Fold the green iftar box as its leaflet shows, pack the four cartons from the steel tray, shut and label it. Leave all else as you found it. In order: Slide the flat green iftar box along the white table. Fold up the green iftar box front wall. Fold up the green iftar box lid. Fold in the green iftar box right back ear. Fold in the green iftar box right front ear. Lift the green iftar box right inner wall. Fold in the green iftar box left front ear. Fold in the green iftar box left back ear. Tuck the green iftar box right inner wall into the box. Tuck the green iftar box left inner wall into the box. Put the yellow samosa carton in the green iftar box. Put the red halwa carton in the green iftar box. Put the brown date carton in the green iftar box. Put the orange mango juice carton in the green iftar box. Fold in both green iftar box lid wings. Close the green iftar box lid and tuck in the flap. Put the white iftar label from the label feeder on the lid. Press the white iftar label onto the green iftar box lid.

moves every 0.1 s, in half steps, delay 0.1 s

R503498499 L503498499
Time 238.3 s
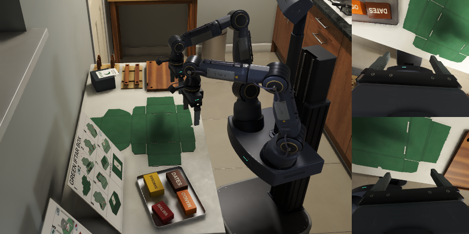C535 R501754675500600500465500594110e573675700 L517735587500600500465500594110e592676567

B498497494
B493490480
B486481462
B479473447
L504498508 B476470439
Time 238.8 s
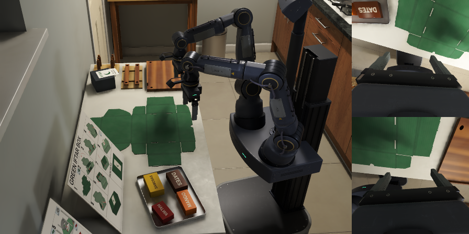C535 R508754694500600500474500597110e582675712 L515735605500600500474500597110e589676577

B475469436
B479473443
B484478456
B490487473
hold
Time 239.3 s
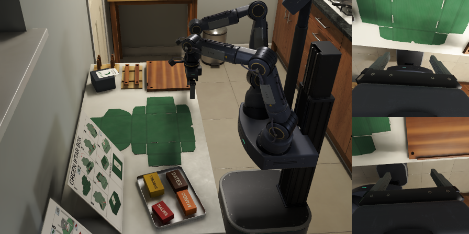C535 R526754728500600499492501600110e602675732 L518735639500600499492501600110e585676599

hold
hold
hold
hold
hold
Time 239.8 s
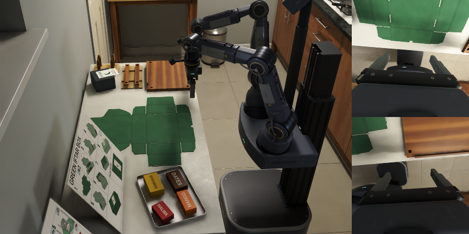C535 R527754728500600500492500600110e602675732 L518735639500600500492500600110e585676599

hold
R487502489499500502494 L490508486499500502494
R467508479499500502476 L476518472499500502477
R436516459500500504500 L453534448500500504500
R408524443500500506460 L433548428500500506466
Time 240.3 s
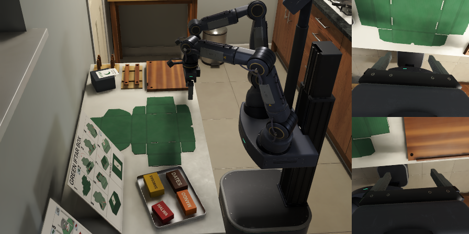C535 R520756724499600500492500600107e595676731 L513739634499600500492500600087e583677597

R391528432499500508460 L419558413500500506500
R386530432501500509460 L416560411499500508475
R387530430500500511469 L416560411500500511500
R384530427498500510464 L414562409500500511476
R385530430498500510500 L414560409499500508500
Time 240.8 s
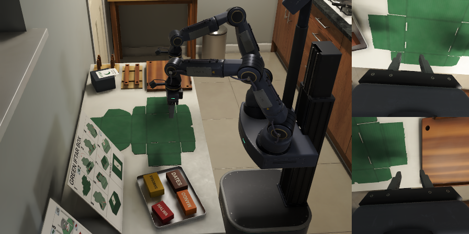C535 R490764706492600499492500600035e568683724 L491755611492600500492500600034e571684593

R385530430500500511474 L416560409499500508476
R385530430500500511500 L416560411499500508500
R387532430498500510486 L416562411498500510485
R408542444499500508500 L429568427499500508500
R435548461 L448568445500500506500
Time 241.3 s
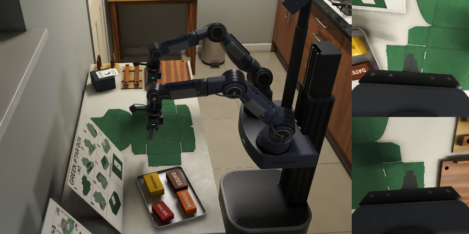C535 R462773688485599499492500600000e545699710 L469771588486599499492500600000e555699587

R466546481 L472558471
R488542493 L491546490
R501524503 L501524503
R502508501499500502500
R502498501 L502498501
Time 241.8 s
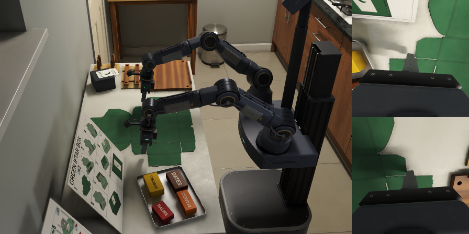C535 R457781686484599499492500600000e541705707 L466782584484599499492500600000e551704586

R502498501
hold
hold
R504496501 L504496501
hold
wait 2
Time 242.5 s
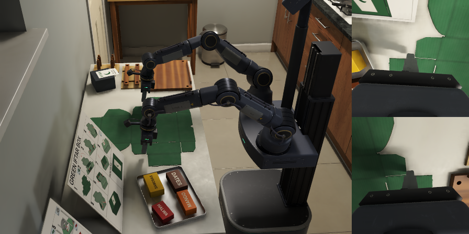C535 R458781686484599499492500600000e541705708 L466781584484599499492500600000e551704586

R502508501 L502508501
R501518503 L502518501
R501526503 L500526500
R500524500 L500524500
R500520500 L502520501
R502514501 L502514501
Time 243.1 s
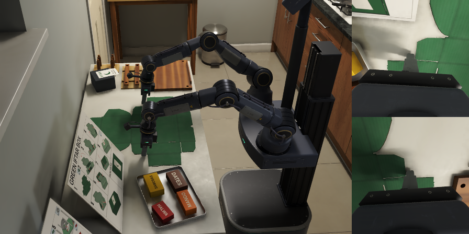C535 R457786686484599499492500600000e540707708 L466786584485599499492500600000e550706586

hold
hold
R508500496 L507500505
R513498494 L511498510
R519496494 L517496513
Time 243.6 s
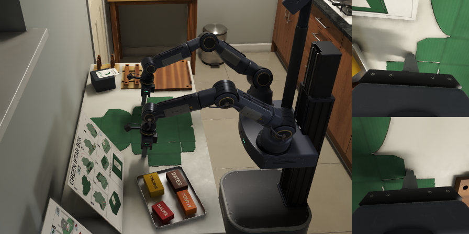C535 R458787686484599499492500600000e540706708 L466787585484599499492500600000e551705586

R523496500 L521496512
R531496509501500498500 L531498509501500498500
R543498516501500496500 L544498514
R553498518500500496500 L553498518501500496500
R559498520500500496500 L559498520500500496500
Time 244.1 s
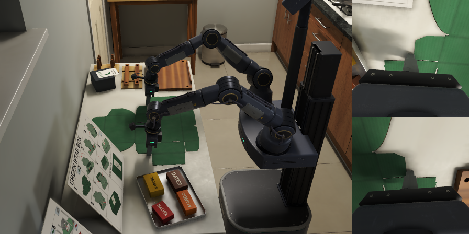C535 R465787687485599499492500600000e545700711 L474787588485599499492500600000e556698586

R555500518500500494500 L555498518500500494500
R551500519 L551498517
R538500514 L536498511
R524494509501500498500 L525496507501500498500
R511482504 L510484502
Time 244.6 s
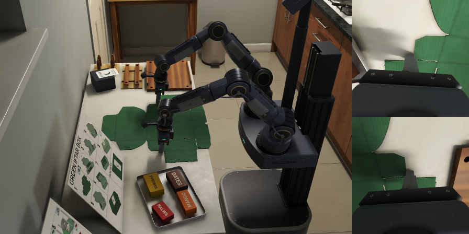C535 R477787692488599499492500600000e551694715 L485787592488599499492500600000e562692586

R502464501501500498510 L503468499501500498510
R503448492499500497508 L504450501500500500506
R508444479500500494527 L514444509499500504513
R522460451500500487500 L536460528499500508500
R537484422501500479540 L560484546500500513527
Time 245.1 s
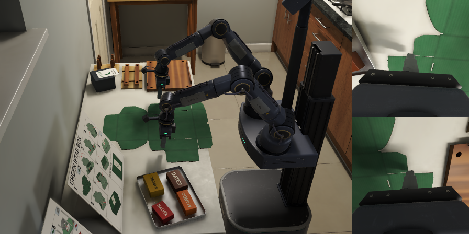C535 R479777689492600499492500600006e553691713 L488777594487599499492500600000e569687586

R547498407503500475539 L581500562498500516500
R549500401503500475540 L593502573497500520540
R552500395502500473533 L602504582499500521500
R549502401502500473535 L601506580499500521540
R543508413502500477500 L599506577499500521540
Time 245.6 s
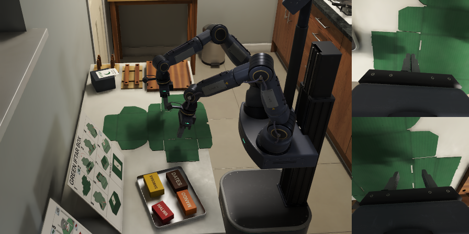C535 R491776665515599501492500600076e548696699 L509777611471596498492500600012e589676591

R535518428501500481500 L601506580499500521540
R522536459500500489500 L601504580499500519538
R511550483 L601506580499500519540
R503546499 L597504577499498519540
R500532500 L593508573499498519534
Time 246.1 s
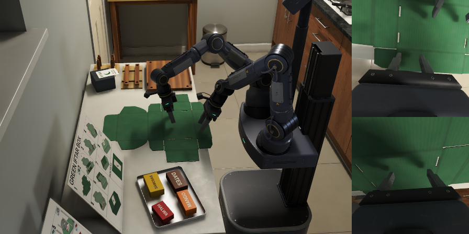C535 R497784652526597502492500600090e543702692 L535779632454589496493500600063e604671598

R502516501 L573522557499500515500
L546536536500500511500
L521544518
L508538507
L504522500
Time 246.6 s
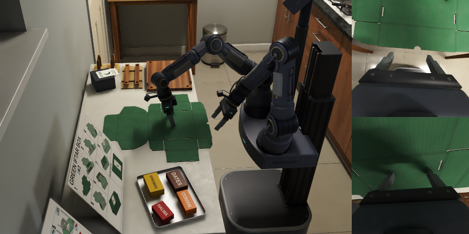C535 R497786652525597502492500600089e543703692 L548786643445584496492500600090e607671615

L503508499
R502508501
hold
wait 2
L500498500
hold
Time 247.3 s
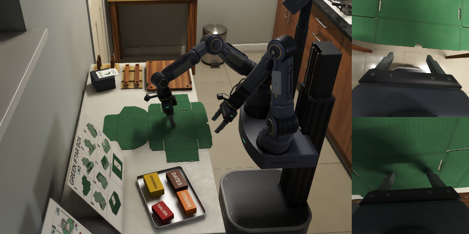C535 R497786652525597502492500600089e543703692 L548788642446584496492500600090e607672617

L500500500
L500500500
hold
hold
L490510498
L480520497
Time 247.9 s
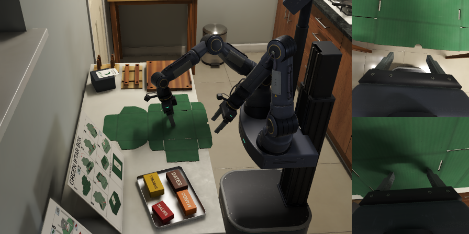C535 R497786652525597502492500600089e543703692 L547789642446584496492500600090e606672618

L470522495
L467510496
L477488498
L487468500
L491456501
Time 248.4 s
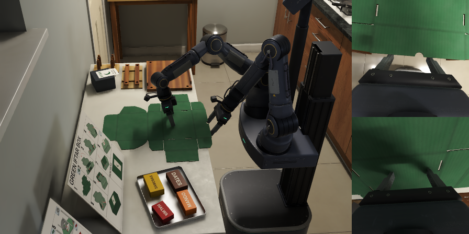C535 R497786652525597502492500600089e543703692 L541790641446584496492500600090e603673619

L487454500
L477450500
L467448498
L456454499
L449462498
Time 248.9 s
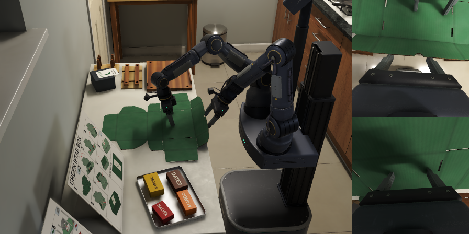C535 R496786652524597502492500600089e543703692 L535778641446584496492500600090e603671606

R508510501 L443474498
L439484497
L437498496
L440510495
L453520495
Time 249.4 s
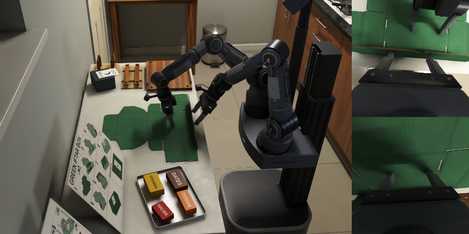C535 R496786652524597502492500600089e543703692 L520776640446584496492500600090e596673607

L467520496
L482514498
hold
hold
hold
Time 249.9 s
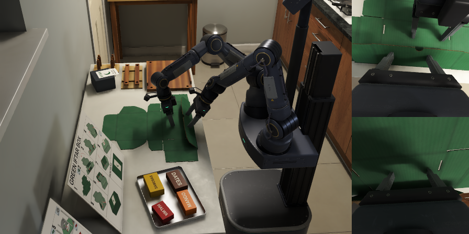C535 R496786652524597502492500600089e543703692 L515779640446584496492500600090e592674610

L504486500499500497500
L511468500500500496500
L519444501501500492500
R506506500 L525430501502500490500
R504496500 L523436502502500490500
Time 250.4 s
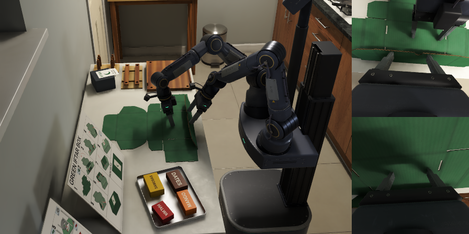C535 R496786652525597502492500600089e543703692 L518769639450587496492500600090e596672601

R500480500501500498497 L518456502501500492500
R486456503497500501500 L508488503501500492500
R471440509492502504485 L497516501501500492500
R452446521479506509500 L487546500501500485500
R435462531467510513483 L482566498501500479500
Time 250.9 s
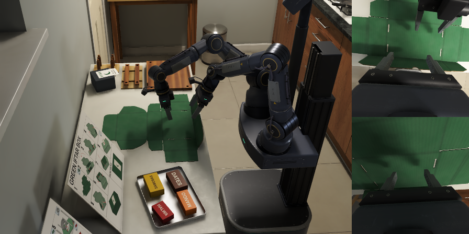C535 R491776654522597495494506600075e544702695 L519768640458591497492500600090e595673599

R423474542459512519500 L483572500501500479500
R415480545453514523480 L489568500501500481500
R414480547452514525500 L500554500502500484500
R417480546453514523481 L513540500500500487500
R414478547452514525500 L532524501501502492500
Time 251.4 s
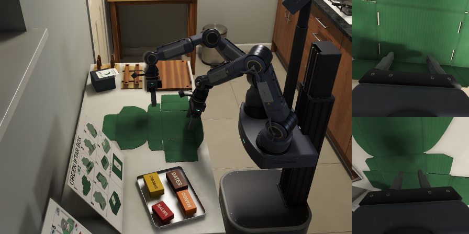C535 R469771665502590456500544590026e542705714 L517784639474596498492500600090e581678604

R416480548453514523483 L552508504500502496500
R414480549453514523500 L565498503501502496500
R418486544454514521490 L570500502500502496500
R431504532463512518500 L568500502500502496500
R446524518474508514500 L565500503500502496500
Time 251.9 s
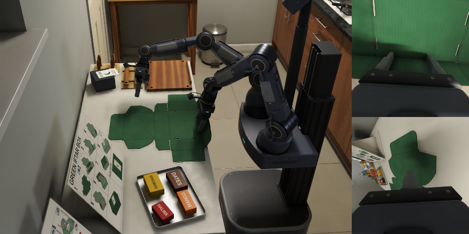C535 R448768676481564426498575566000e536719728 L532785641477597498494500600090e588675602

R463538503484506509500 L555500501
R479542494 L538500501501500496500
R487542489 L519502501
R490542488500500500500 L507508498
R493538491 L503510499
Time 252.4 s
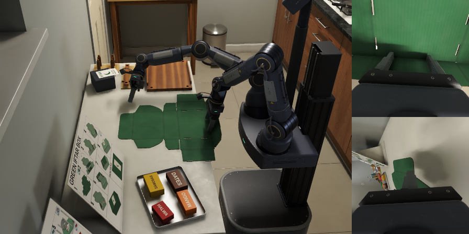C535 R441779675477558422497580560000e532731727 L540786641479598499494500600090e591674601

R496528494 L501510498
R498514495 L501510498
R501506496 L501510498
hold
hold
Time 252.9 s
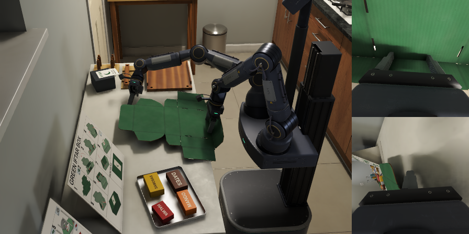C535 R440783675477558422497580560000e530734727 L540788641479598499494500600090e590674602

hold
hold
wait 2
R501498496
hold
hold
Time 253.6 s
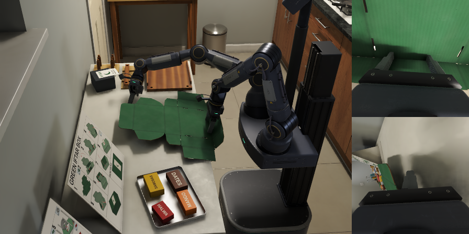C535 R440783674477558422497580560000e530734726 L540788641479598499494500600090e590674602

hold
R502498488
R504498478
R503496469
R502496465
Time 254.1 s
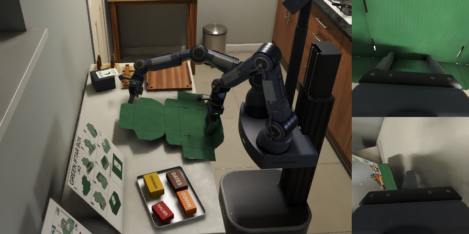C535 R440783671477558422497580560000e530733725 L540788641479598499494500600090e590674602

R501498462
R502500465 L499500497499500502496
R504498467 L494492493500500506500
R503498474 L483480489500500511489
R502498484 L470472483500500517500
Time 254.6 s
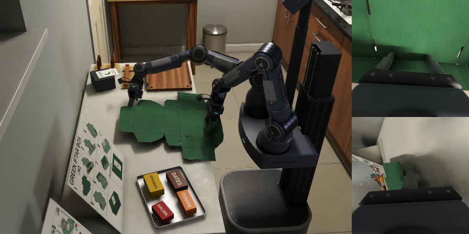C535 R440783662477558422497580560000e530732721 L538786640476597499494500600079e592674602

L459470478500500523494
L452482474498500527500
L446498474498500529497
L451512476498500527500
L462516482499500521500
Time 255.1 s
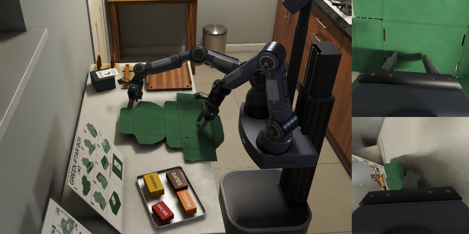C535 R440783662477558422497580560000e529733721 L526784634455589498494500600070e595673604

L479520488500500513500
L493520495
hold
R503498499 L501514498
R502486501496500500500
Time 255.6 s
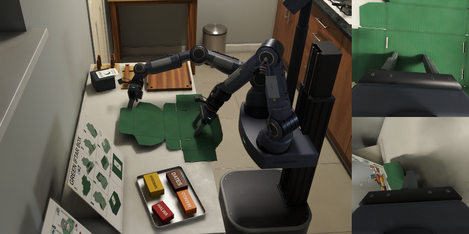C535 R440783662477558422497580560000e529733721 L523786633450586497494500600070e594673610

R505470504492500499500
R511444504487498500500
R520420503485498499500
R531400503489494496500
R540394502496490494500
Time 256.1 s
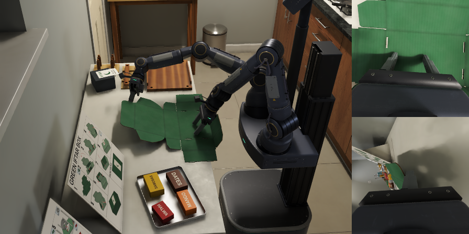C535 R444768663479551416497585552000e533726725 L523786633449586497494500600070e594673610

R553390500500490494500e529440515
R562396500503490492500
R572404501505490493500
R582410496507488494500
R591422495507488494500
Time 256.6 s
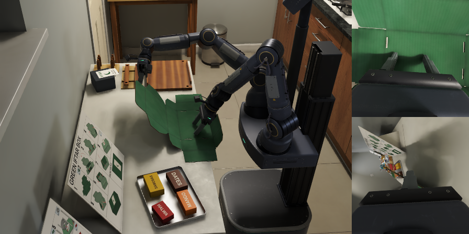C535 R460742664489554417497584555000e543709729 L523786633449586497494500600070e594673610

R598428494507488494500
R606438495509490493500
R610446496511490493500 L503514499
R612460497515490493500
R616470498517490494500
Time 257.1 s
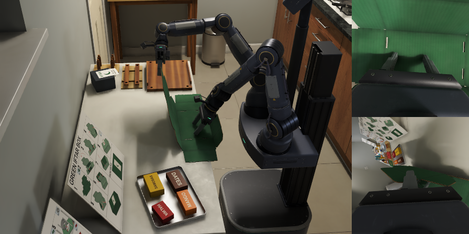C535 R487728664499562422497578562000e562691733 L523786633449586497494500600070e594673610

R618482499519492494500
R620490499518494496500
R621502500520496497500
R616514504522498499500
R605524505519500501500
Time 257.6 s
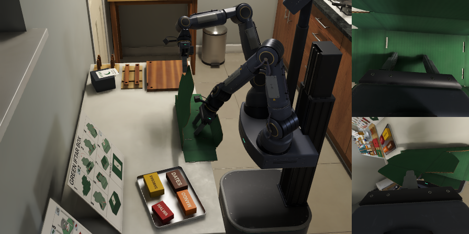C535 R517727665503575433496567574000e587679734 L523786633449586497494500600070e594673610

R590526504515500501500
R563522502
R538514501
R518508502
hold
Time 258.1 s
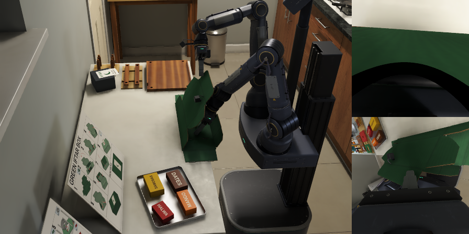C535 R531732666503579438495562578000e601676733 L523786633449586497494500600070e594673610

hold
hold
R501500498
hold
R499502497
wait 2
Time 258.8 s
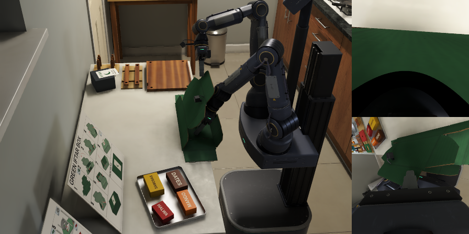C535 R531732666503579438496562578000e600676733 L523786633449586497494500600070e594673610

hold
R485494494501496498500
R461486490500494500500
R423474489492494499500
R392468488484496498500
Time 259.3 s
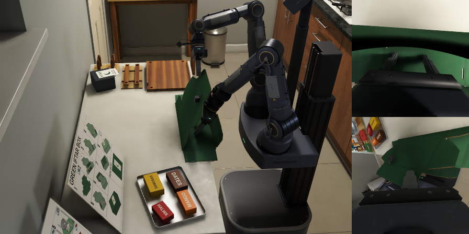C535 R523729664505577437493563577000e591677733 L523786633449586497494500600070e594673610

R371474486479498499500
R363486485477502500500
R361504489476506502500
R362518492476508506500
R377530497480510508500
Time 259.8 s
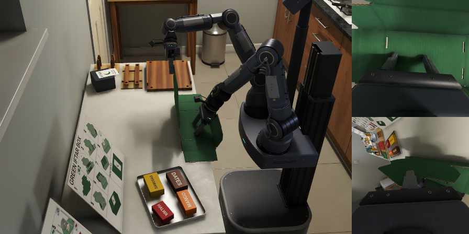C535 R488728661504564423494577563000e560692731 L523786633449586497494500600070e594673610

R405534508489510507500
R445536539509506505500
R482540572528504506500
R508552595538502506500
R521572599541500505500e528482521
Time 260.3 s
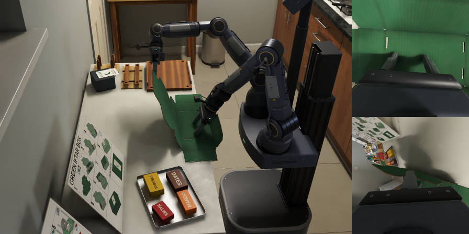C535 R475738674498572431494569572000e553697730 L523786633449586497494500600070e594673610

R527600578531500503500e526492529
R527620548516500502500
R528630529
R526622522
R521594518502500501500
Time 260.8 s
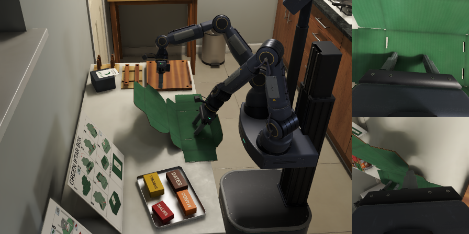C535 R482768687497581441492558581000e557698738 L523786633449586497494500600070e594673610

R513560511
R508528503
hold
hold
hold
hold
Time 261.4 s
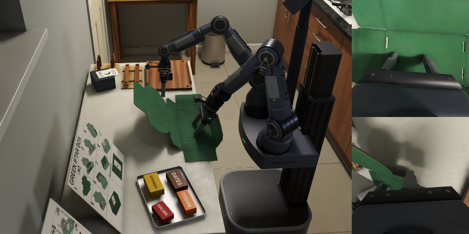C535 R483776688497581442492558581000e556699739 L523786633449586497494500600070e594673610

hold
R500496500
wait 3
R502512488
R503528480
R508538473
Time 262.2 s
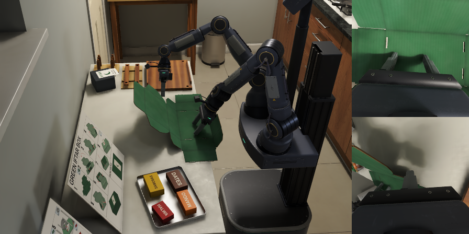C535 R483778687497581442492558581000e555700739 L523786633449586497494500600070e594673610

R513534477
R529510490501498498500
R544486503501498496500
R553470507501498496500
R557470502500496496500
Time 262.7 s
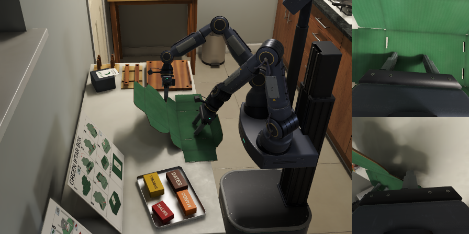C535 R490781685498582442493557582000e559697740 L523786633449586497494500600070e594673610

R558472494500496494500
R558476483500496494500
R553480471502496494500
R549484460501496496500
R540488451
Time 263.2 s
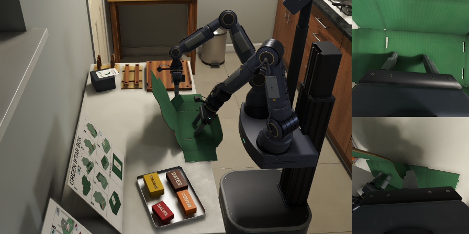C535 R504775681504582443493557582000e567690738 L523786633449586497494500600070e594673610

R529494445499498497500
R514500439
R500506438
R488512440
R478518445
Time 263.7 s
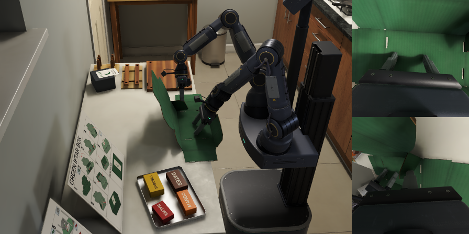C535 R508775667506582443492557582000e563690734 L523786633449586497494500600070e594673610

R475520459
R480516473
R495496492
R512470509
R530436524
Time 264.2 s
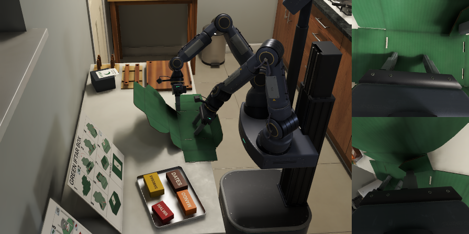C535 R504777660506582443492557582000e560692731 L523786633449586497494500600070e594673610

R544418536
R560424546
R574448553
R593476564
R609500574
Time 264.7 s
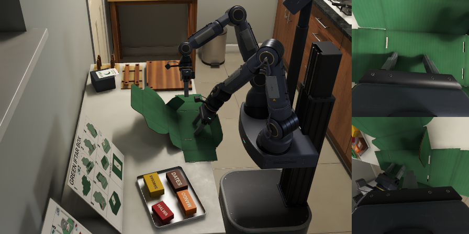C535 R518761671505582443492557581000e583681735 L523786633449586497494500600070e594673610

R616514577
R616516577
R607520569
R592528556
R562550527
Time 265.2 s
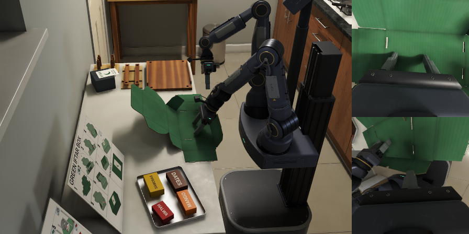C535 R546764690505582443492558581000e610675731 L523786633449586497494500600070e594673610

R535570502
R514582486
R502576484
R481548489
R460516498
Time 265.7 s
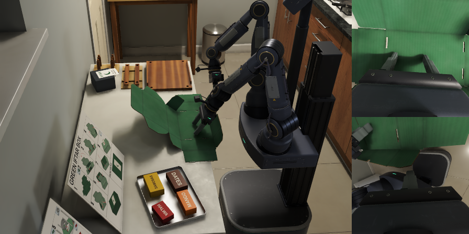C535 R552782690506582442492558581000e599677735 L523786633449586497494500600070e594673610

R446490501
R442476500
R444472490
R445474482
R450476467
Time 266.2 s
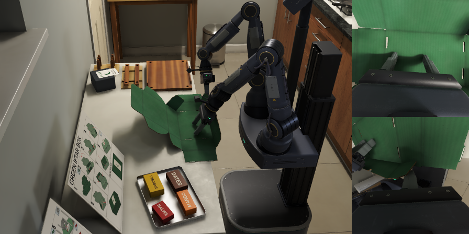C535 R538779689506582443492557581000e591679737 L523786633449586497494500600070e594673610

R457480456
R469484446
R480490439
R496498437
R510504438
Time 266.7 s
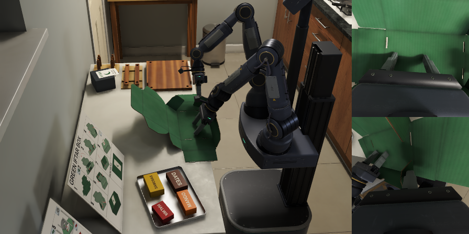C535 R530775676506582443492557582000e583681736 L523786633449586497494500600070e594673610

R525510439
R535514447e492500497
R536516460
R533516474
R520510486
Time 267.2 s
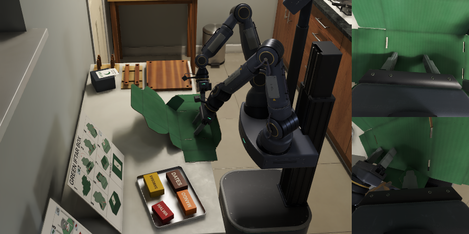C535 R537778663505582443492557582000e581681734 L523786633449586497494500600070e594673610

hold
hold
hold
hold
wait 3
R495486507
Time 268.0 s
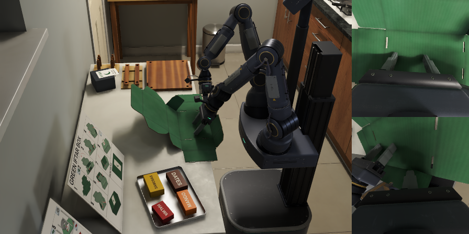C535 R538779662505582443492557581000e581681734 L523786633449586497494500600070e594673610

R486468516
R472440530
R463424542
R468430552499502502500
R477454562498506506500
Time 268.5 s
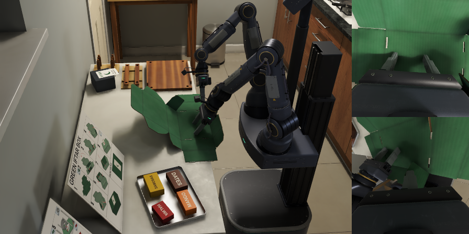C535 R532766669505582443492557581000e590678735 L523786633449586497494500600070e594673610

R490490584495510513500
R505524602493514519500
R514544618494516521500
R515548621494518523500
R515550627494518523500
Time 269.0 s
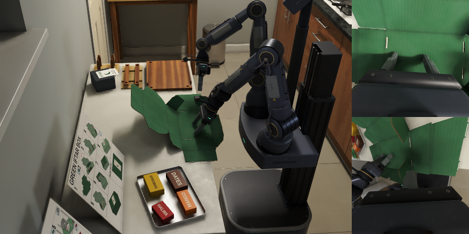C535 R532769694487578439493561579000e602676734 L523786633449586497494500600070e594673610

R514548623494518523500
R514550607494516521500
R511554585496512518500
R505568544498508510500
R500580506500504504500
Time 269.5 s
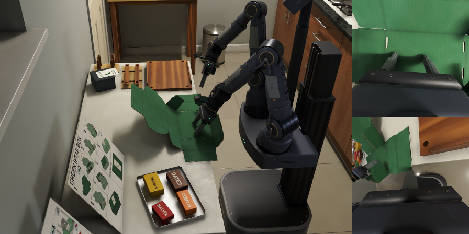C535 R534782722465570438493564576000e597680741 L523786633449586497494500600070e594673610

R495570473
R491552454
R490526447
R491506454
R495470473
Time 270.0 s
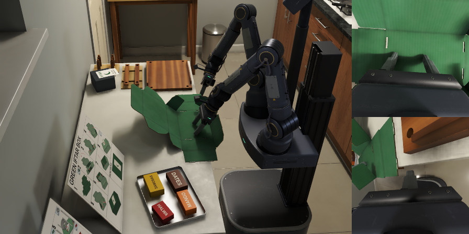C535 R533796714464570438493564576000e588685747 L523786633449586497494500600070e594673610

R498436489
R495416490501492492500
R487414482500486483500
R474420471502480477500
R466426464501478475500
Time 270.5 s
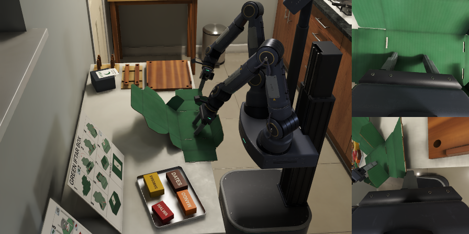C535 R531779710473572437493564576000e598678737 L523786633449586497494500600070e594673610

R464432455501478475500
R464434446501480475500
R469440440502482477500
R476446433501484479500
R488454423500490487500
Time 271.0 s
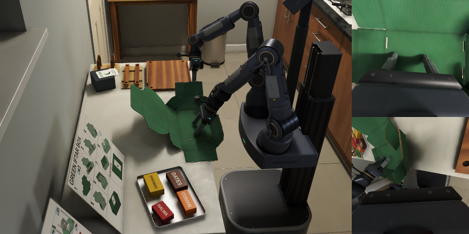C535 R522762697501577436493564576000e589679737 L523786633449586497494500600070e594673610

R500460415
R507472411
R509484412
R507494428
R507498447500498500500
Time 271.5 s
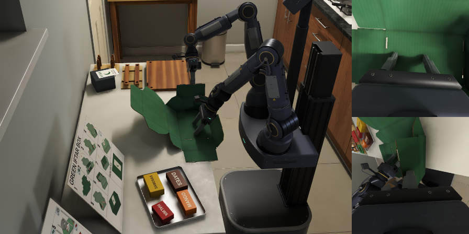C535 R522755675506577436493564576000e587679734 L523786633449586497494500600070e594673610

R503488475502500501500
R501474498503502503500
R499456515505502504500
R499446521507502505500
R499450519507502505500
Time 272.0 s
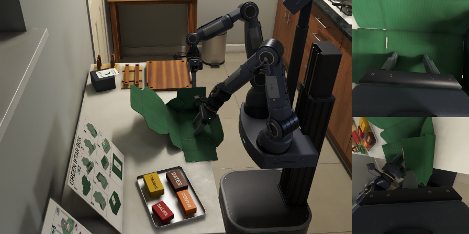C535 R523749673504579438493562578000e591677733 L523786633449586497494500600070e594673610

R500464513505502504500
R500482506504502501500
hold
hold
hold
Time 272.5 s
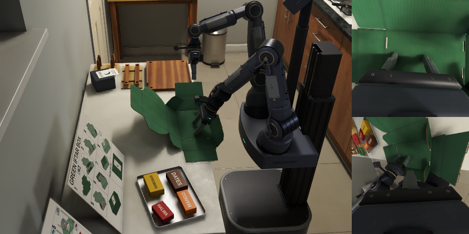C535 R522742675501581441493559581000e594676733 L523786633449586497494500600070e594673610

R500508487508500503510 L508502495504502495496
R500518477515500506524 L515484488509500493484
R501530464524502509500 L527448478515498488500
R501536458530502511540 L538416472522498487470
R500538453533502510500 L547408464525500484500
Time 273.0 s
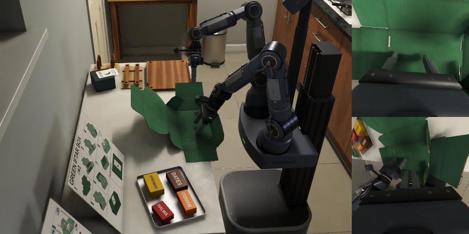C535 R522747670497588452491548587021e592676731 L526779630454589503493493599056e601672591

R500542453534502511529 L555418456528502481479
R498540454534504512500 L564452447532504478500
R500540455534504512517 L574484433534508476487
R499544457532502512500 L582510424536512473500
R499548461531502509508e447508448 L586524419536514471492
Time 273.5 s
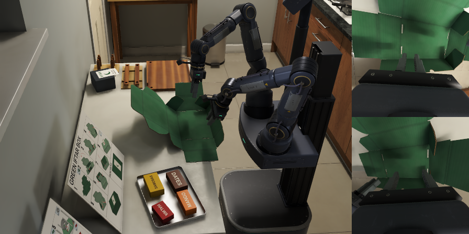C535 R522758658487597480490519598071e581677721 L542766616470591529493468594014e625676572

R500560466527502508500e447512446 L587528419538514472500
R501568475521502508500e453512448 L580524427534512476495
R500576487 L558516447525508484500
R501580496504500501500 L538510467515506488500
R502576501 L520506486507504492500
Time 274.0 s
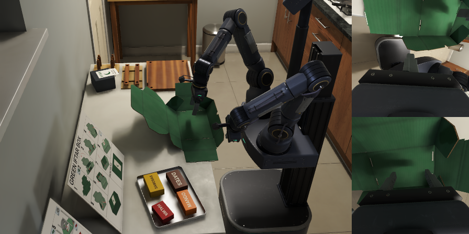C535 R521775652481598498491500600079e569680710 L560772598491583556492444582000e627676572

R502564501
R504544501
R504532501 L502498501
R501516503
hold
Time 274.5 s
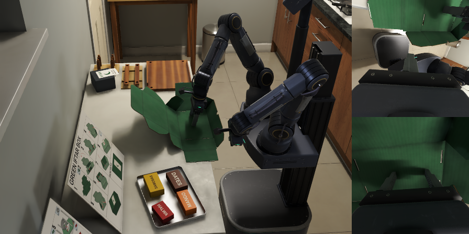C535 R521786651481598498490500600079e565682706 L562772597494582557492442581000e626676573

hold
hold
L500514511
L500532523
L499550538500498500500
L493554542
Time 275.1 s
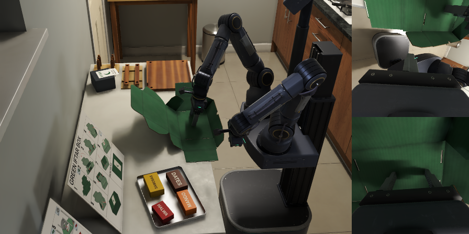C535 R521786651481598498490500600079e565682706 L562777600494582557492442581000e620675574

L478540526
L461516503
L448490489
L446476491
L441470499
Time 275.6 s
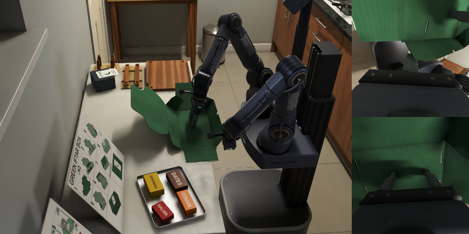C535 R521786651481598498490500600079e565682706 L553782603494582557491442581000e606674577

L442472508e470500519
L445476522
L449478534
L459484547
L468488557
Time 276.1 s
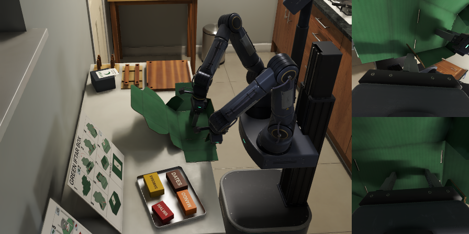C535 R521786651481598498490500600079e565682706 L539776608494582557491443581000e599674582

L483496562
L497502565
L513510562
L523514558
L528518545
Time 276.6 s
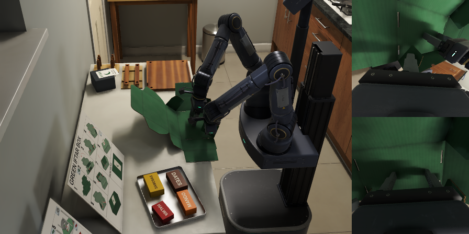C535 R521786651481598498490500600079e565682706 L537777623494582557491443581000e597674585

L527514531
L511496510
L491470490
L472440472
L459422461
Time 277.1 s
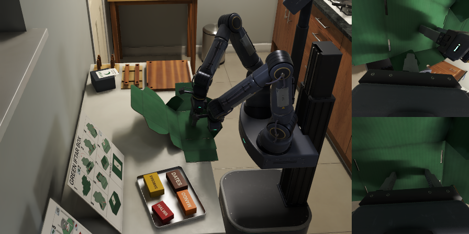C535 R521786651481598498490500600079e565682706 L540775627494582557491442581000e601673584

L444424449
L435446440
L418476427
L406502414e407522521
L401518410
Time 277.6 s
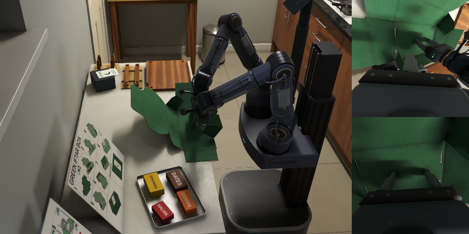C535 R521786651481598498490500600079e565682706 L523761611494582557491442581000e591676586

L402524413
L411532431499498502500
L419542453499496504500
L437556487500496506500
L449570511498494510500
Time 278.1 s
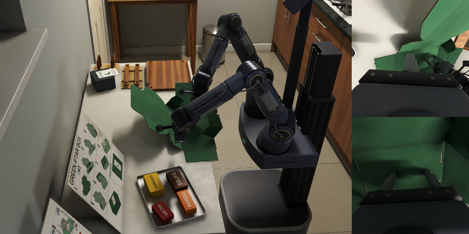C535 R521786651481598498490500600079e565682706 L500770593493582557491443581000e568688585

L461570524498494510500
L475560523499494508500e472520511
L506530513
L535502504500500500500
L553478500499502497500
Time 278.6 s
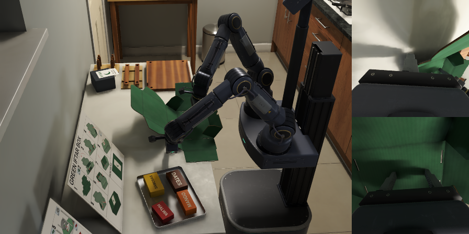C535 R521786651481598498490500600079e565682706 L494783597486581556491442581000e564690586

L560470505500504496500
L558468517500504494500
L555470525500504494500
L548474537500504494500
L543478546502504494500
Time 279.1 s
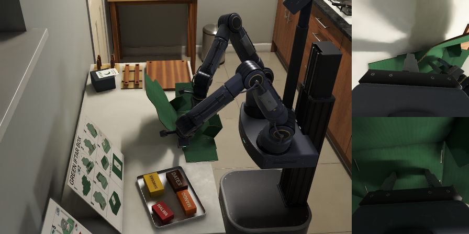C535 R521786651481598498490500600079e565682706 L508776600491582557491443582000e576682586

L533484555
L521490559
L506498564
L492504563e491500529
L479514556
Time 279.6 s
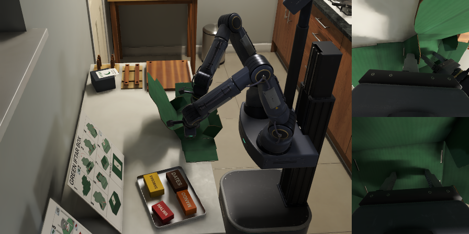C535 R521786651481598498490500600079e565682706 L513774615494582557491442581000e579680591

L470520551
L468524539
L472522528
L484514513
hold
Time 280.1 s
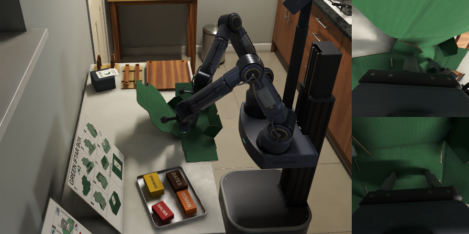C535 R521786651481598498490500600079e565682706 L506779625494582557491442581000e571684596

hold
hold
hold
L510484495
L521464491498500499510
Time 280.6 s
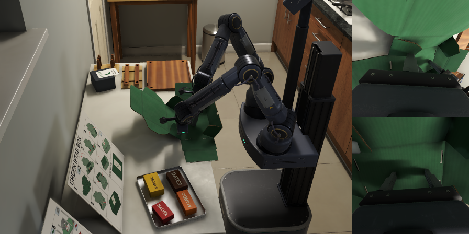C535 R521786651481598498490500600079e565682706 L506779625494582557491442581000e572683595

L534436483500500500509
L543418477499504502521
L544418474494520504500
L536432477491538507527
L519458484488552508500
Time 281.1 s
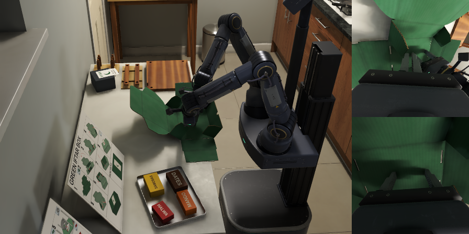C535 R521786651481598498490500600079e565682706 L515762620497583556500444583015e586676591

L507482488486558510527
L499496491485560512500e471510521
L497498490484562513514
L496498492485562512500
L497496490485562512514
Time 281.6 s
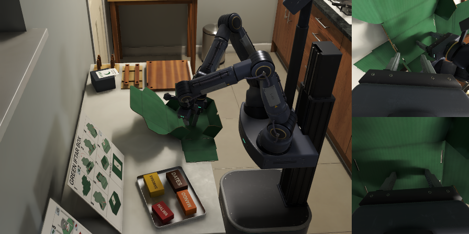C535 R521786651481598498490500600079e565682706 L516758617514590542547457577063e581679594

L495498490485562512500
L495498490484560513514
L493498489484560513500
L493496489485562512513
L492496488485558512500
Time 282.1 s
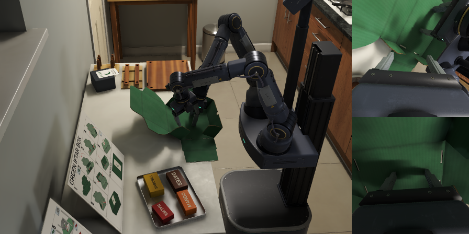C535 R521786651481598498490500600079e565682706 L514757614521596519586473544098e577680597

L493496491486554510504
L496496494490542509500
L497498497493526506500
L499498497497512503500
hold
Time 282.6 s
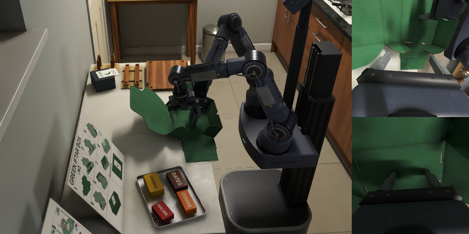C535 R521786651481598498490500600079e565682706 L513757612518598503598482511107e577680598

hold
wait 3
L504500500
hold
hold
L500500500
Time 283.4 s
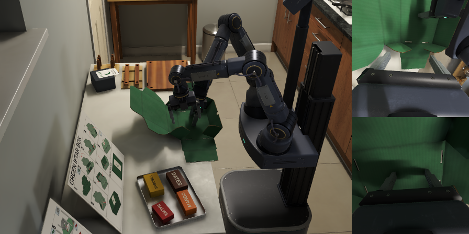C535 R521786651481598498490500600079e565682706 L513757612518598502598482510107e577680598

hold
L500502500
L500516500
L503532499
L509542499e497502508
L517540500
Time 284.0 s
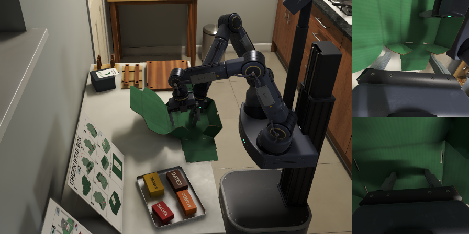C535 R521786651481598498490500600079e565682706 L513763611518598502598482511107e576681599

L531522503
L542502503
L552500504
L551506506
L551512506
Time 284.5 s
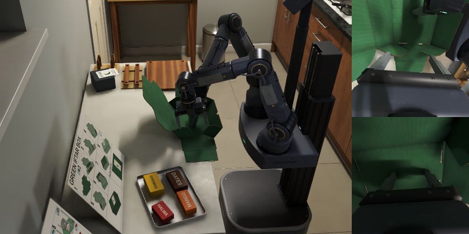C535 R521786651481598498490500600079e565682706 L523765612516599502598484511107e584677596

L547516505
L542518503499500502503
L533518502498500506497
L519514501499500504500
L504510500499500502485
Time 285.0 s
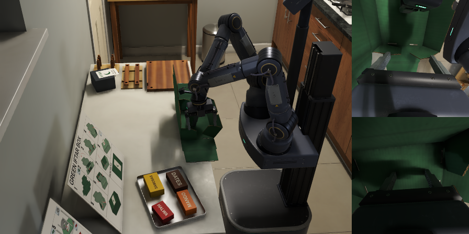C535 R521786651481598498490500600079e565683706 L531768613512599501599488510110e591675593

L492508499
L490508498500500496471
L489510500501500498500
L487510500499500502487
L485512499499500508500
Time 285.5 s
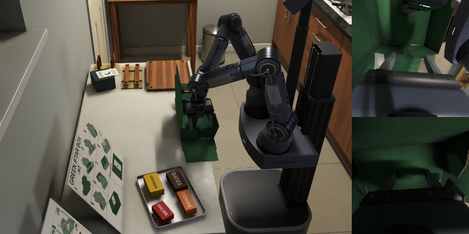C535 R521786651481598498490500600079e565682706 L529769613512599502599488511065e589675594

L488512498498500510491
L490514498499500515500
R503512503 L492514499499500515500
R504498506
R505476510497500497500
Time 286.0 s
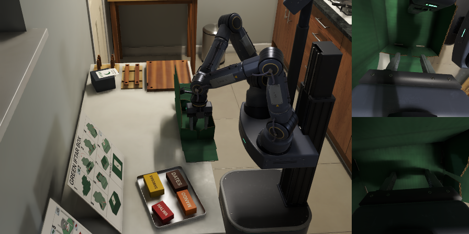C535 R521786652481598498490500600079e565682706 L526770613501600501599499511055e592674593

R505438515495500496500
R508404520493500495500
R509388522491498495500
R510388529489498494494
R513410545486500497500
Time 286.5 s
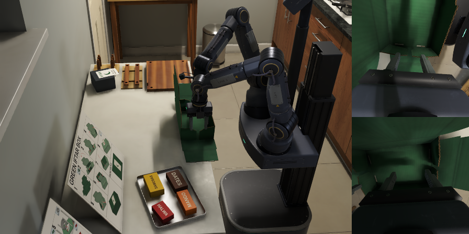C535 R523764657485599492490507599079e578678719 L526770613500600501599500511055e592674593

R514430567479502499480
R516458595472502500500
R518480618465502502478
R520492629462504505500
R520492629463504508486
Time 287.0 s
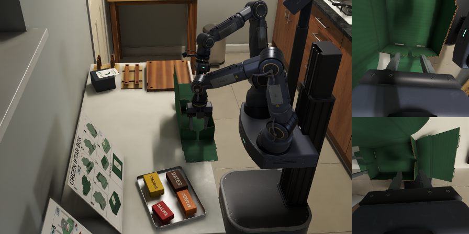C535 R527754682484593467492532594046e605675732 L526770613500600501599500511055e592674593

R520490629463504508500
R520492625464504506489
R516498613466502505500
R513506598471502504497
R508532565480500503500
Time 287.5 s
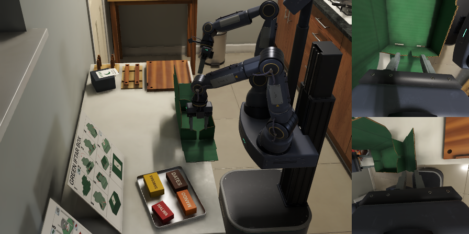C535 R532752713477577440492560580018e614675730 L526770613500600501599500511055e592674593

R502560530487500501500
R496582499
R495586485
R495570483
R496552488
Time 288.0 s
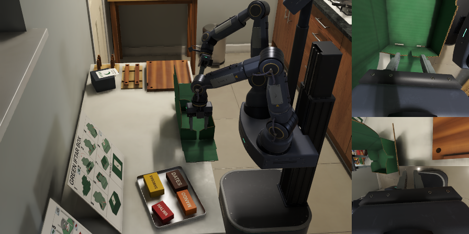C535 R531770715477573435492565576018e600676734 L526770613500600500599500511055e592674593

R498528493
hold
hold
hold
R492508486501500498503
R486514475501496496512
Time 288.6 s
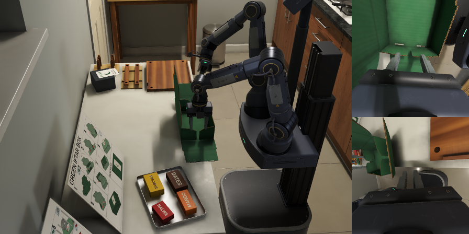C535 R531774714477573436492564576018e597677735 L526770613500600500599500511055e592674593

R480502469501492492500
R472482471501488485524
R466462464503484480500
R464452459502480477513
R469452450501482479500
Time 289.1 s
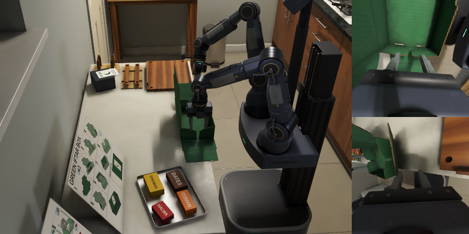C535 R524771706492576436492564576049e589678734 L526770613500600500599500511055e592674593

R474460443501484481500
R488482440492490488500
R500508442483496494500
R504524442478500496500
R505526440477500498500
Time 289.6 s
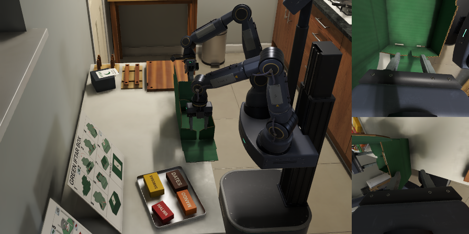C535 R520766692508572431493570571055e580681733 L526770613500600501599500511055e592674593

R507518441483500500500
R508508443
R507502441
R506498444
R507498447504500500500
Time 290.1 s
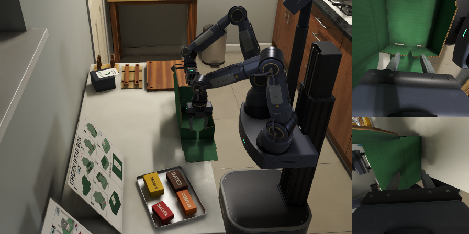C535 R522769677508565424493576564054e577682732 L526770613500600500599500511055e592674593

R505502453515500501497
R504508465533500504500
R504512482549500505495
R503514491560500505500
R501516496566500507497
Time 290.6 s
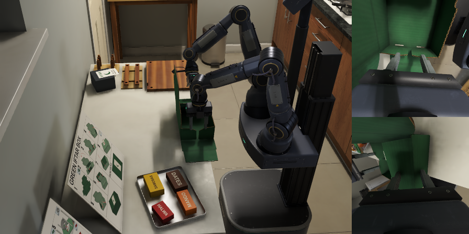C535 R523771669506582443492558581050e580678724 L526770613500600501599500511055e592674593

R501518498566500507500
R498518499564500507500
R497518501557500506500
R497522501547500507495
R499532504528500504500
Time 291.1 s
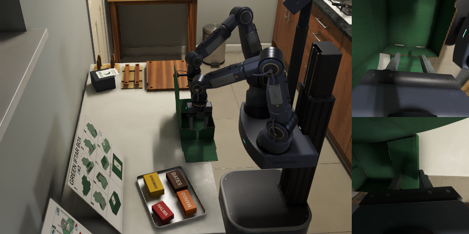C535 R523775669501600492489508599043e578676710 L526770613500600501599500510055e592674593

R501544503
R503546503503500499500
R500540504501500498486
R499522508
R500514504498500499490
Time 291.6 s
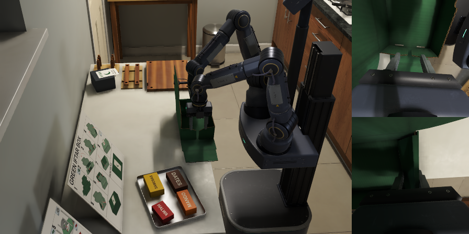C535 R522783670500600500490500599029e574678706 L526770613500600501599500511056e592674593

R501508509500500500490
R500506513502500501490
R499506515504500500490
R501508515504500500490
R500508513504500500490
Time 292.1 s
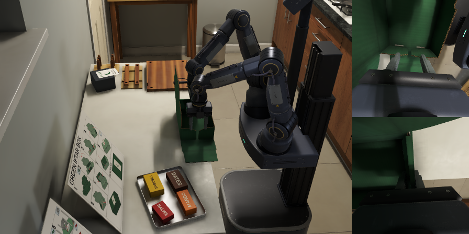C535 R522783671500600498490502599018e574678708 L526770613500600501599500510055e592674593

R500508511504500500492 L503512499498500499500
hold
R500506504502498501497
R501506503
hold
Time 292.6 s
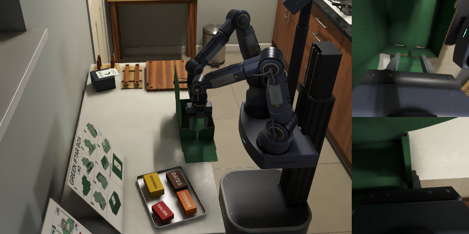C535 R522783673500600500490500599009e574678707 L526770613500600500599500510055e592674593

hold
R501512503
R501516503500500500500
R501522503
R501528503
R500532504
R500536504
hold
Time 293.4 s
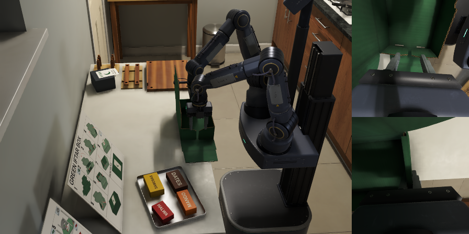C535 R522784673499600500490500600009e574678707 L526770613500600500599500510055e592674593

hold
hold
R503522503 L503496499
R503518503 L503480497501498498497
L509474488507486498500
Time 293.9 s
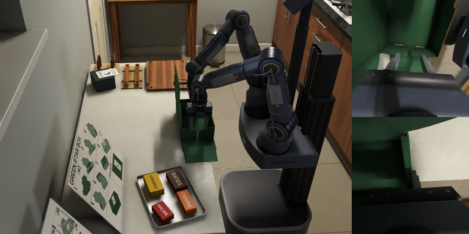C535 R522785673499600500490500599009e574678707 L526769613501600500599499511056e593674593

L515478476516472497489
L523496462522458498500
L528512453527450495482
L532520448531444497500
L530520447531442497493
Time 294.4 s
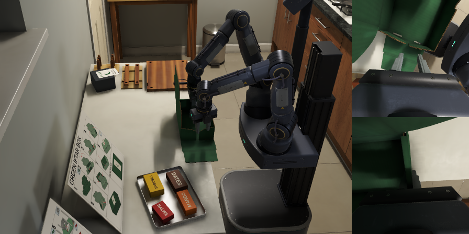C535 R522785673499600500490500599009e574678707 L532769603499598521589491546038e601674583

L530518447531444497500
L529518445532442495493
L528518447532444495500
L528518447532444495492
L529520445531442497500
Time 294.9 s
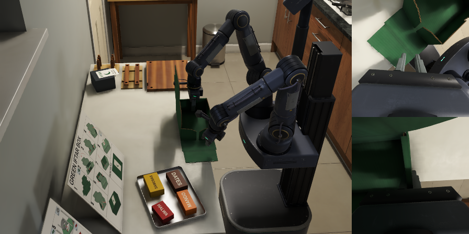C535 R522785673499600500490500599009e574678707 L540773589486588545556470578016e609675576

L527518444529442496494
L525518443530444494500
L525518443532444495496
L525522443531444497500
L524528447529446496495e463506491
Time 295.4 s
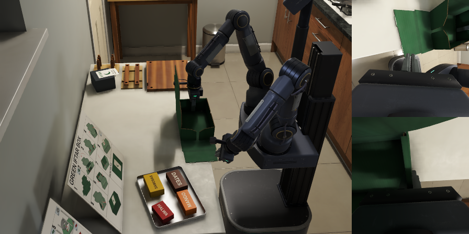C535 R522785673499600500490500599009e574678707 L547778574463575555511445583002e609676573

L516546463521458495500e435514486
L508566484514472497500e416526480
L502566501507486498500e423530478
L499550508
L497526508
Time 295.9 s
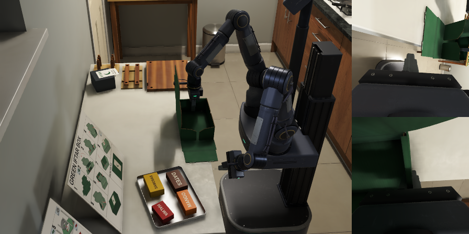C535 R522785673499600500490500599009e574678707 L549792570452569554492435576000e592681569

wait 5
L499500502
hold
hold
L499498502
hold
L499500504
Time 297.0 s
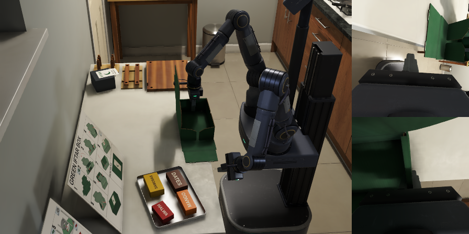C535 R522785673499600500490500599009e573678707 L548793570452569554492436576000e591682568

L494506515
L488514527
L481516540
L480510542
L487480529
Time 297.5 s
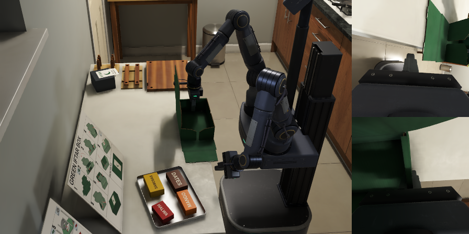C535 R522785673499600500490500599009e574678707 L545796577452569554492436576000e588682569

L493446512500502500511
L494424504500508494500
L488422504501514485528
L478426509503518480500
R503516503 L467432515503520475533
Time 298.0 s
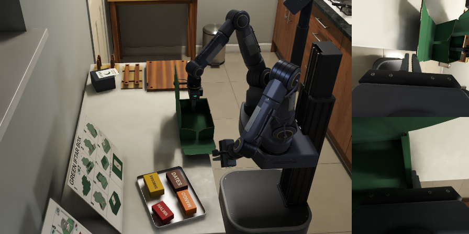C535 R522785673499600500491500600009e573678707 L542780579462572558493436576022e603676574

L459436525502522471500
R503516503 L457440535502522471518
L461446547503520475500e456502526
L467456554505518481500
L477480557510512489500
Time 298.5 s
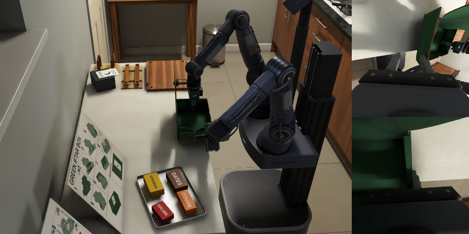C535 R522785673499600500491500600010e573678707 L532765588491576564492436576054e595676580

L487506557516504497500
L493522559523500502500
L497526561523500502503
L496518558516500502503
L497508561508500501503
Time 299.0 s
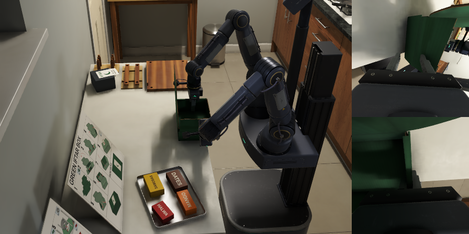C535 R522785673499600500491500600009e573678707 L529769603493565576493424565054e587678581

L496502558502500501503
L496500556
L496500552494500500500
L495500547485500499500
L498506535469500497500
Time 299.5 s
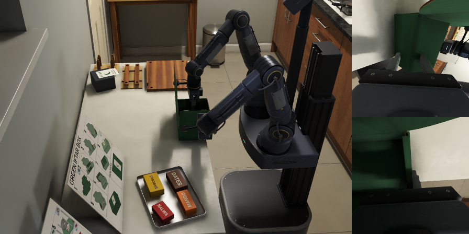C535 R522785673499600500491500600009e573678707 L528769615493567574493426567057e589677584

L501512520452500497492e530482539
L501514509440500495500
L500516504436500495490
L499518502432498494500
L498518499436498495497
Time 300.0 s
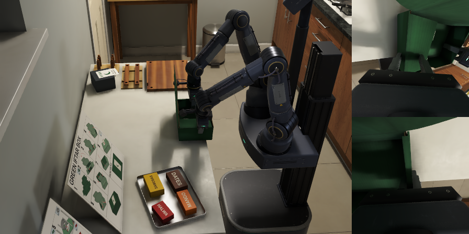C535 R522785673499600500491500600009e573678707 L528773618497595532491467594047e594673597

L498518499444500496500
L501520498455500496497e490508586
L501532496473500498500
L501544496488500498497
L501548496
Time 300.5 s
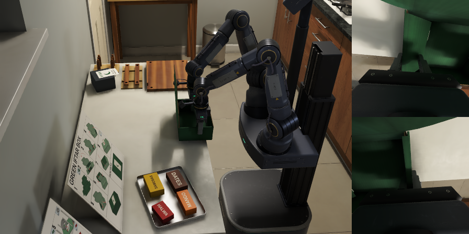C535 R522785673499600500491500600009e573678707 L528779618500600500490500600039e591675614

L503540497500500500489
L502524494
L501512496502500501487
L503506492
L502506490499498497490
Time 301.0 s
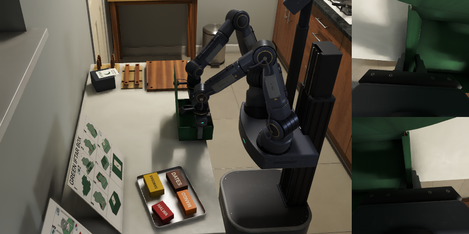C535 R522785673499600500491500600009e573678707 L528783616499600502491498600023e589675612

L502506488496498499490
L503506486496498499490
L502506490496498499492
L503506492497498497493
hold
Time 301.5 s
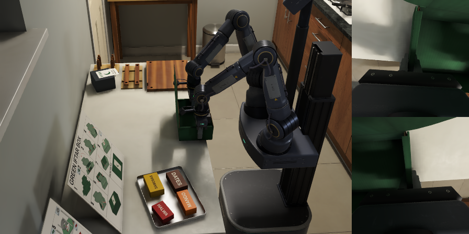C535 R522785673499600500491500600009e573678707 L528783614499600500491500600009e589675612

hold
L503510499
L503514499
L501520498
L501526496
L501532496
L503534497
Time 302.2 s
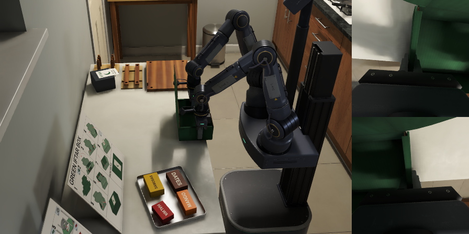C535 R522785673499600500491500600009e573678707 L528784614499600500492500600009e588676613

L503530497
hold
hold
hold
R502506501 L501508496
R496496500 L495496496
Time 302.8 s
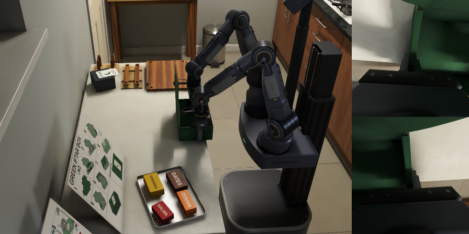C535 R522785673499600500491500600009e573678707 L528785614499600500491500600009e588676613

R476494495 L476492491
R455496490 L450492486500498500500
R431498485 L426496481
R415498481 L408498477
R403500479500498500500 L398500475e424542510
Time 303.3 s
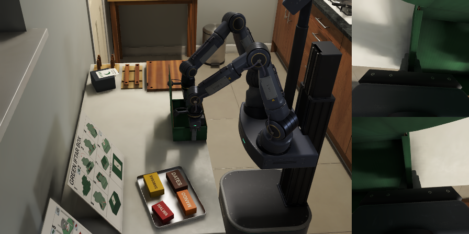C535 R510784670500600500491500600009e565683702 L516784612500600500491500600009e578680614

R403500479 L396500474e423548508
R403500479502498501500 L398498475499498502500e425552502
R401500478 L396498474e423560495
R405500480500498500500 L400500476499498502500e426564492
R409500481 L404500477e429568489
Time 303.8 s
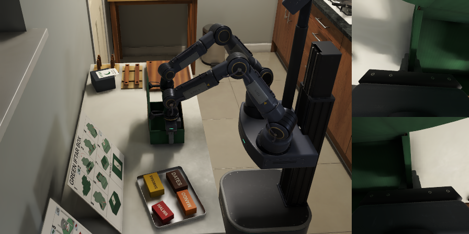C535 R484784664500600500492500600009e548697693 L490784605501600500492500600009e559694613

R426500486 L422500480501498503500e442562489
R447504489502498501500 L444504485e455552490
R474510497 L469508491499498502500
R491514501499498502523 L487512495499498502523
R501514503 L499512497
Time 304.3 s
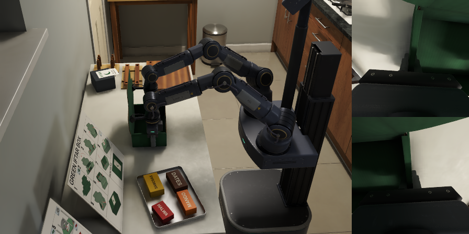C535 R469785660499600500493500600009e541707689 L474785602500600500493500600009e549704611

hold
hold
R500500500500498500500
hold
R502496501 L503496503
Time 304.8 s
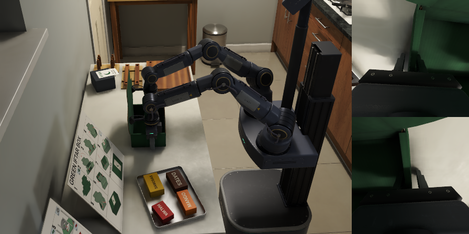C535 R469787661500600500492500600032e540708689 L474787601500600500492500600032e549705611

R502480501 L504480501
R502458501 L502456501
R502420501 L502416501
R502394501 L503390499500502500503
R505394508 L508396490500506500500
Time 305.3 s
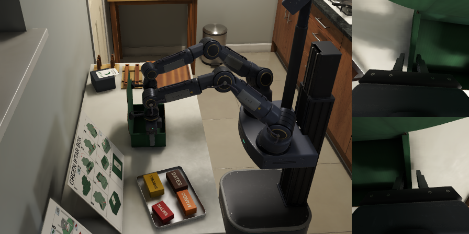C535 R469775661500600500491500600032e542704689 L474775602500600500492500600032e552701610

R509418521 L510422478500516500511
R520450554 L520456452500534500500
R527480583499496502500 L530486430500550500512
R521498593493478508500 L537500411500560500500
R508506577484458513503 L538502409500564500510
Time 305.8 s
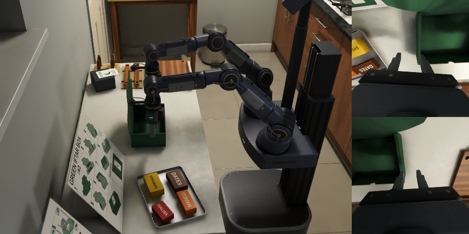C535 R473761673499600499489501599032e550695700 L479761590500600500520500598052e557695601

R494510557479446516500 L538504403500566500500
R486510538479444518500 L537504407500566500509e517488453
R483510528479442518500 L538504403500568500500
R482508525478442520504 L537504405498568499509
R483508523478442520500 L538504409498564499500
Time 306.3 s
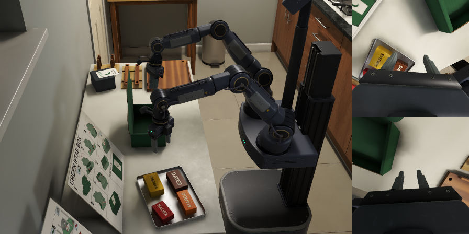C535 R470763685490597478443513581036e552694717 L488762566500600501571500570079e563691588

R484508526480440520500 L536502415500560500503
R484508526480440520500 L527500433500546500500
R485508524478442520500 L517502459500530500500
R487508525479444518500 L509500482500516500500
R488510527479442518503
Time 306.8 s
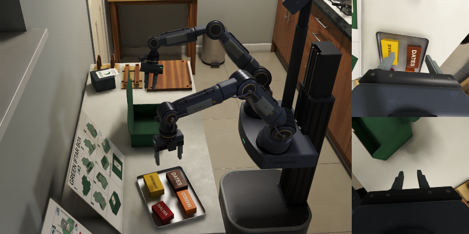C535 R466766691492589454409512539036e547703730 L495763549500600501593499536084e566691579

R488508526479444518500
R491508524481448516500
R494504517484460513500
R497502509490474509500
R500500504
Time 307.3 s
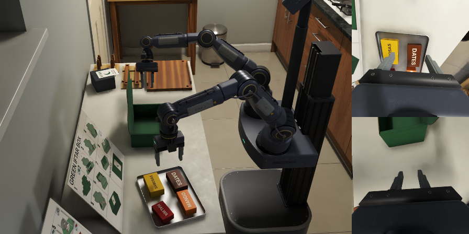C535 R462768697504579439400501496039e539718733 L495763549500600500594499535084e566691579

R502500501499496502500
hold
hold
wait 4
R504496501 L504500500
hold
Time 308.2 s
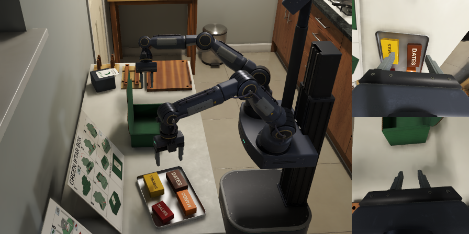C535 R462768697505579439400500492039e538719733 L495763549500600500594499535084e566691579

hold
hold
B501501500
B508505500
B521514501
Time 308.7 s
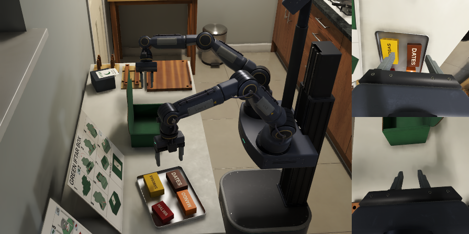C535 R462767697505579439400500492039e537719732 L495763548500600500594500535084e565691578

B532522501
L498504495500500500500 B537525501
B533522501
L506492502 B522514501
hold
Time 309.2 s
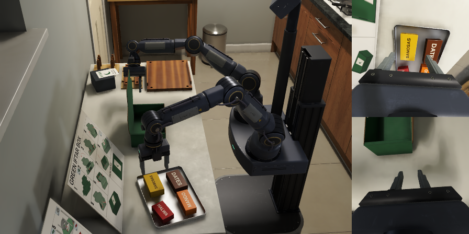C535 R446768684505579439400500492039e522718720 L479764535500600500594499535084e551691566

hold
hold
hold
hold
hold
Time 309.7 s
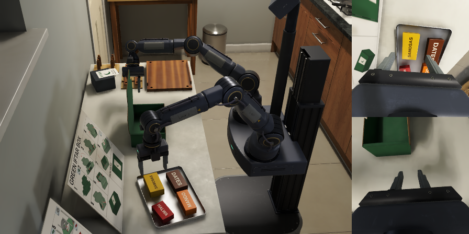C535 R446768684505579439400500492039e522719720 L480763536500600500594500535084e551691566

hold
L502514501
L500534500
L499558502
L499570502
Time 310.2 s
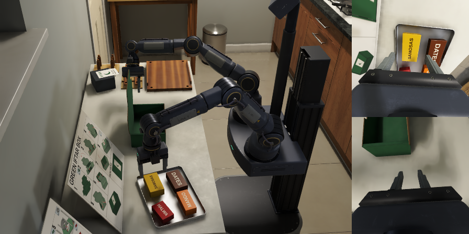C535 R446768684505579439400500492039e522719720 L479770536500600500594500535084e549692566

L502568501
L502552501499502502470
L502530501
L502514501
hold
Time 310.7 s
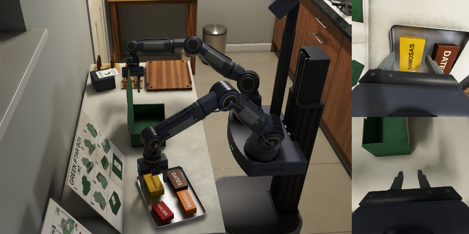C535 R446768684505579439400500492039e522719720 L479782536500600500594500534075e547695565

L502500501
hold
hold
L502486501
L502470501500500500496
L501446498
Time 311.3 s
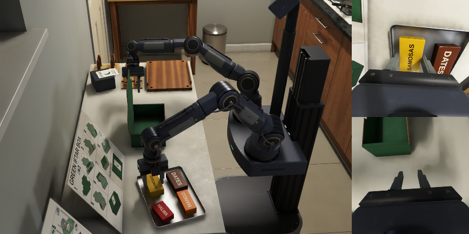C535 R446768684505579439400500492039e522719720 L479781536500600500594500534057e548694565

L503430499
L502438501
L502456501
L502478501
hold
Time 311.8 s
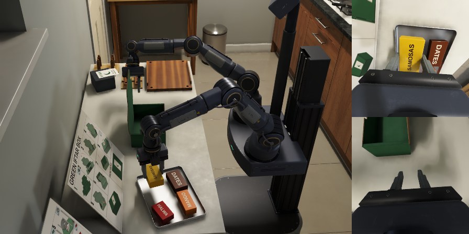C535 R446768684505579439400500492039e522719720 L479768536500600500594500534057e550692566

hold
hold
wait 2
L501496509500492500500
L501494522500480500500
L498490540500466500500
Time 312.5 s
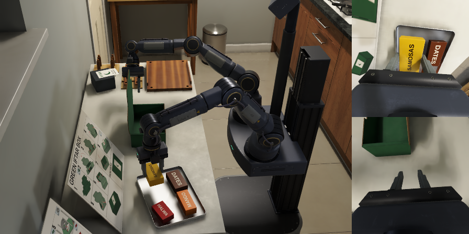C535 R446768684505579439400500492039e522719720 L479767538500600500591500541057e550691567

L497486554500454500500
L494484568500442500500e496490545
L494482573500438500500e496490550
L494482573500438500500
L494482573500438500500
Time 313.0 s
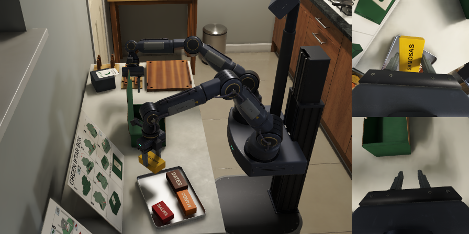C535 R446768685505579439400500492039e522719720 L477763554500600500562500579057e551688577

L494484573500438500500
L495484577500438500500
L493484587502438501500
L490486601502440501500
L489488617500450500500
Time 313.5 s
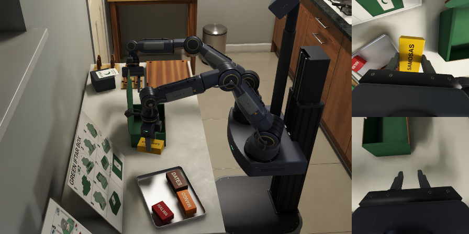C535 R446768684505579439400500492039e522719720 L475760576500600500510500599057e551686590

L489492628500466500500e491512571
L487496634500482500500e488516572
L487500632e485522565
L487502632e482528560
L486502636e480536561
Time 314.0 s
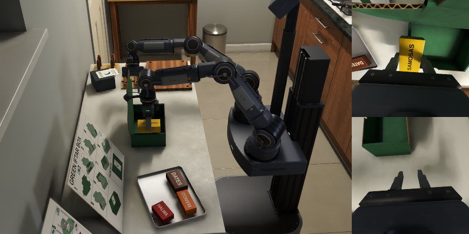C535 R446768685505579439400500492039e522719720 L471759610500600499494501600057e549691607

L486500636502500501500e475542561
L486504625
L488514607
L492526580
L497550544
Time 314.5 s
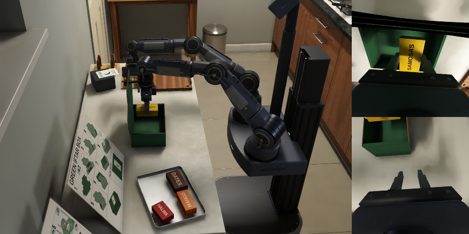C535 R446768685505579439400500492039e522719720 L467762640500600499494501600057e543701620

L501572520
L503580503
L503568499
L503554499
L501534498500500500512
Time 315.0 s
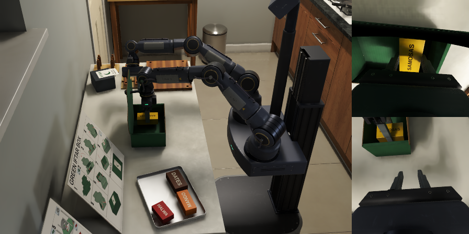C535 R446768685505579439400500492039e522719720 L467780643500600500494500600057e541705623

L501514496
hold
hold
hold
hold
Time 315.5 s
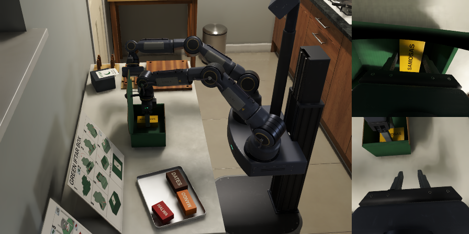C535 R446768685505579439400500492039e522719720 L466782643500600500494500600069e541706623

L503496499
L503480499
L505458498
L506424496
L508402490
L510410472
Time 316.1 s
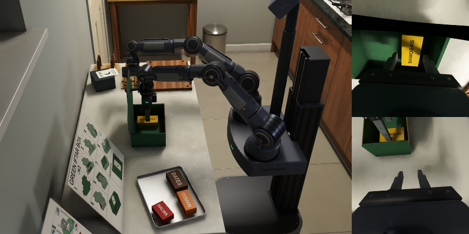C535 R446768685505579439400500492039e522719720 L467769642500600500494500600069e543702621

L511438447500504500503e515472478
L512470411500506500500
L512490381500508500504
L513500360500510500500
L515500356500512500506
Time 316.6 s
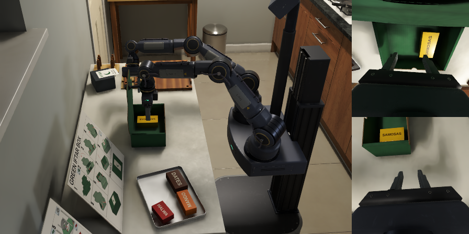C535 R446768685505579439400500492039e522719720 L470761618500600500500500600069e548692610

L517500361500510500500
L516500359500510500507
L516502359498516499500e505488440
L519502358498522499500e503492439
L522502359500528500500e505496436
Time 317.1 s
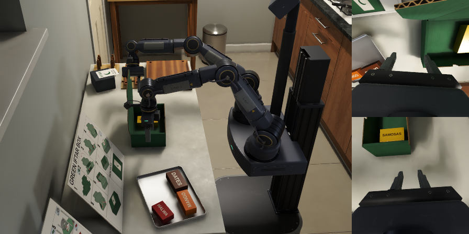C535 R446768685505579439400500492039e522718720 L474761582500600500514500599076e550687593

L525502358500536500500
L527504363500540500500
L528504361499544502500
L527502358499544502500
L527502363498544499500
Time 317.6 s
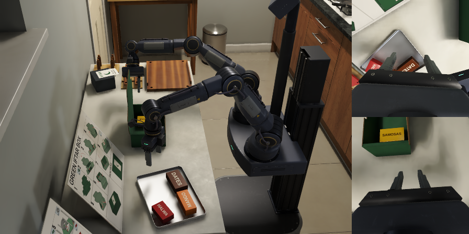C535 R446768684505579439400500492039e522719720 L481763546500600501547500588076e552687574

L528504361498544499500
L527504365500544500500
L526504367499544502500e487538438
L525504375499540502500e485542441
L521502408500530500500
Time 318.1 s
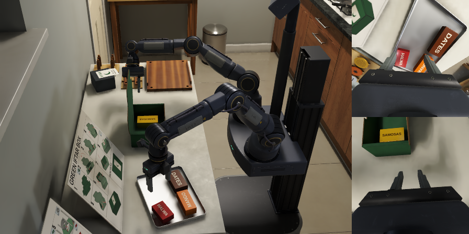C535 R446768684505579439400500492039e522719720 L487764511500600500577500564076e550696557

L514500439500520500500
L505500474
L503498492
L502498501
hold
L502502501
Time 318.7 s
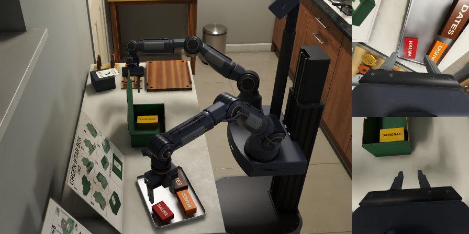C535 R446768684505579439400500492039e522719720 L489764503500600500582500557076e550699552

L503514499
L503530497500502500500
L504556495
L505570493
L504566495
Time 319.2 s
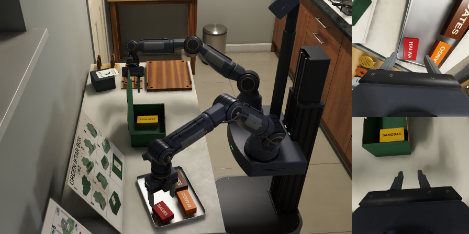C535 R446768684505579439400500492039e522719720 L489773502500600500583500556076e548701551

L503552497499500502469
L502530501
L501516503
hold
L502500501
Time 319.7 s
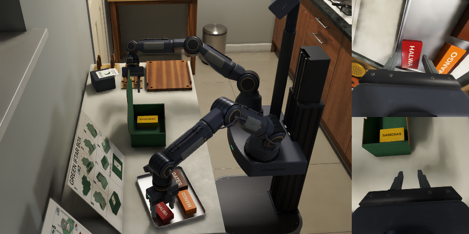C535 R446768684505579439400500492039e522719720 L490783501499600500583500556052e548703550

hold
L502496501
L502486501
L502470501
L502446501
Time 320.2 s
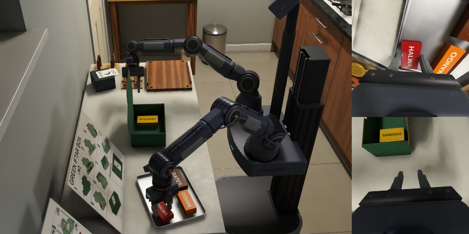C535 R446768684505579439400500492039e522719720 L490780501499600500583500556049e548702551

L502428501
L502434501
L502458501
L502480501
hold
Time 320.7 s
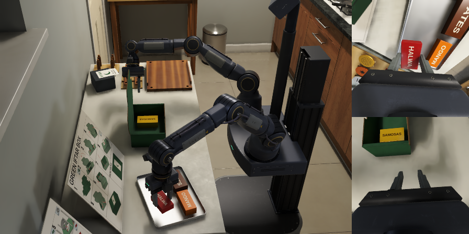C535 R446768684505579439400500492039e522719720 L489768501499600500583500556049e550700551

L502496501
hold
L500498504500498500500
L499496519500492500500
L495494541500484500500
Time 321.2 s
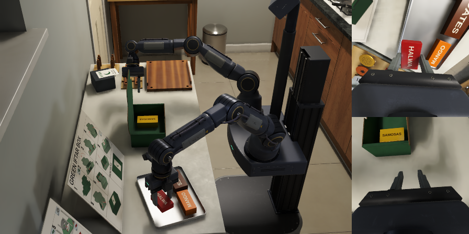C535 R446768684505579439400500492039e522719720 L489768503500600500581500558049e550699552

L489488577498472499500
L480484612498458499500e501462566
L477482632500450500500e500462575
L478482635502448501500e501470571
L478482639503448499500
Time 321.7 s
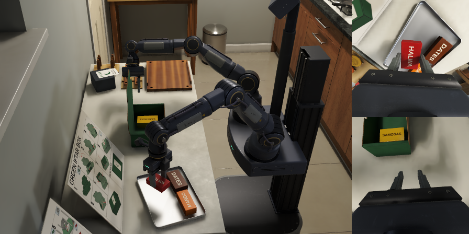C535 R446768684505579439400500492039e522719720 L484765530500600500556501583049e552690568

L475482642501446498500
L475482642500446500500
L476482640500446500500
L477484637502450501500
L478486641502456501500e489504575
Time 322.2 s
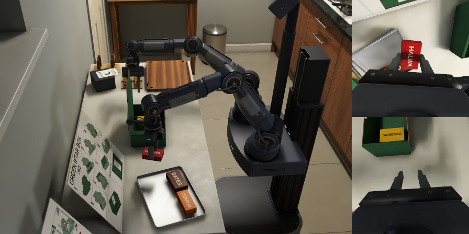C535 R446768684505579439400500492039e522719720 L477760566500600500512500599049e552686585

L480490642500466500500e489508575
L482494641500478500500e487512570
L483498639e486516565
L485500639502496501500
L487502640
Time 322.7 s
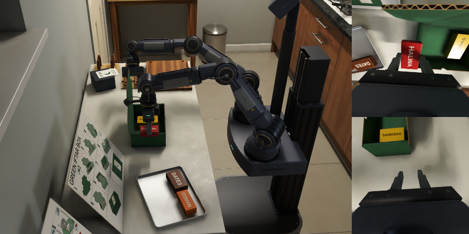C535 R446768685505579439400500492039e522719720 L471759603500600500494500600049e549689604

L485502637
L485502639
L486504636
L489514609
L493528583
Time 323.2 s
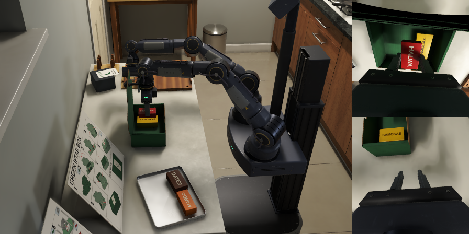C535 R446768685505579439400500492039e522719720 L467761637500600499494501600049e544699619

L495548541
L501562515
L502556501
L503536499500500500512
hold
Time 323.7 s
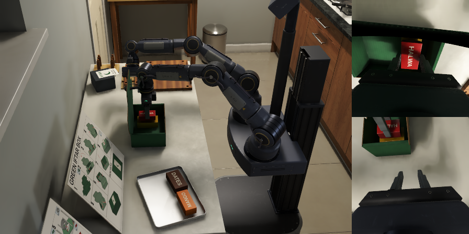C535 R446768685505579439400500492039e522719720 L466774643500600500494500600049e542704622

L501506496
L501498496
hold
hold
L503496499
L503480497e502500505
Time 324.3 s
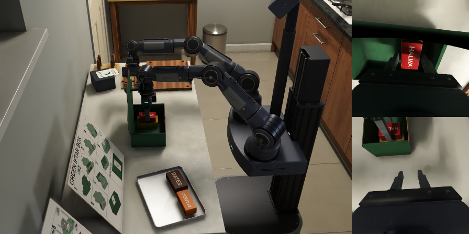C535 R446768685505579439400500492039e522719720 L466775643500600500494500600061e541704622

L506460496
L509438486
L511428470500502500504
L511446436500506500500
L513472402500508500509
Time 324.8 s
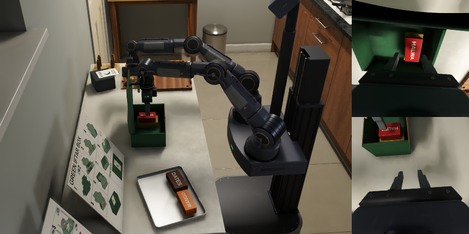C535 R446768685505579439400500492039e522718720 L468762639500600500495500600061e545698619

L514494375500510500500
L515498363500512500506
L515500356500512500500
L516500354500514500504e511478436
L522502361500518500500e511482440
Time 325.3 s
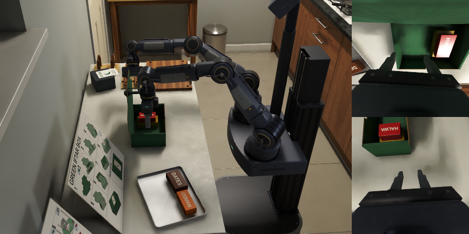C535 R446768685505579439400500492039e522719720 L471761606500600500505500600080e549689602

L529502359500526500500
L541502366500540500500
L554502373498554499500
L563504387497562501500
L565504400499566502500
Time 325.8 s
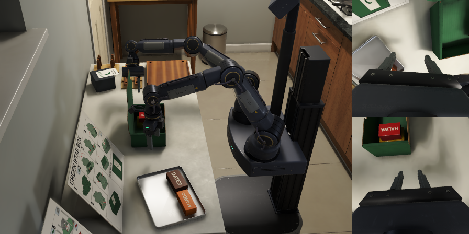C535 R446768685505579439400500492039e522719720 L481762572500600500538500592080e557682584

L563504410500566500500
L563504410498566499500
L562506414498564499500
L557504421500558500500
L543502441500544500500
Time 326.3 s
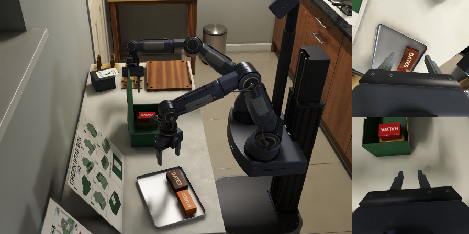C535 R447768684505579439400500492039e522719720 L497764549500600500583500556080e569679570

L530500460500530500500
L515500482
L507500494500504500500
hold
hold
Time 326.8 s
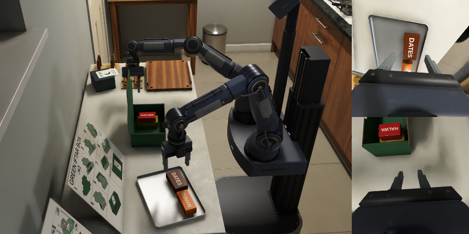C535 R446768684505579439400500492039e522719720 L502764541500600500592500540080e572679567

L502514501e486504508
L502532501
L502556501
L503570497
L503568499
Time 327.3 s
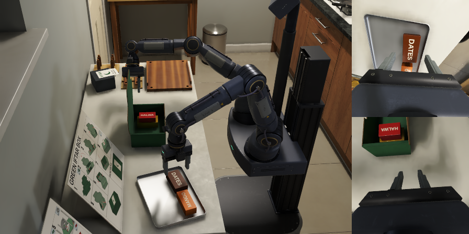C535 R446768684505579439400500492039e522719720 L502773541500600500592500540080e567680568

L503552499500500500470
L502530501
L502514501
L502504501
hold
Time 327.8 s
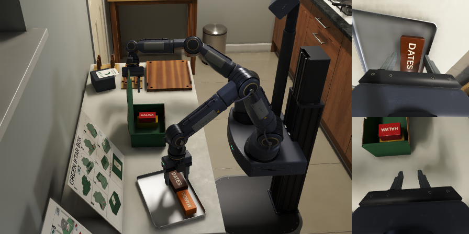C535 R446768684505579439400500492039e522719720 L502783541500600500592500540058e564682567

hold
hold
L502486501500502500495
L502470501
L500446500
L502432501
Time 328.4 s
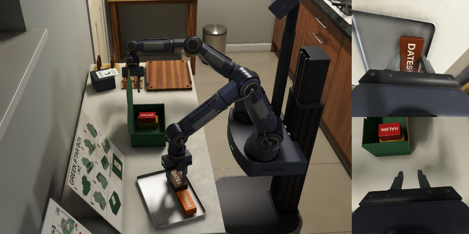C535 R446768684505579439400500492039e522719720 L502779541500600500592500539054e567681567

L503438499
L502456501
L500478500
hold
hold
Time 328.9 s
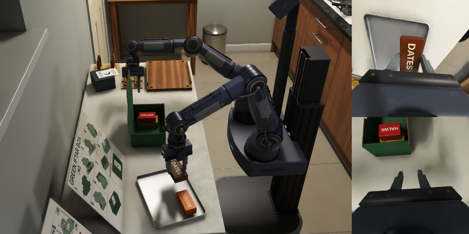C535 R446768684505579439400500492039e522719720 L502768541500600500592500539054e570679567

hold
L497496509500490500500
L489494519500480500500
L473490537500466500500
L463486553500452500500
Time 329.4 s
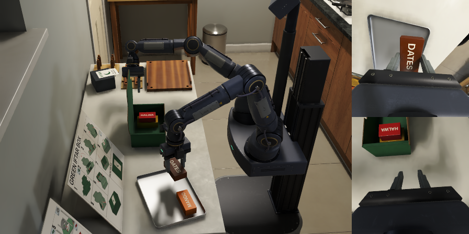C535 R446768684505579439400500492039e522719720 L499767545500600500586500551054e568679569

L455482564500442500500e464504544
L455482564500438500500
L452482567500436500500
L452484566499436502500
L453482568499438502500
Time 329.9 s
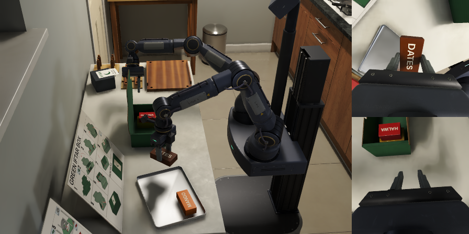C535 R446768684505579439400500492039e522719720 L487763562500600500546500589054e560681581

L451482574500438500500
L450484588500440500500
L452488606500444500500
L459492623500460500500e467528571
L469496629502478501500e474528569
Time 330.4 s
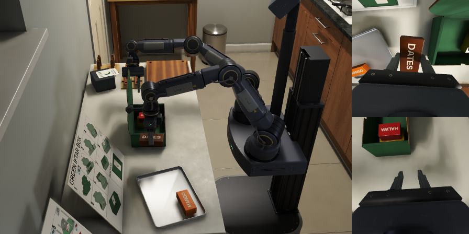C535 R446768685505579439400500492039e522718720 L474760586501600499498501600054e551687596

L475500636
L481504632
L484512611
L489524588
L494550551
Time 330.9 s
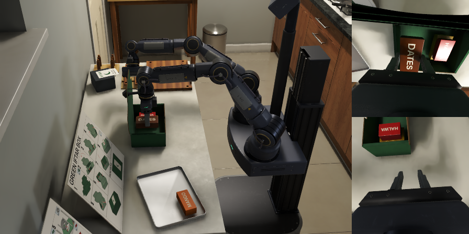C535 R446768685505579439400500492039e522719720 L468763617500600500495500600054e546694610

L499572521
L501580503
L503574499
L503552499
L503534499499498502512
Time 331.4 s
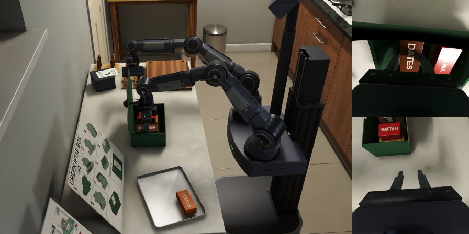C535 R446768685505579439400500492039e522719720 L468781620500600500495500600054e542698613

L501516496
hold
hold
hold
hold
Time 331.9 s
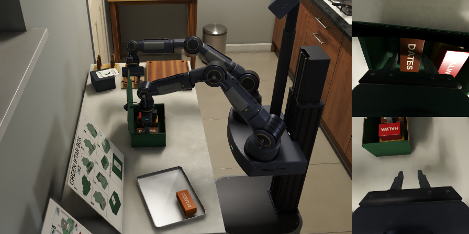C535 R446768685505579439400500492039e522719720 L468783620500600500494500600066e542699613

L503496499
L503482499
L503460497
L506428496e514484497
L509406493e517480494
L509408482500504500500e516480485
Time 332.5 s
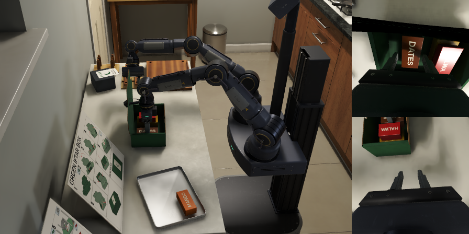C535 R446768685505579439400500492039e522719720 L468773620500600500494500600066e546695612

L510430461500506500500e511480476
L512464428501510498500
L515486397501514498503
L518500377500518500500
L521500367500522500504
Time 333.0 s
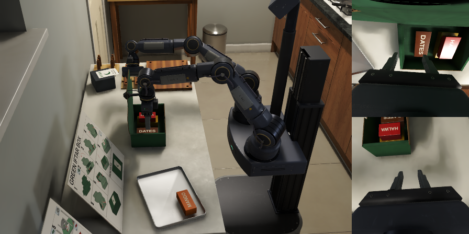C535 R446768685505579439400500492039e522719720 L471761603500600500502500600066e549689601

L530502368500528500500
L538502369500534500500
L549502373499540502500e529480440
L556502378497546501500e534480442
L563504382498550499500e536482439
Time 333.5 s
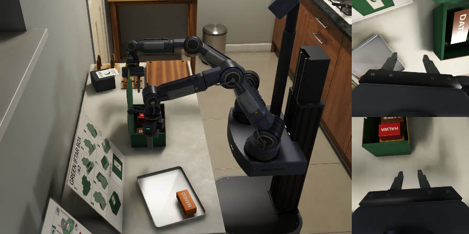C535 R446768684505579439400500492039e522719720 L480762570499600500531500595070e556683584

L565504381500554500500e537486435
L566504379500554500500
L564502385500552500500
L567502382498554499500
L566504384498552499500
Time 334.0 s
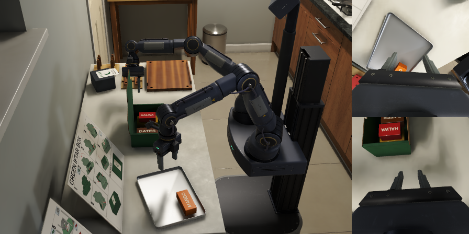C535 R446768684505579439400500492039e522719720 L497763540500600501571500570070e567681568

L563504387500552500500
L557502397500548500500
L544500422500536500500
L529500451497522501500
L513500477497510501500
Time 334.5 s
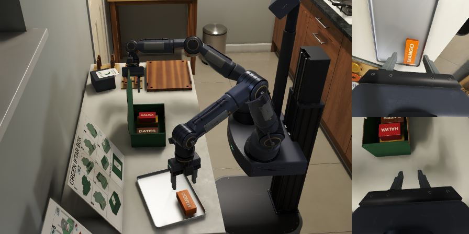C535 R447768684505579439400500492039e522719720 L511764515500600501593500538070e571682559

hold
hold
hold
L502514501
L502532501
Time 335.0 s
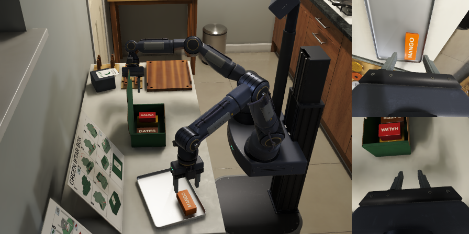C535 R446768684505579439400500492039e522719720 L511765513500600500594501535070e571682559

L502556501
L502570501500502500500e470516495
L504568501e469516497
L504552501500500500470
L503532499
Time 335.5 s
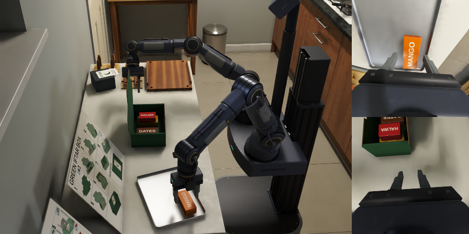C535 R446768684505579439400500492039e522719720 L512781513500600500594500535070e565685558

L500514500
L502504501
hold
hold
L502496501
L502486501500500500495
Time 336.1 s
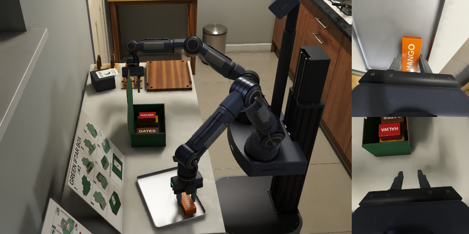C535 R446768684505579439400500492039e522719720 L512783513500600500594500535044e564686557

L502470501
L502446501
L500430500
L500438500
L502456501
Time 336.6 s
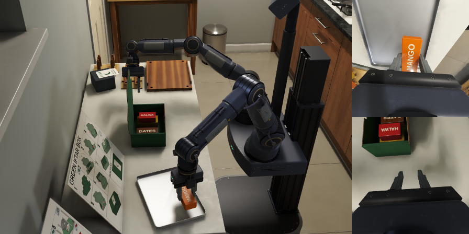C535 R446768684505579439400500492039e522719720 L512772513500600500594500535044e569683559

L502478501
hold
L502498501
hold
L501498503
L494496515500492500500
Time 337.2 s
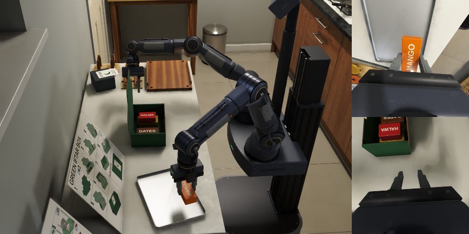C535 R446768684505579439400500492039e522719720 L512768513500600500594500535044e570682559

L484494532500482500500
L466490562500466500500
L453486587500452500500
L445484603500444500500
L441482608500440500500e470498553
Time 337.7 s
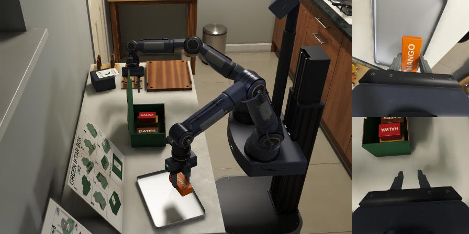C535 R446768684505579439400500492039e522719720 L503766527500600500581500559044e567681566

L436482615502436501500e465500560
L439482614502436501500e463506561
L440484610500438500500
L440484610500438500500
L441484614500440500500
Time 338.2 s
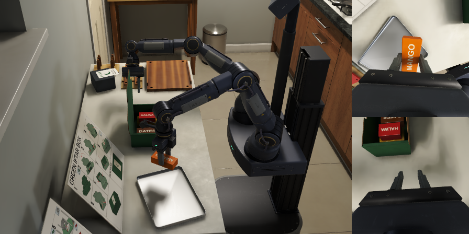C535 R446768684505579439400500492039e522719720 L487762556501600500537500593044e558683581

L444486618499444502500
L450488624499454502500
L460492626502466501500
L469498629502480501500
L476502630e478526566
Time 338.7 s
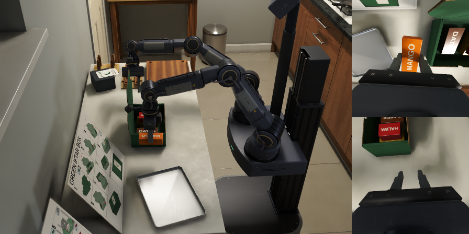C535 R446768685505579439400500492039e522719720 L473759588500600500497500600044e550688598

L480502634
L481506625
L489520594
L493538564
L498554529
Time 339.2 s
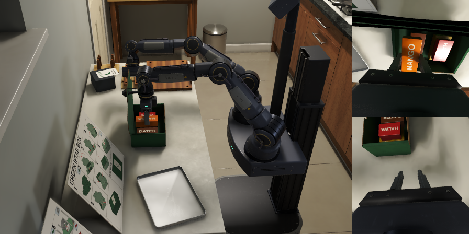C535 R446768685505579439400500492039e522719720 L468763618500600499495501600044e546695611

L500564511
L501552498
L503536497500500500511
L503516497
hold
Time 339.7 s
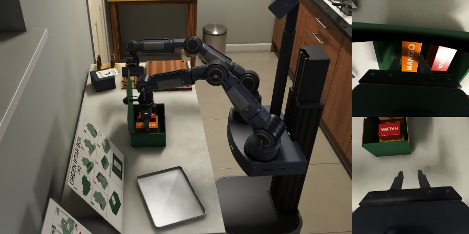C535 R446768685505579439400500492039e522719720 L468776620500600500495500600044e543697613

hold
hold
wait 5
L501498496
hold
hold
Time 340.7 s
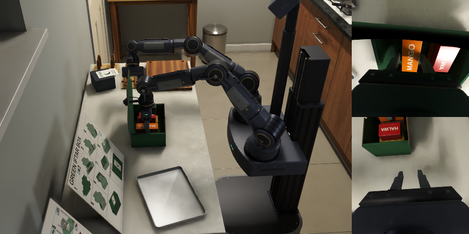C535 R446768685505579439400500492039e522719720 L468776620500600500495500600055e543697613

hold
hold
R503492499e497498497 L503492499e498496506
R503482499e497486497 L503480499e498486506
R503468497e496474499 L503468499e497472503
R503456497e496466499 L503458499e498464499
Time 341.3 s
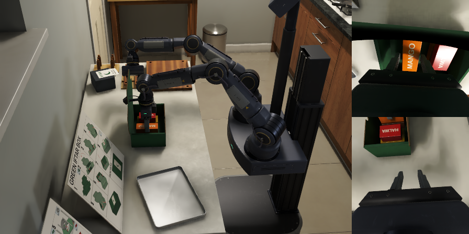C535 R446764685505579439400500492039e522715720 L468772620500600500495500600055e544694613

R503446499e497460497 L501448498e499458497
R503444499e496458494 L501444498e499456497
R503450499e496460494 L501450496e498458499
R503454497e497462497 L503456497e497460501
R503456497e497462497 L503456499e497460501
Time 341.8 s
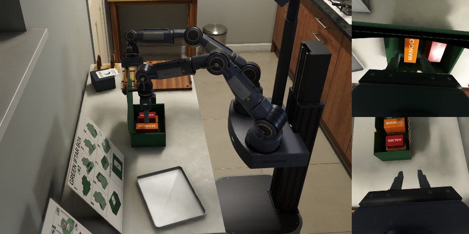C535 R446752685505579439400500492039e522704720 L468760620500600500495500600055e544682613

R503454499e497462497 L503454499e498460499
R503458499e496464499 L503458499e496460499
R503458497e496464499 L503460499e496462500
R503458497e497462497 L501458498e496460500
R503454499e497460497 L501456498e497458501
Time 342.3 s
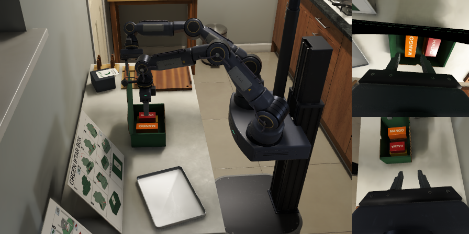C535 R446741685505579439400500492039e522693720 L467749620500600500495500600055e544671613

R503452499e497460497 L503454499e498458499
R503452499e497462497 L503454499e498458499
R503456497e497464497 L503456499e498460499
R503458497e496464499 L503458497e497462501
R503464499e496464499 L503462497e496462500
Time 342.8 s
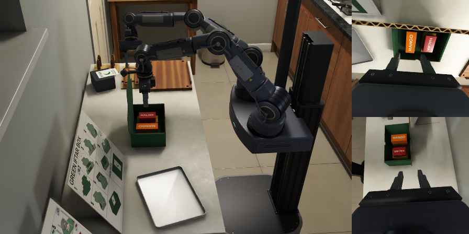C535 R446729685505579439400500492039e522681720 L468737620500600500495500600055e544660613

R503474499e496468500 L503472499e495468502
R503486499
hold
hold
hold
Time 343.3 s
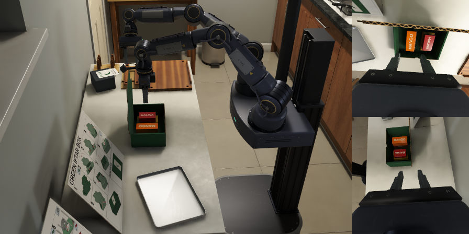C535 R446726685505579439400500492039e522677720 L468734620500600500495500600055e543656614

hold
R504498495 L501494492502508501500
R502502494 L500494483502518501497
R503508491 L498490470502534501500
R504512489500502500500 L496488458501548503500
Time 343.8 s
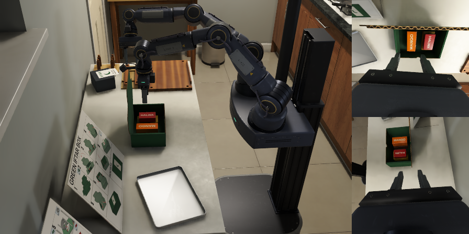C535 R446727684505579439400500492039e522677720 L467733617500600500508500600055e543655611

R503516486501504498500 L495484451503556503500
R502520484 L495484449504562501496
R501526479501504498500 L493484449504562501500
R502528477 L493484449504564501500
R504530478500504500500 L495484449503564503500
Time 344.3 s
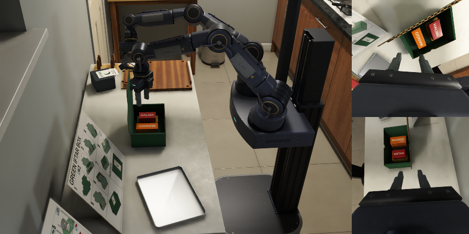C535 R446733680504579439400502495039e522677720 L465730605500600504558497581048e542653599

R504530478500504500500 L495484449503564503495
R503526480 L493486449504564501500
R502522482 L488488451502562501500
R502520482 L474492456503562503500
R504518484 L458498463503560503497
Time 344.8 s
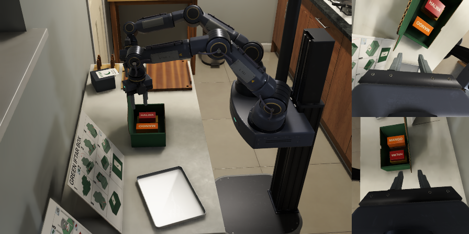C535 R446740675503579439400502497039e521678719 L461727592500600507593497537043e539656588

R504518484 L448512474502550501500
R504518484 L447526487502538501500
R502518484 L465544498502522501500
R503514486 L489558502
R504510489 L502558505499502502500
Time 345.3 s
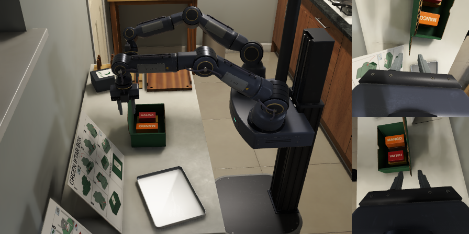C535 R446745671504579439400502497039e520680718 L451735589503600508600497509040e528671586

R503508491500500500461 L505550504499500502460e494508511
R503506491 L501532503
R503506492 L502518501
hold
hold
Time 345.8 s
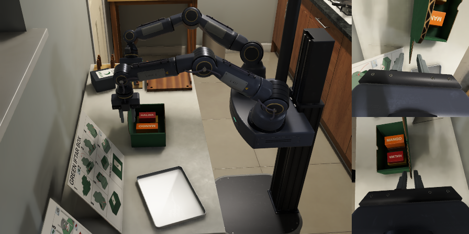C535 R447747669504579439400502497003e520680718 L451743590502600508600497509020e528671587

hold
L503498499
hold
R504498500500502500500 L504498500500498500500
R507498498500508500500 L507498498500492500500
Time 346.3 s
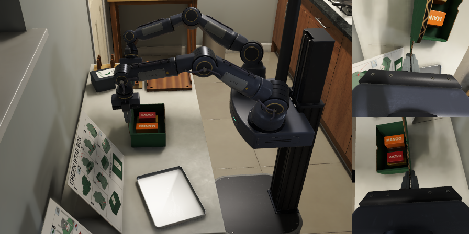C535 R447747669503579439400502497002e520680718 L451743590502600508600498509002e528671587

R511498498499518502500 L513498500499482502500
R520498497499534502500 L520498503499464502500
R527498495500548504500 L528498506499448502500
R531498492499556502500 L531498509499440502500
R529498490500562500500 L529498513499436502500
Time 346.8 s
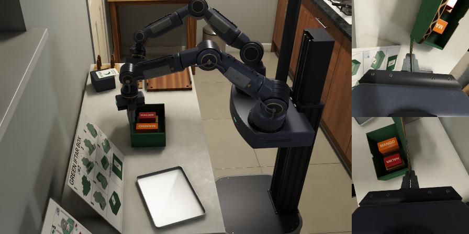C535 R451747669481579441405500531002e530666724 L456743591497600507591500542002e534662589

R529498485499562502500 L527498514500436500500
R528500483499562502500 L526500516501434503500
R529500479499562504500 L527500520500434504500
R528502476498562506500 L526502522502436507500
R527504474497560509500 L525504524503436510500e529474543
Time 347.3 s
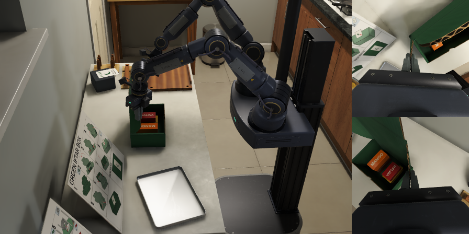C535 R458748665449577461438498578002e541650713 L462744596489599504552502585002e541654596

R525506473496558511500 L525506524504438512500e532476546
R523508472493558514500 L526508527506438517500
R521510472491556518500e500494389 L527512525509440522500
R522516476488550526500e483512419 L526518522509450529500
R524522481488540532500e465532438 L527522519508464535500
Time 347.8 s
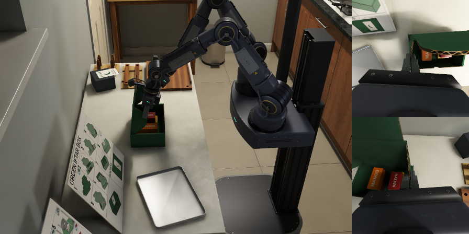C535 R464750659424564490485498599002e542645686 L468747602471596499501501600002e551647607

R528528489492526540500e447550453 L532528512506478541500
R525530495495512543500e434570454 L532532505503490544500
R522534498496504545500 L531536503500496545500
R520534499499500544500 L525536501497500542500
R515528499499500536500 L522530499498500533500
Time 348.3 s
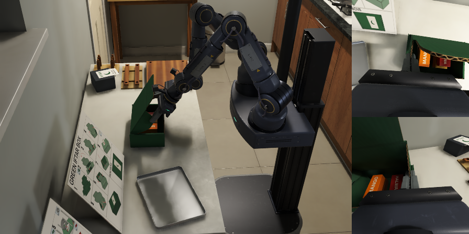C535 R470759658404529496497502600002e526664673 L475755604436576496491498600002e555644608

R511518498499500525500 L515520501499500521500
R506510500500500513500 L506508500500500511500
L504502501
R503500499499500502500
hold
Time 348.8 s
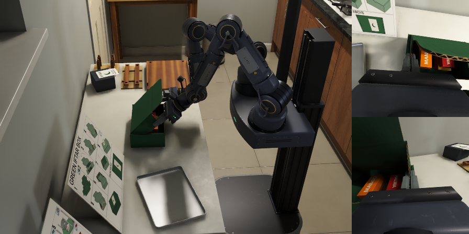C535 R471761658402518496497502600002e522673668 L477758604427569496492497600002e552646607

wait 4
L501496503
hold
hold
hold
L502498501501500498514
hold
hold
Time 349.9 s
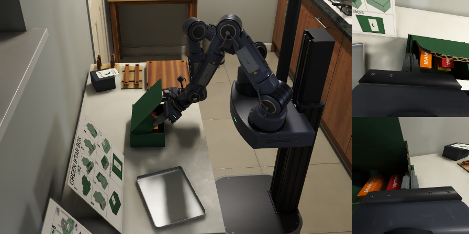C535 R471761658402518497497503600002e522673668 L477758604427569496491497600002e552646607

hold
hold
hold
L509492499
L521482501
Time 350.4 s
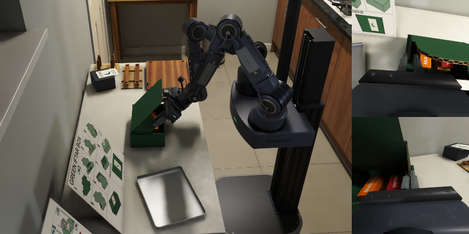C535 R472761658402517496497502600002e521674668 L477757604428569496491497600016e553646607

L534466500498504499500
L541450494495510496503
L532440484491522490508
L513442471485536484500
L496444460482546480513
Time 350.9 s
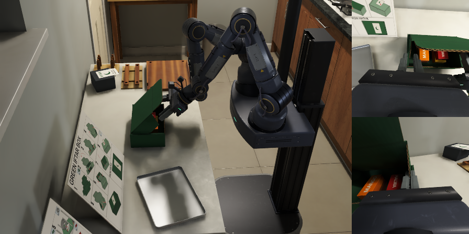C535 R472761658402517496497502600002e521674668 L484746602432574502506503600024e566636598

L490440452479554477500
L491442456477554476506
L489442466477554476500
L485450488479554477506
L481458512479554475500
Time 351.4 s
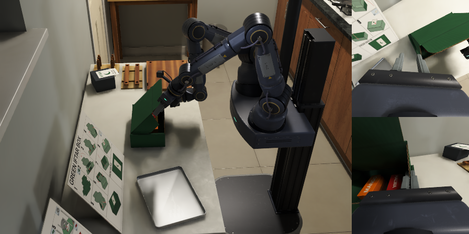C535 R472761657402518496497502600002e521674668 L481731592453587514553515583041e572635575

L477468534477556475506
L474472546479554477500
L473478556479554477506e433526541
L475484568479552477500
L479494586479552477505
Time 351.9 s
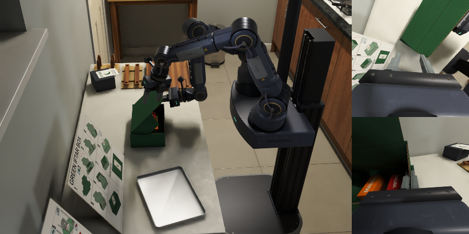C535 R472761657402518496497502600002e521674668 L473724604481597512589512544053e557641582

L483506598482546480500
L485512603483542483504
L487512600485538484500
L489516575488530487500
L495522543494516493500
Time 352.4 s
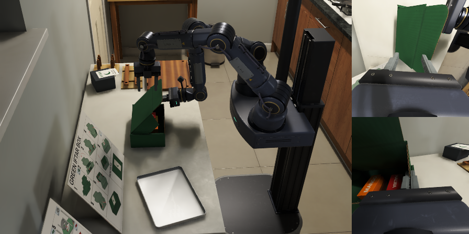C535 R472761657402518496497502600002e521674668 L469727628499600501600501508062e541654599

L505526517498508499500
L518524502500502500500
L528530500499500502500
L532538501500500504500
L527546502500500511500
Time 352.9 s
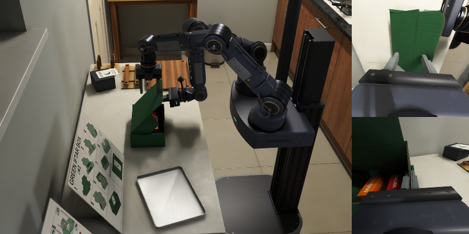C535 R472761657402517496497502600002e521674668 L473735630499600500600501505062e542653600

R500498500 L515556501499500521500
L494558500499500532492
L474554497499500536500
L463544497500500534482
L458528497500498530500
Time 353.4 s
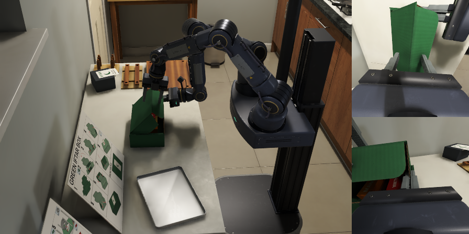C535 R471761658402517497497501600002e521674668 L471748630476597500597524504045e545650601

L468510499499498519500
L483504500498500510500
L496500499499500504497
L511500500500500500500
L520500499501498496497
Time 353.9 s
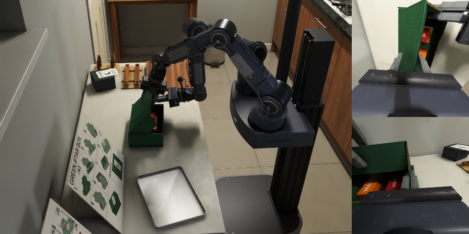C535 R471761658402518497497501600002e521674668 L468749630469595499595531504042e546650603

L524500498500498494500
L520500499
L511500500501500498500
hold
hold
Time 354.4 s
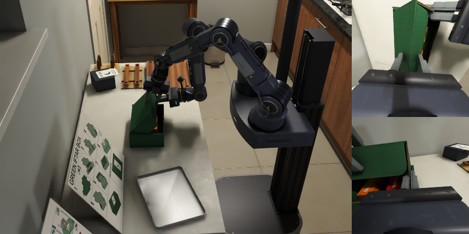C535 R471761657402517497497502600002e521674668 L472749630472596499596528505040e547649602

hold
R503498499498500499514
hold
hold
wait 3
R504498501
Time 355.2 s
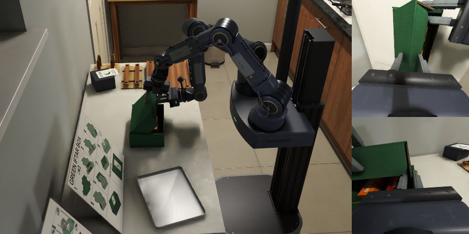C535 R471761657402518496497503600016e521674668 L472749630472596499596528505040e547649602

R518496502
R537492503
R559488503502498501500
R567484510506498500503
R551478536516492502500 L506508500
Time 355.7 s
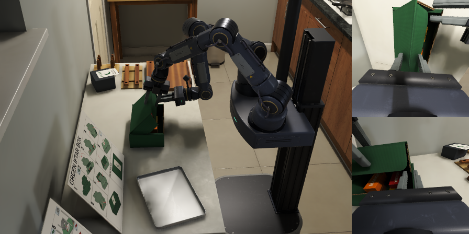C535 R482759659402518496496501600016e522673666 L472749630472596499596528505040e547649602

R522474561529484502506 L511516500500500500506
R489476588540476500500 L513526499
R464482602551472502504 L511530498500502500511
R443492609555470501500 L509532499
R428500608555468501503 L507532498500500500506
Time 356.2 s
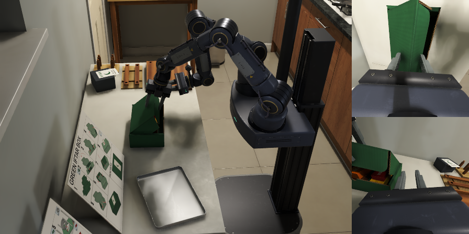C535 R478755680404521482476465591026e524667675 L474755631472596500596528504051e546650603

R420502607555468501500 L507534498
R419504604555468501504e483520528 L507532498500500500508
R419506602556470499500e479532522 L509532499499500502500
R418506606558470500504e475540527 L511530498500500504515
R421504605555470501500e471550532 L520526499
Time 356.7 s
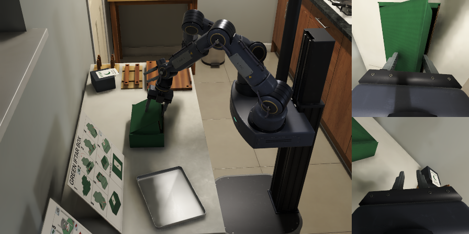C535 R456756708411532468455428553037e519673683 L476763631470596499595530504081e544652606

R421506605553470500503e469560538 L523518500
R418506606555470501500e470568546 L528528500500500494500
R418506606555470501503e475570557 L526540499499500485500
R423506597551472502500e481570563 L524550498499500478500
R427506593546474502500e488570568 L524560498499500474500
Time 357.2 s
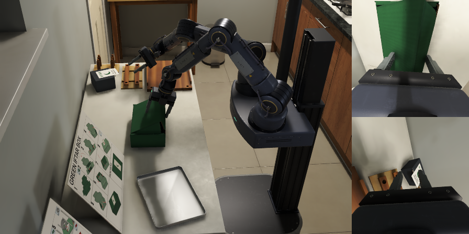C535 R435758735420548464448414499043e512689696 L478763631469595500595531505085e545652607

R445506569535480502500e494558557
R462504546525486501500
R516498474487508500500 L498500499500500500500
hold
hold
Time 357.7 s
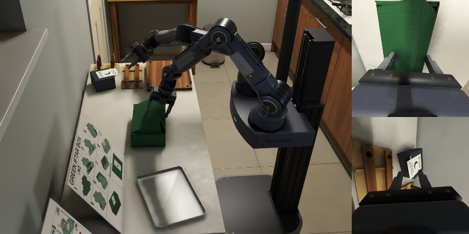C535 R431759741422552465448415489043e511694700 L477763631467594500594533504082e546651608

hold
hold
L500502496500500494500
L495502496500500489500
L489504494499500487500
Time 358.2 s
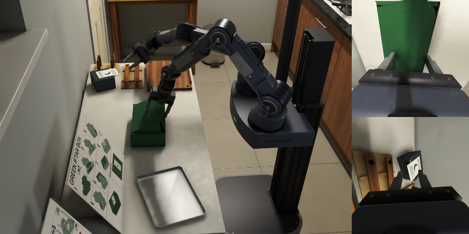C535 R431759741422551465449415489043e511693700 L477763631471596499596529504082e544652606

L485506494499500485500
L487506495502500484500
L495508496501500485500
L503510497500500489500
L510512497
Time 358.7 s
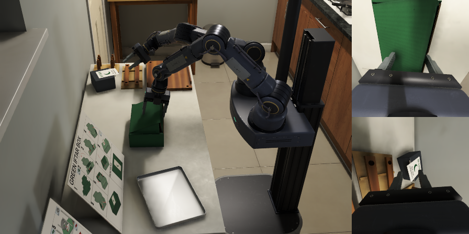C535 R431759740422551465449415490043e511693700 L474764631482598499598518504082e539657603

hold
hold
hold
L513504499500500494513
L522508499500500487500
L526514499501500481500
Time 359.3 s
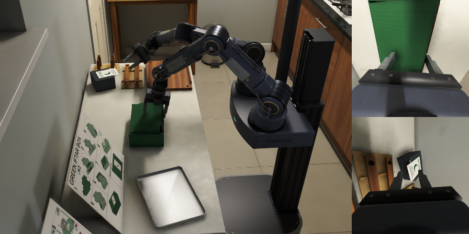C535 R431759740422551465449415490043e511693700 L476766631484599499599516504082e539657603

L524518498501500479500
L516520497500500483500
L516522497500500487500
L511514498501500492500
L509502499
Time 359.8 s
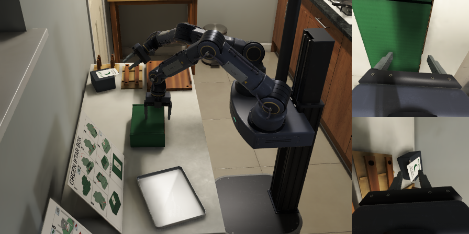C535 R431759740422551465449415490043e511693700 L480770631496600500600504504095e535661601

L507490498
L508470496499500497493
L500442489
L494426476501500498472
L482432451
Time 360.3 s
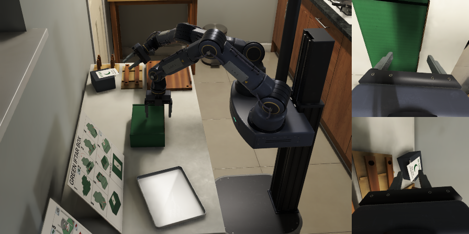C535 R431759741422551465449415490043e511693700 L480762630498600500600502504087e538657599

L476452427501500496464
L471460412
L471464412499500497470
L469464412499500497500
L469468416499500497484
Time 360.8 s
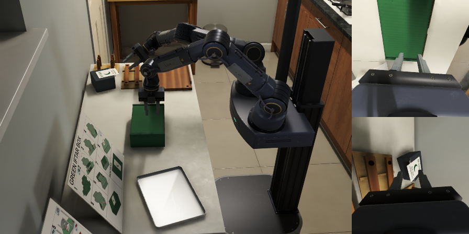C535 R431759740422551465449415490043e511693700 L473750610500600500600500504023e539656587

L476476432
L485482454
L494490476500500500500
hold
hold
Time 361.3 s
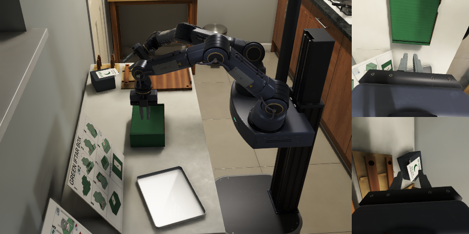C535 R431759740422551465449415490043e511693700 L468745598502600500600498504014e538657582

hold
hold
hold
L503500497
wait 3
R490502505502494501500
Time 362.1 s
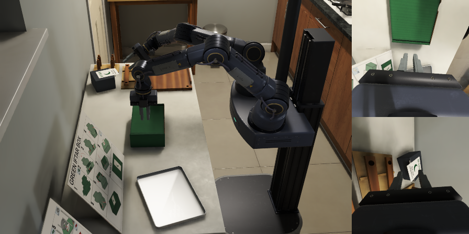C535 R431759740422551465449415490043e511693700 L468746597502600500600498504014e539657582

R475508510504490500500
R457518518507484498500
R446522520507480498500
R449526511506484500500
R455526494504492501500
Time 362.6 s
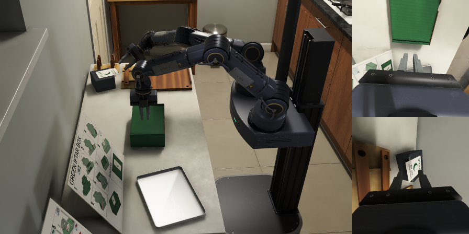C535 R421763744428554457450416479043e512707714 L468746597502600500600498504014e539657582

R464520482
R474518484499500502477
R486508491
R496498494500500500464
R501490498
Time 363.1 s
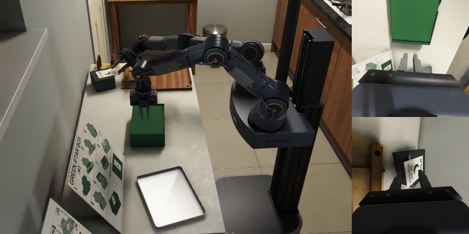C535 R413768741428554456451416478034e513714718 L468746598502600500600498504014e539657582

R503490499502500501473
hold
hold
R505492498
R501478496
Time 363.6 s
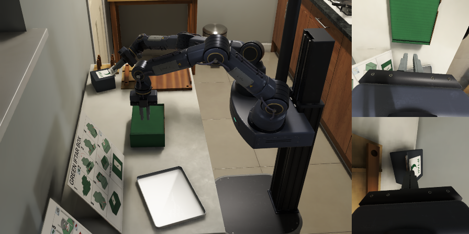C535 R413766741428553456451416477000e513713718 L468746597502600500600498504014e539657582

R498460495
R496450494
R494440493
R493436491
R497434484
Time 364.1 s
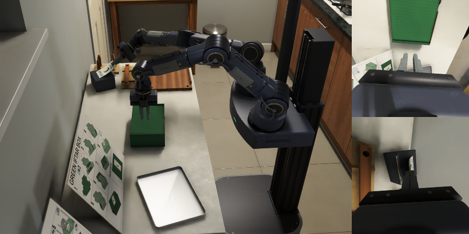C535 R411755740428554456451416477000e513707717 L468746598502600500600498504014e539657582

R503434474500502500500
R517450453500504500500
R532472435500506500500
R544490422500508500500e496440383
R554496405500510500500
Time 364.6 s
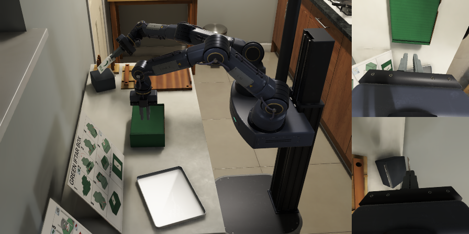C535 R415743730427554459450416479000e512690697 L468746597502600500600498504014e539657582

R565498388500512500500
R574500374500512500500
R574500376501512498500e550446369
R573502378501512498500
R574500374501514498500
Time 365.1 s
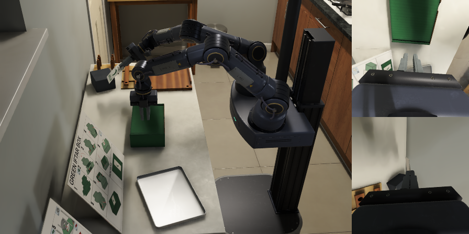C535 R432743701422554467448416485000e523674663 L468746597502600500600498504014e538657582

R574500374500514500500e582466383
R572500375500512500500e588478388
R574502376500512500500e599484394
R572500380501512498500e608488405
R572500380501514498500e616496411
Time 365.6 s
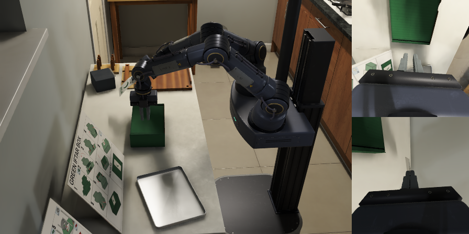C535 R451743669419554476447416491000e548667635 L468746597502600500600498504014e538657582

R570498379500514500500e623502420
R572500381500512500500e625504433
R566500392500512500500
R552500417500508500500
R534500449500506500500
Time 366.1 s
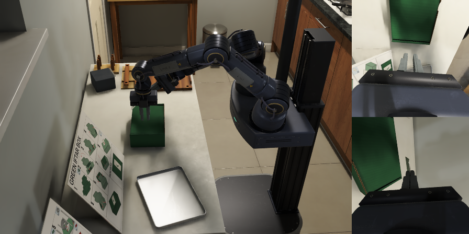C535 R468743639417554486446416497000e578668620 L468746597502600500600498504014e538657582

R515500478
hold
R502498501
hold
hold
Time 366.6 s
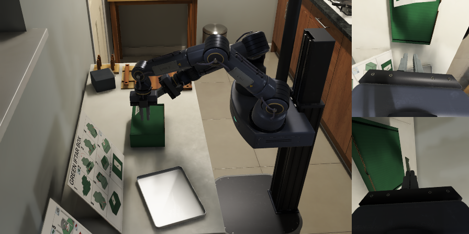C535 R471744635417554487446416498000e581668619 L468746597502600500600498504014e538657582

Re488482515
Re479466528
Re474458535
Re474460535
R502498501e474464535
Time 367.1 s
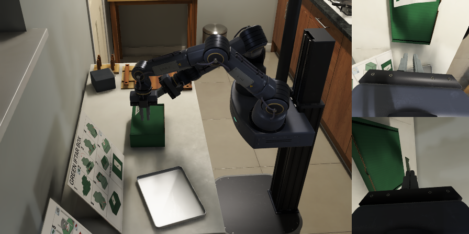C535 R471744635417554487446416498000e577661625 L468746597502600500600498504014e538657582

Re474468535
Re476470536
Re474472535
Re478478530
hold
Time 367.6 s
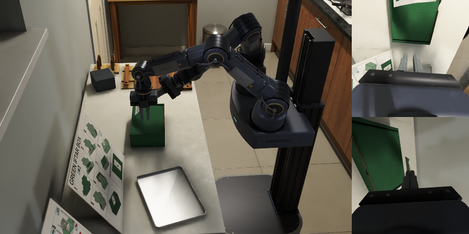C535 R471743635417554487446416498000e571653634 L468746597502600500600498504014e538656582

hold
hold
R506514502 L499500521506498500500
R509528503 L493502547515498499500
R515540506 L485506580526500499500
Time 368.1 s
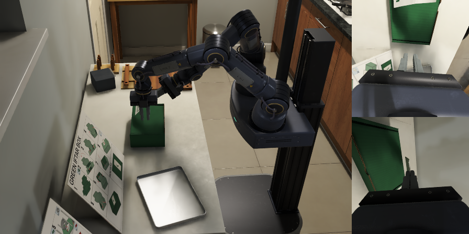C535 R472745635417554487446416498000e570655633 L468746600502600503600498505014e537658582

R519542505 L481508608535500498500
R522542504 L478508624541498498500
R522538504 L478510622541498498500
R520536503 L480520606537498499500
R517536500 L485532586528498500500
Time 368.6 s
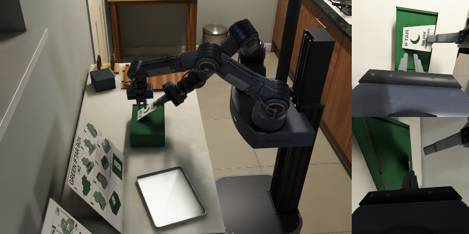C535 R476756636417554487446416498000e569662627 L462749628503594534600495504014e529668584

R515536501 L492550550517498500500
R510530502 L498562523508500501500
R506516502 L500560504
L501550503e489524507
R502500501 L502544501
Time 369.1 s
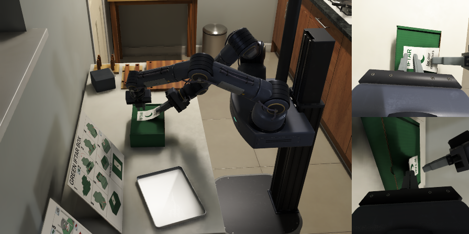C535 R478763636417554487446416498000e568667623 L460762637503590544600494504014e525677585

R502500501500500500511 L502542501
L503526499
L503510499
hold
hold
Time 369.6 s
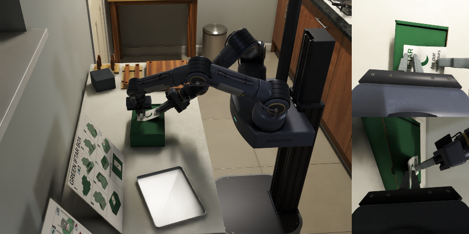C535 R478763636417554487446416498011e568668623 L460768637503589545600495504014e523680585

hold
R504498501
R515496506
R528492510
R537490520500498500500
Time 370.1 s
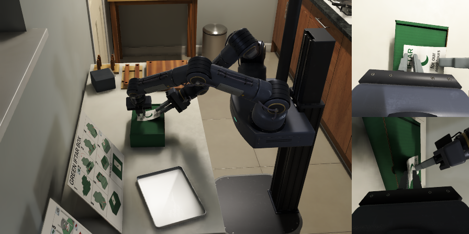C535 R480763636417554487446416498011e570667623 L460768637503589545600495504014e523680585

R535488532500496500500
R520486561500492500500
R498480587500486500500 L503508499
R487480610500480500500 L506496500
R485476622500476500500 L515484499
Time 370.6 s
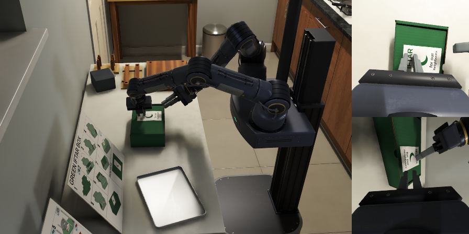C535 R484759650418554481446416493011e557659635 L460768637503589545600495504014e524679585

R487474627500476500500 L542480501
R487474627500476500539 L563488502
R489476617500478500500 L550510504
R489478611500480500500 L521524501
R493484583500484500500e466502579 L503520499
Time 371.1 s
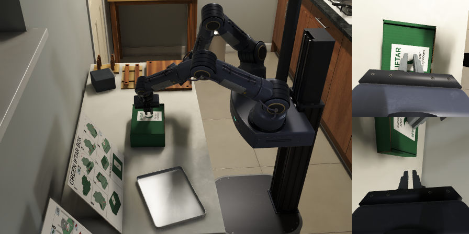C535 R480753682424554465449416483015e536654667 L470767637503590544600495504014e527672582

R498490552500488500500e479508546
R500496523
hold
hold
hold
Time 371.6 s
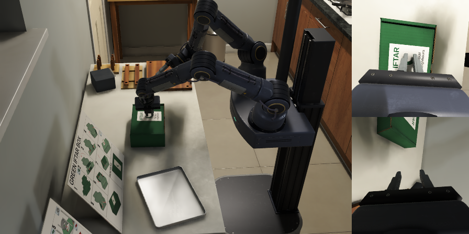C535 R479752692426554460450416479050e533655673 L470768637503590544600495504014e527673582

hold
hold
R499500497
R497500497
R499498497
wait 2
L506494500
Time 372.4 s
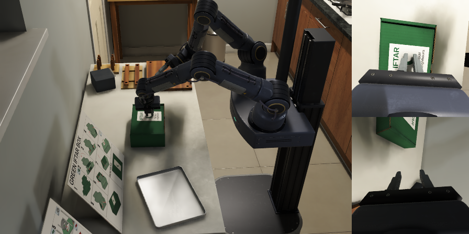C535 R479752691426554460450416479050e533655673 L470768637503590544600495504014e527673582

L515480499
L540480500
L561490501
L551510502
L521524501
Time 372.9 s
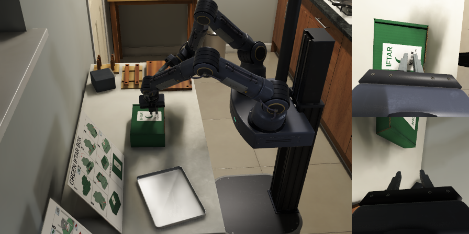C535 R479752691426554460450416479050e534655673 L478766638503590544600495504014e531666580

L503522499
L500506500
L503486499
L501464496500500500507
L504438482496500500500
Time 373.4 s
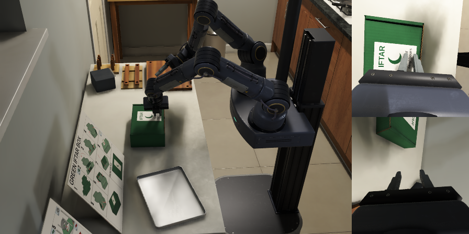C535 R478752691426554460450416479050e533655673 L479766637503590544600494504014e532666579

L510426461489500500527
L518432422480500501500
L525444386471500502540
L530452362465502502538e560442488
L531454360463502501540
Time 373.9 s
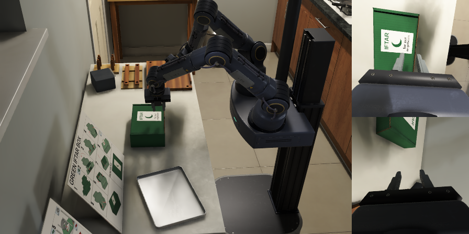C535 R479752691426554460450416479050e533655673 L483751619502596529600497505047e545651576

L528454361463502501529
L526458371467500503521
L522468399474500501500
L515480435483500500500
L507490469489502500500
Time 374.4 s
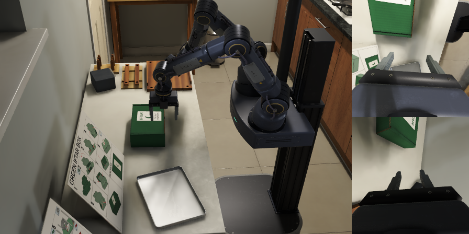C535 R479752691426554460450416479050e533655673 L489741588500600503600499505090e556643573

hold
hold
hold
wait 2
L501498503
hold
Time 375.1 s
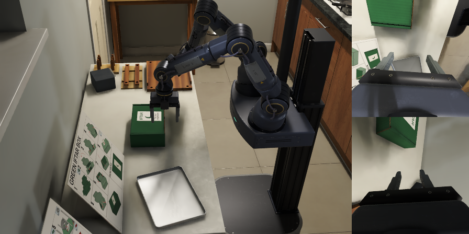C535 R479752691426554460450416479050e533655673 L490740586500600500600500504090e557643573

hold
hold
hold
hold
hold
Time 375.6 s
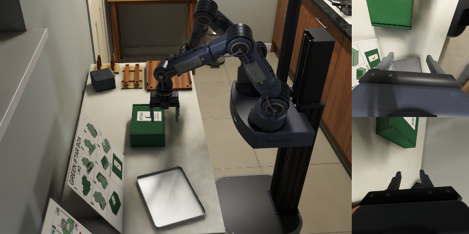C535 R479752691426554460450416479050e533655673 L490740586500600500600500504090e557643573

hold
hold
hold
hold
hold
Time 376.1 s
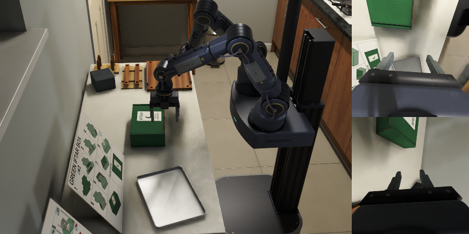C535 R479752691426554460450416479050e533655673 L490740586500600500600500504090e557643573

done
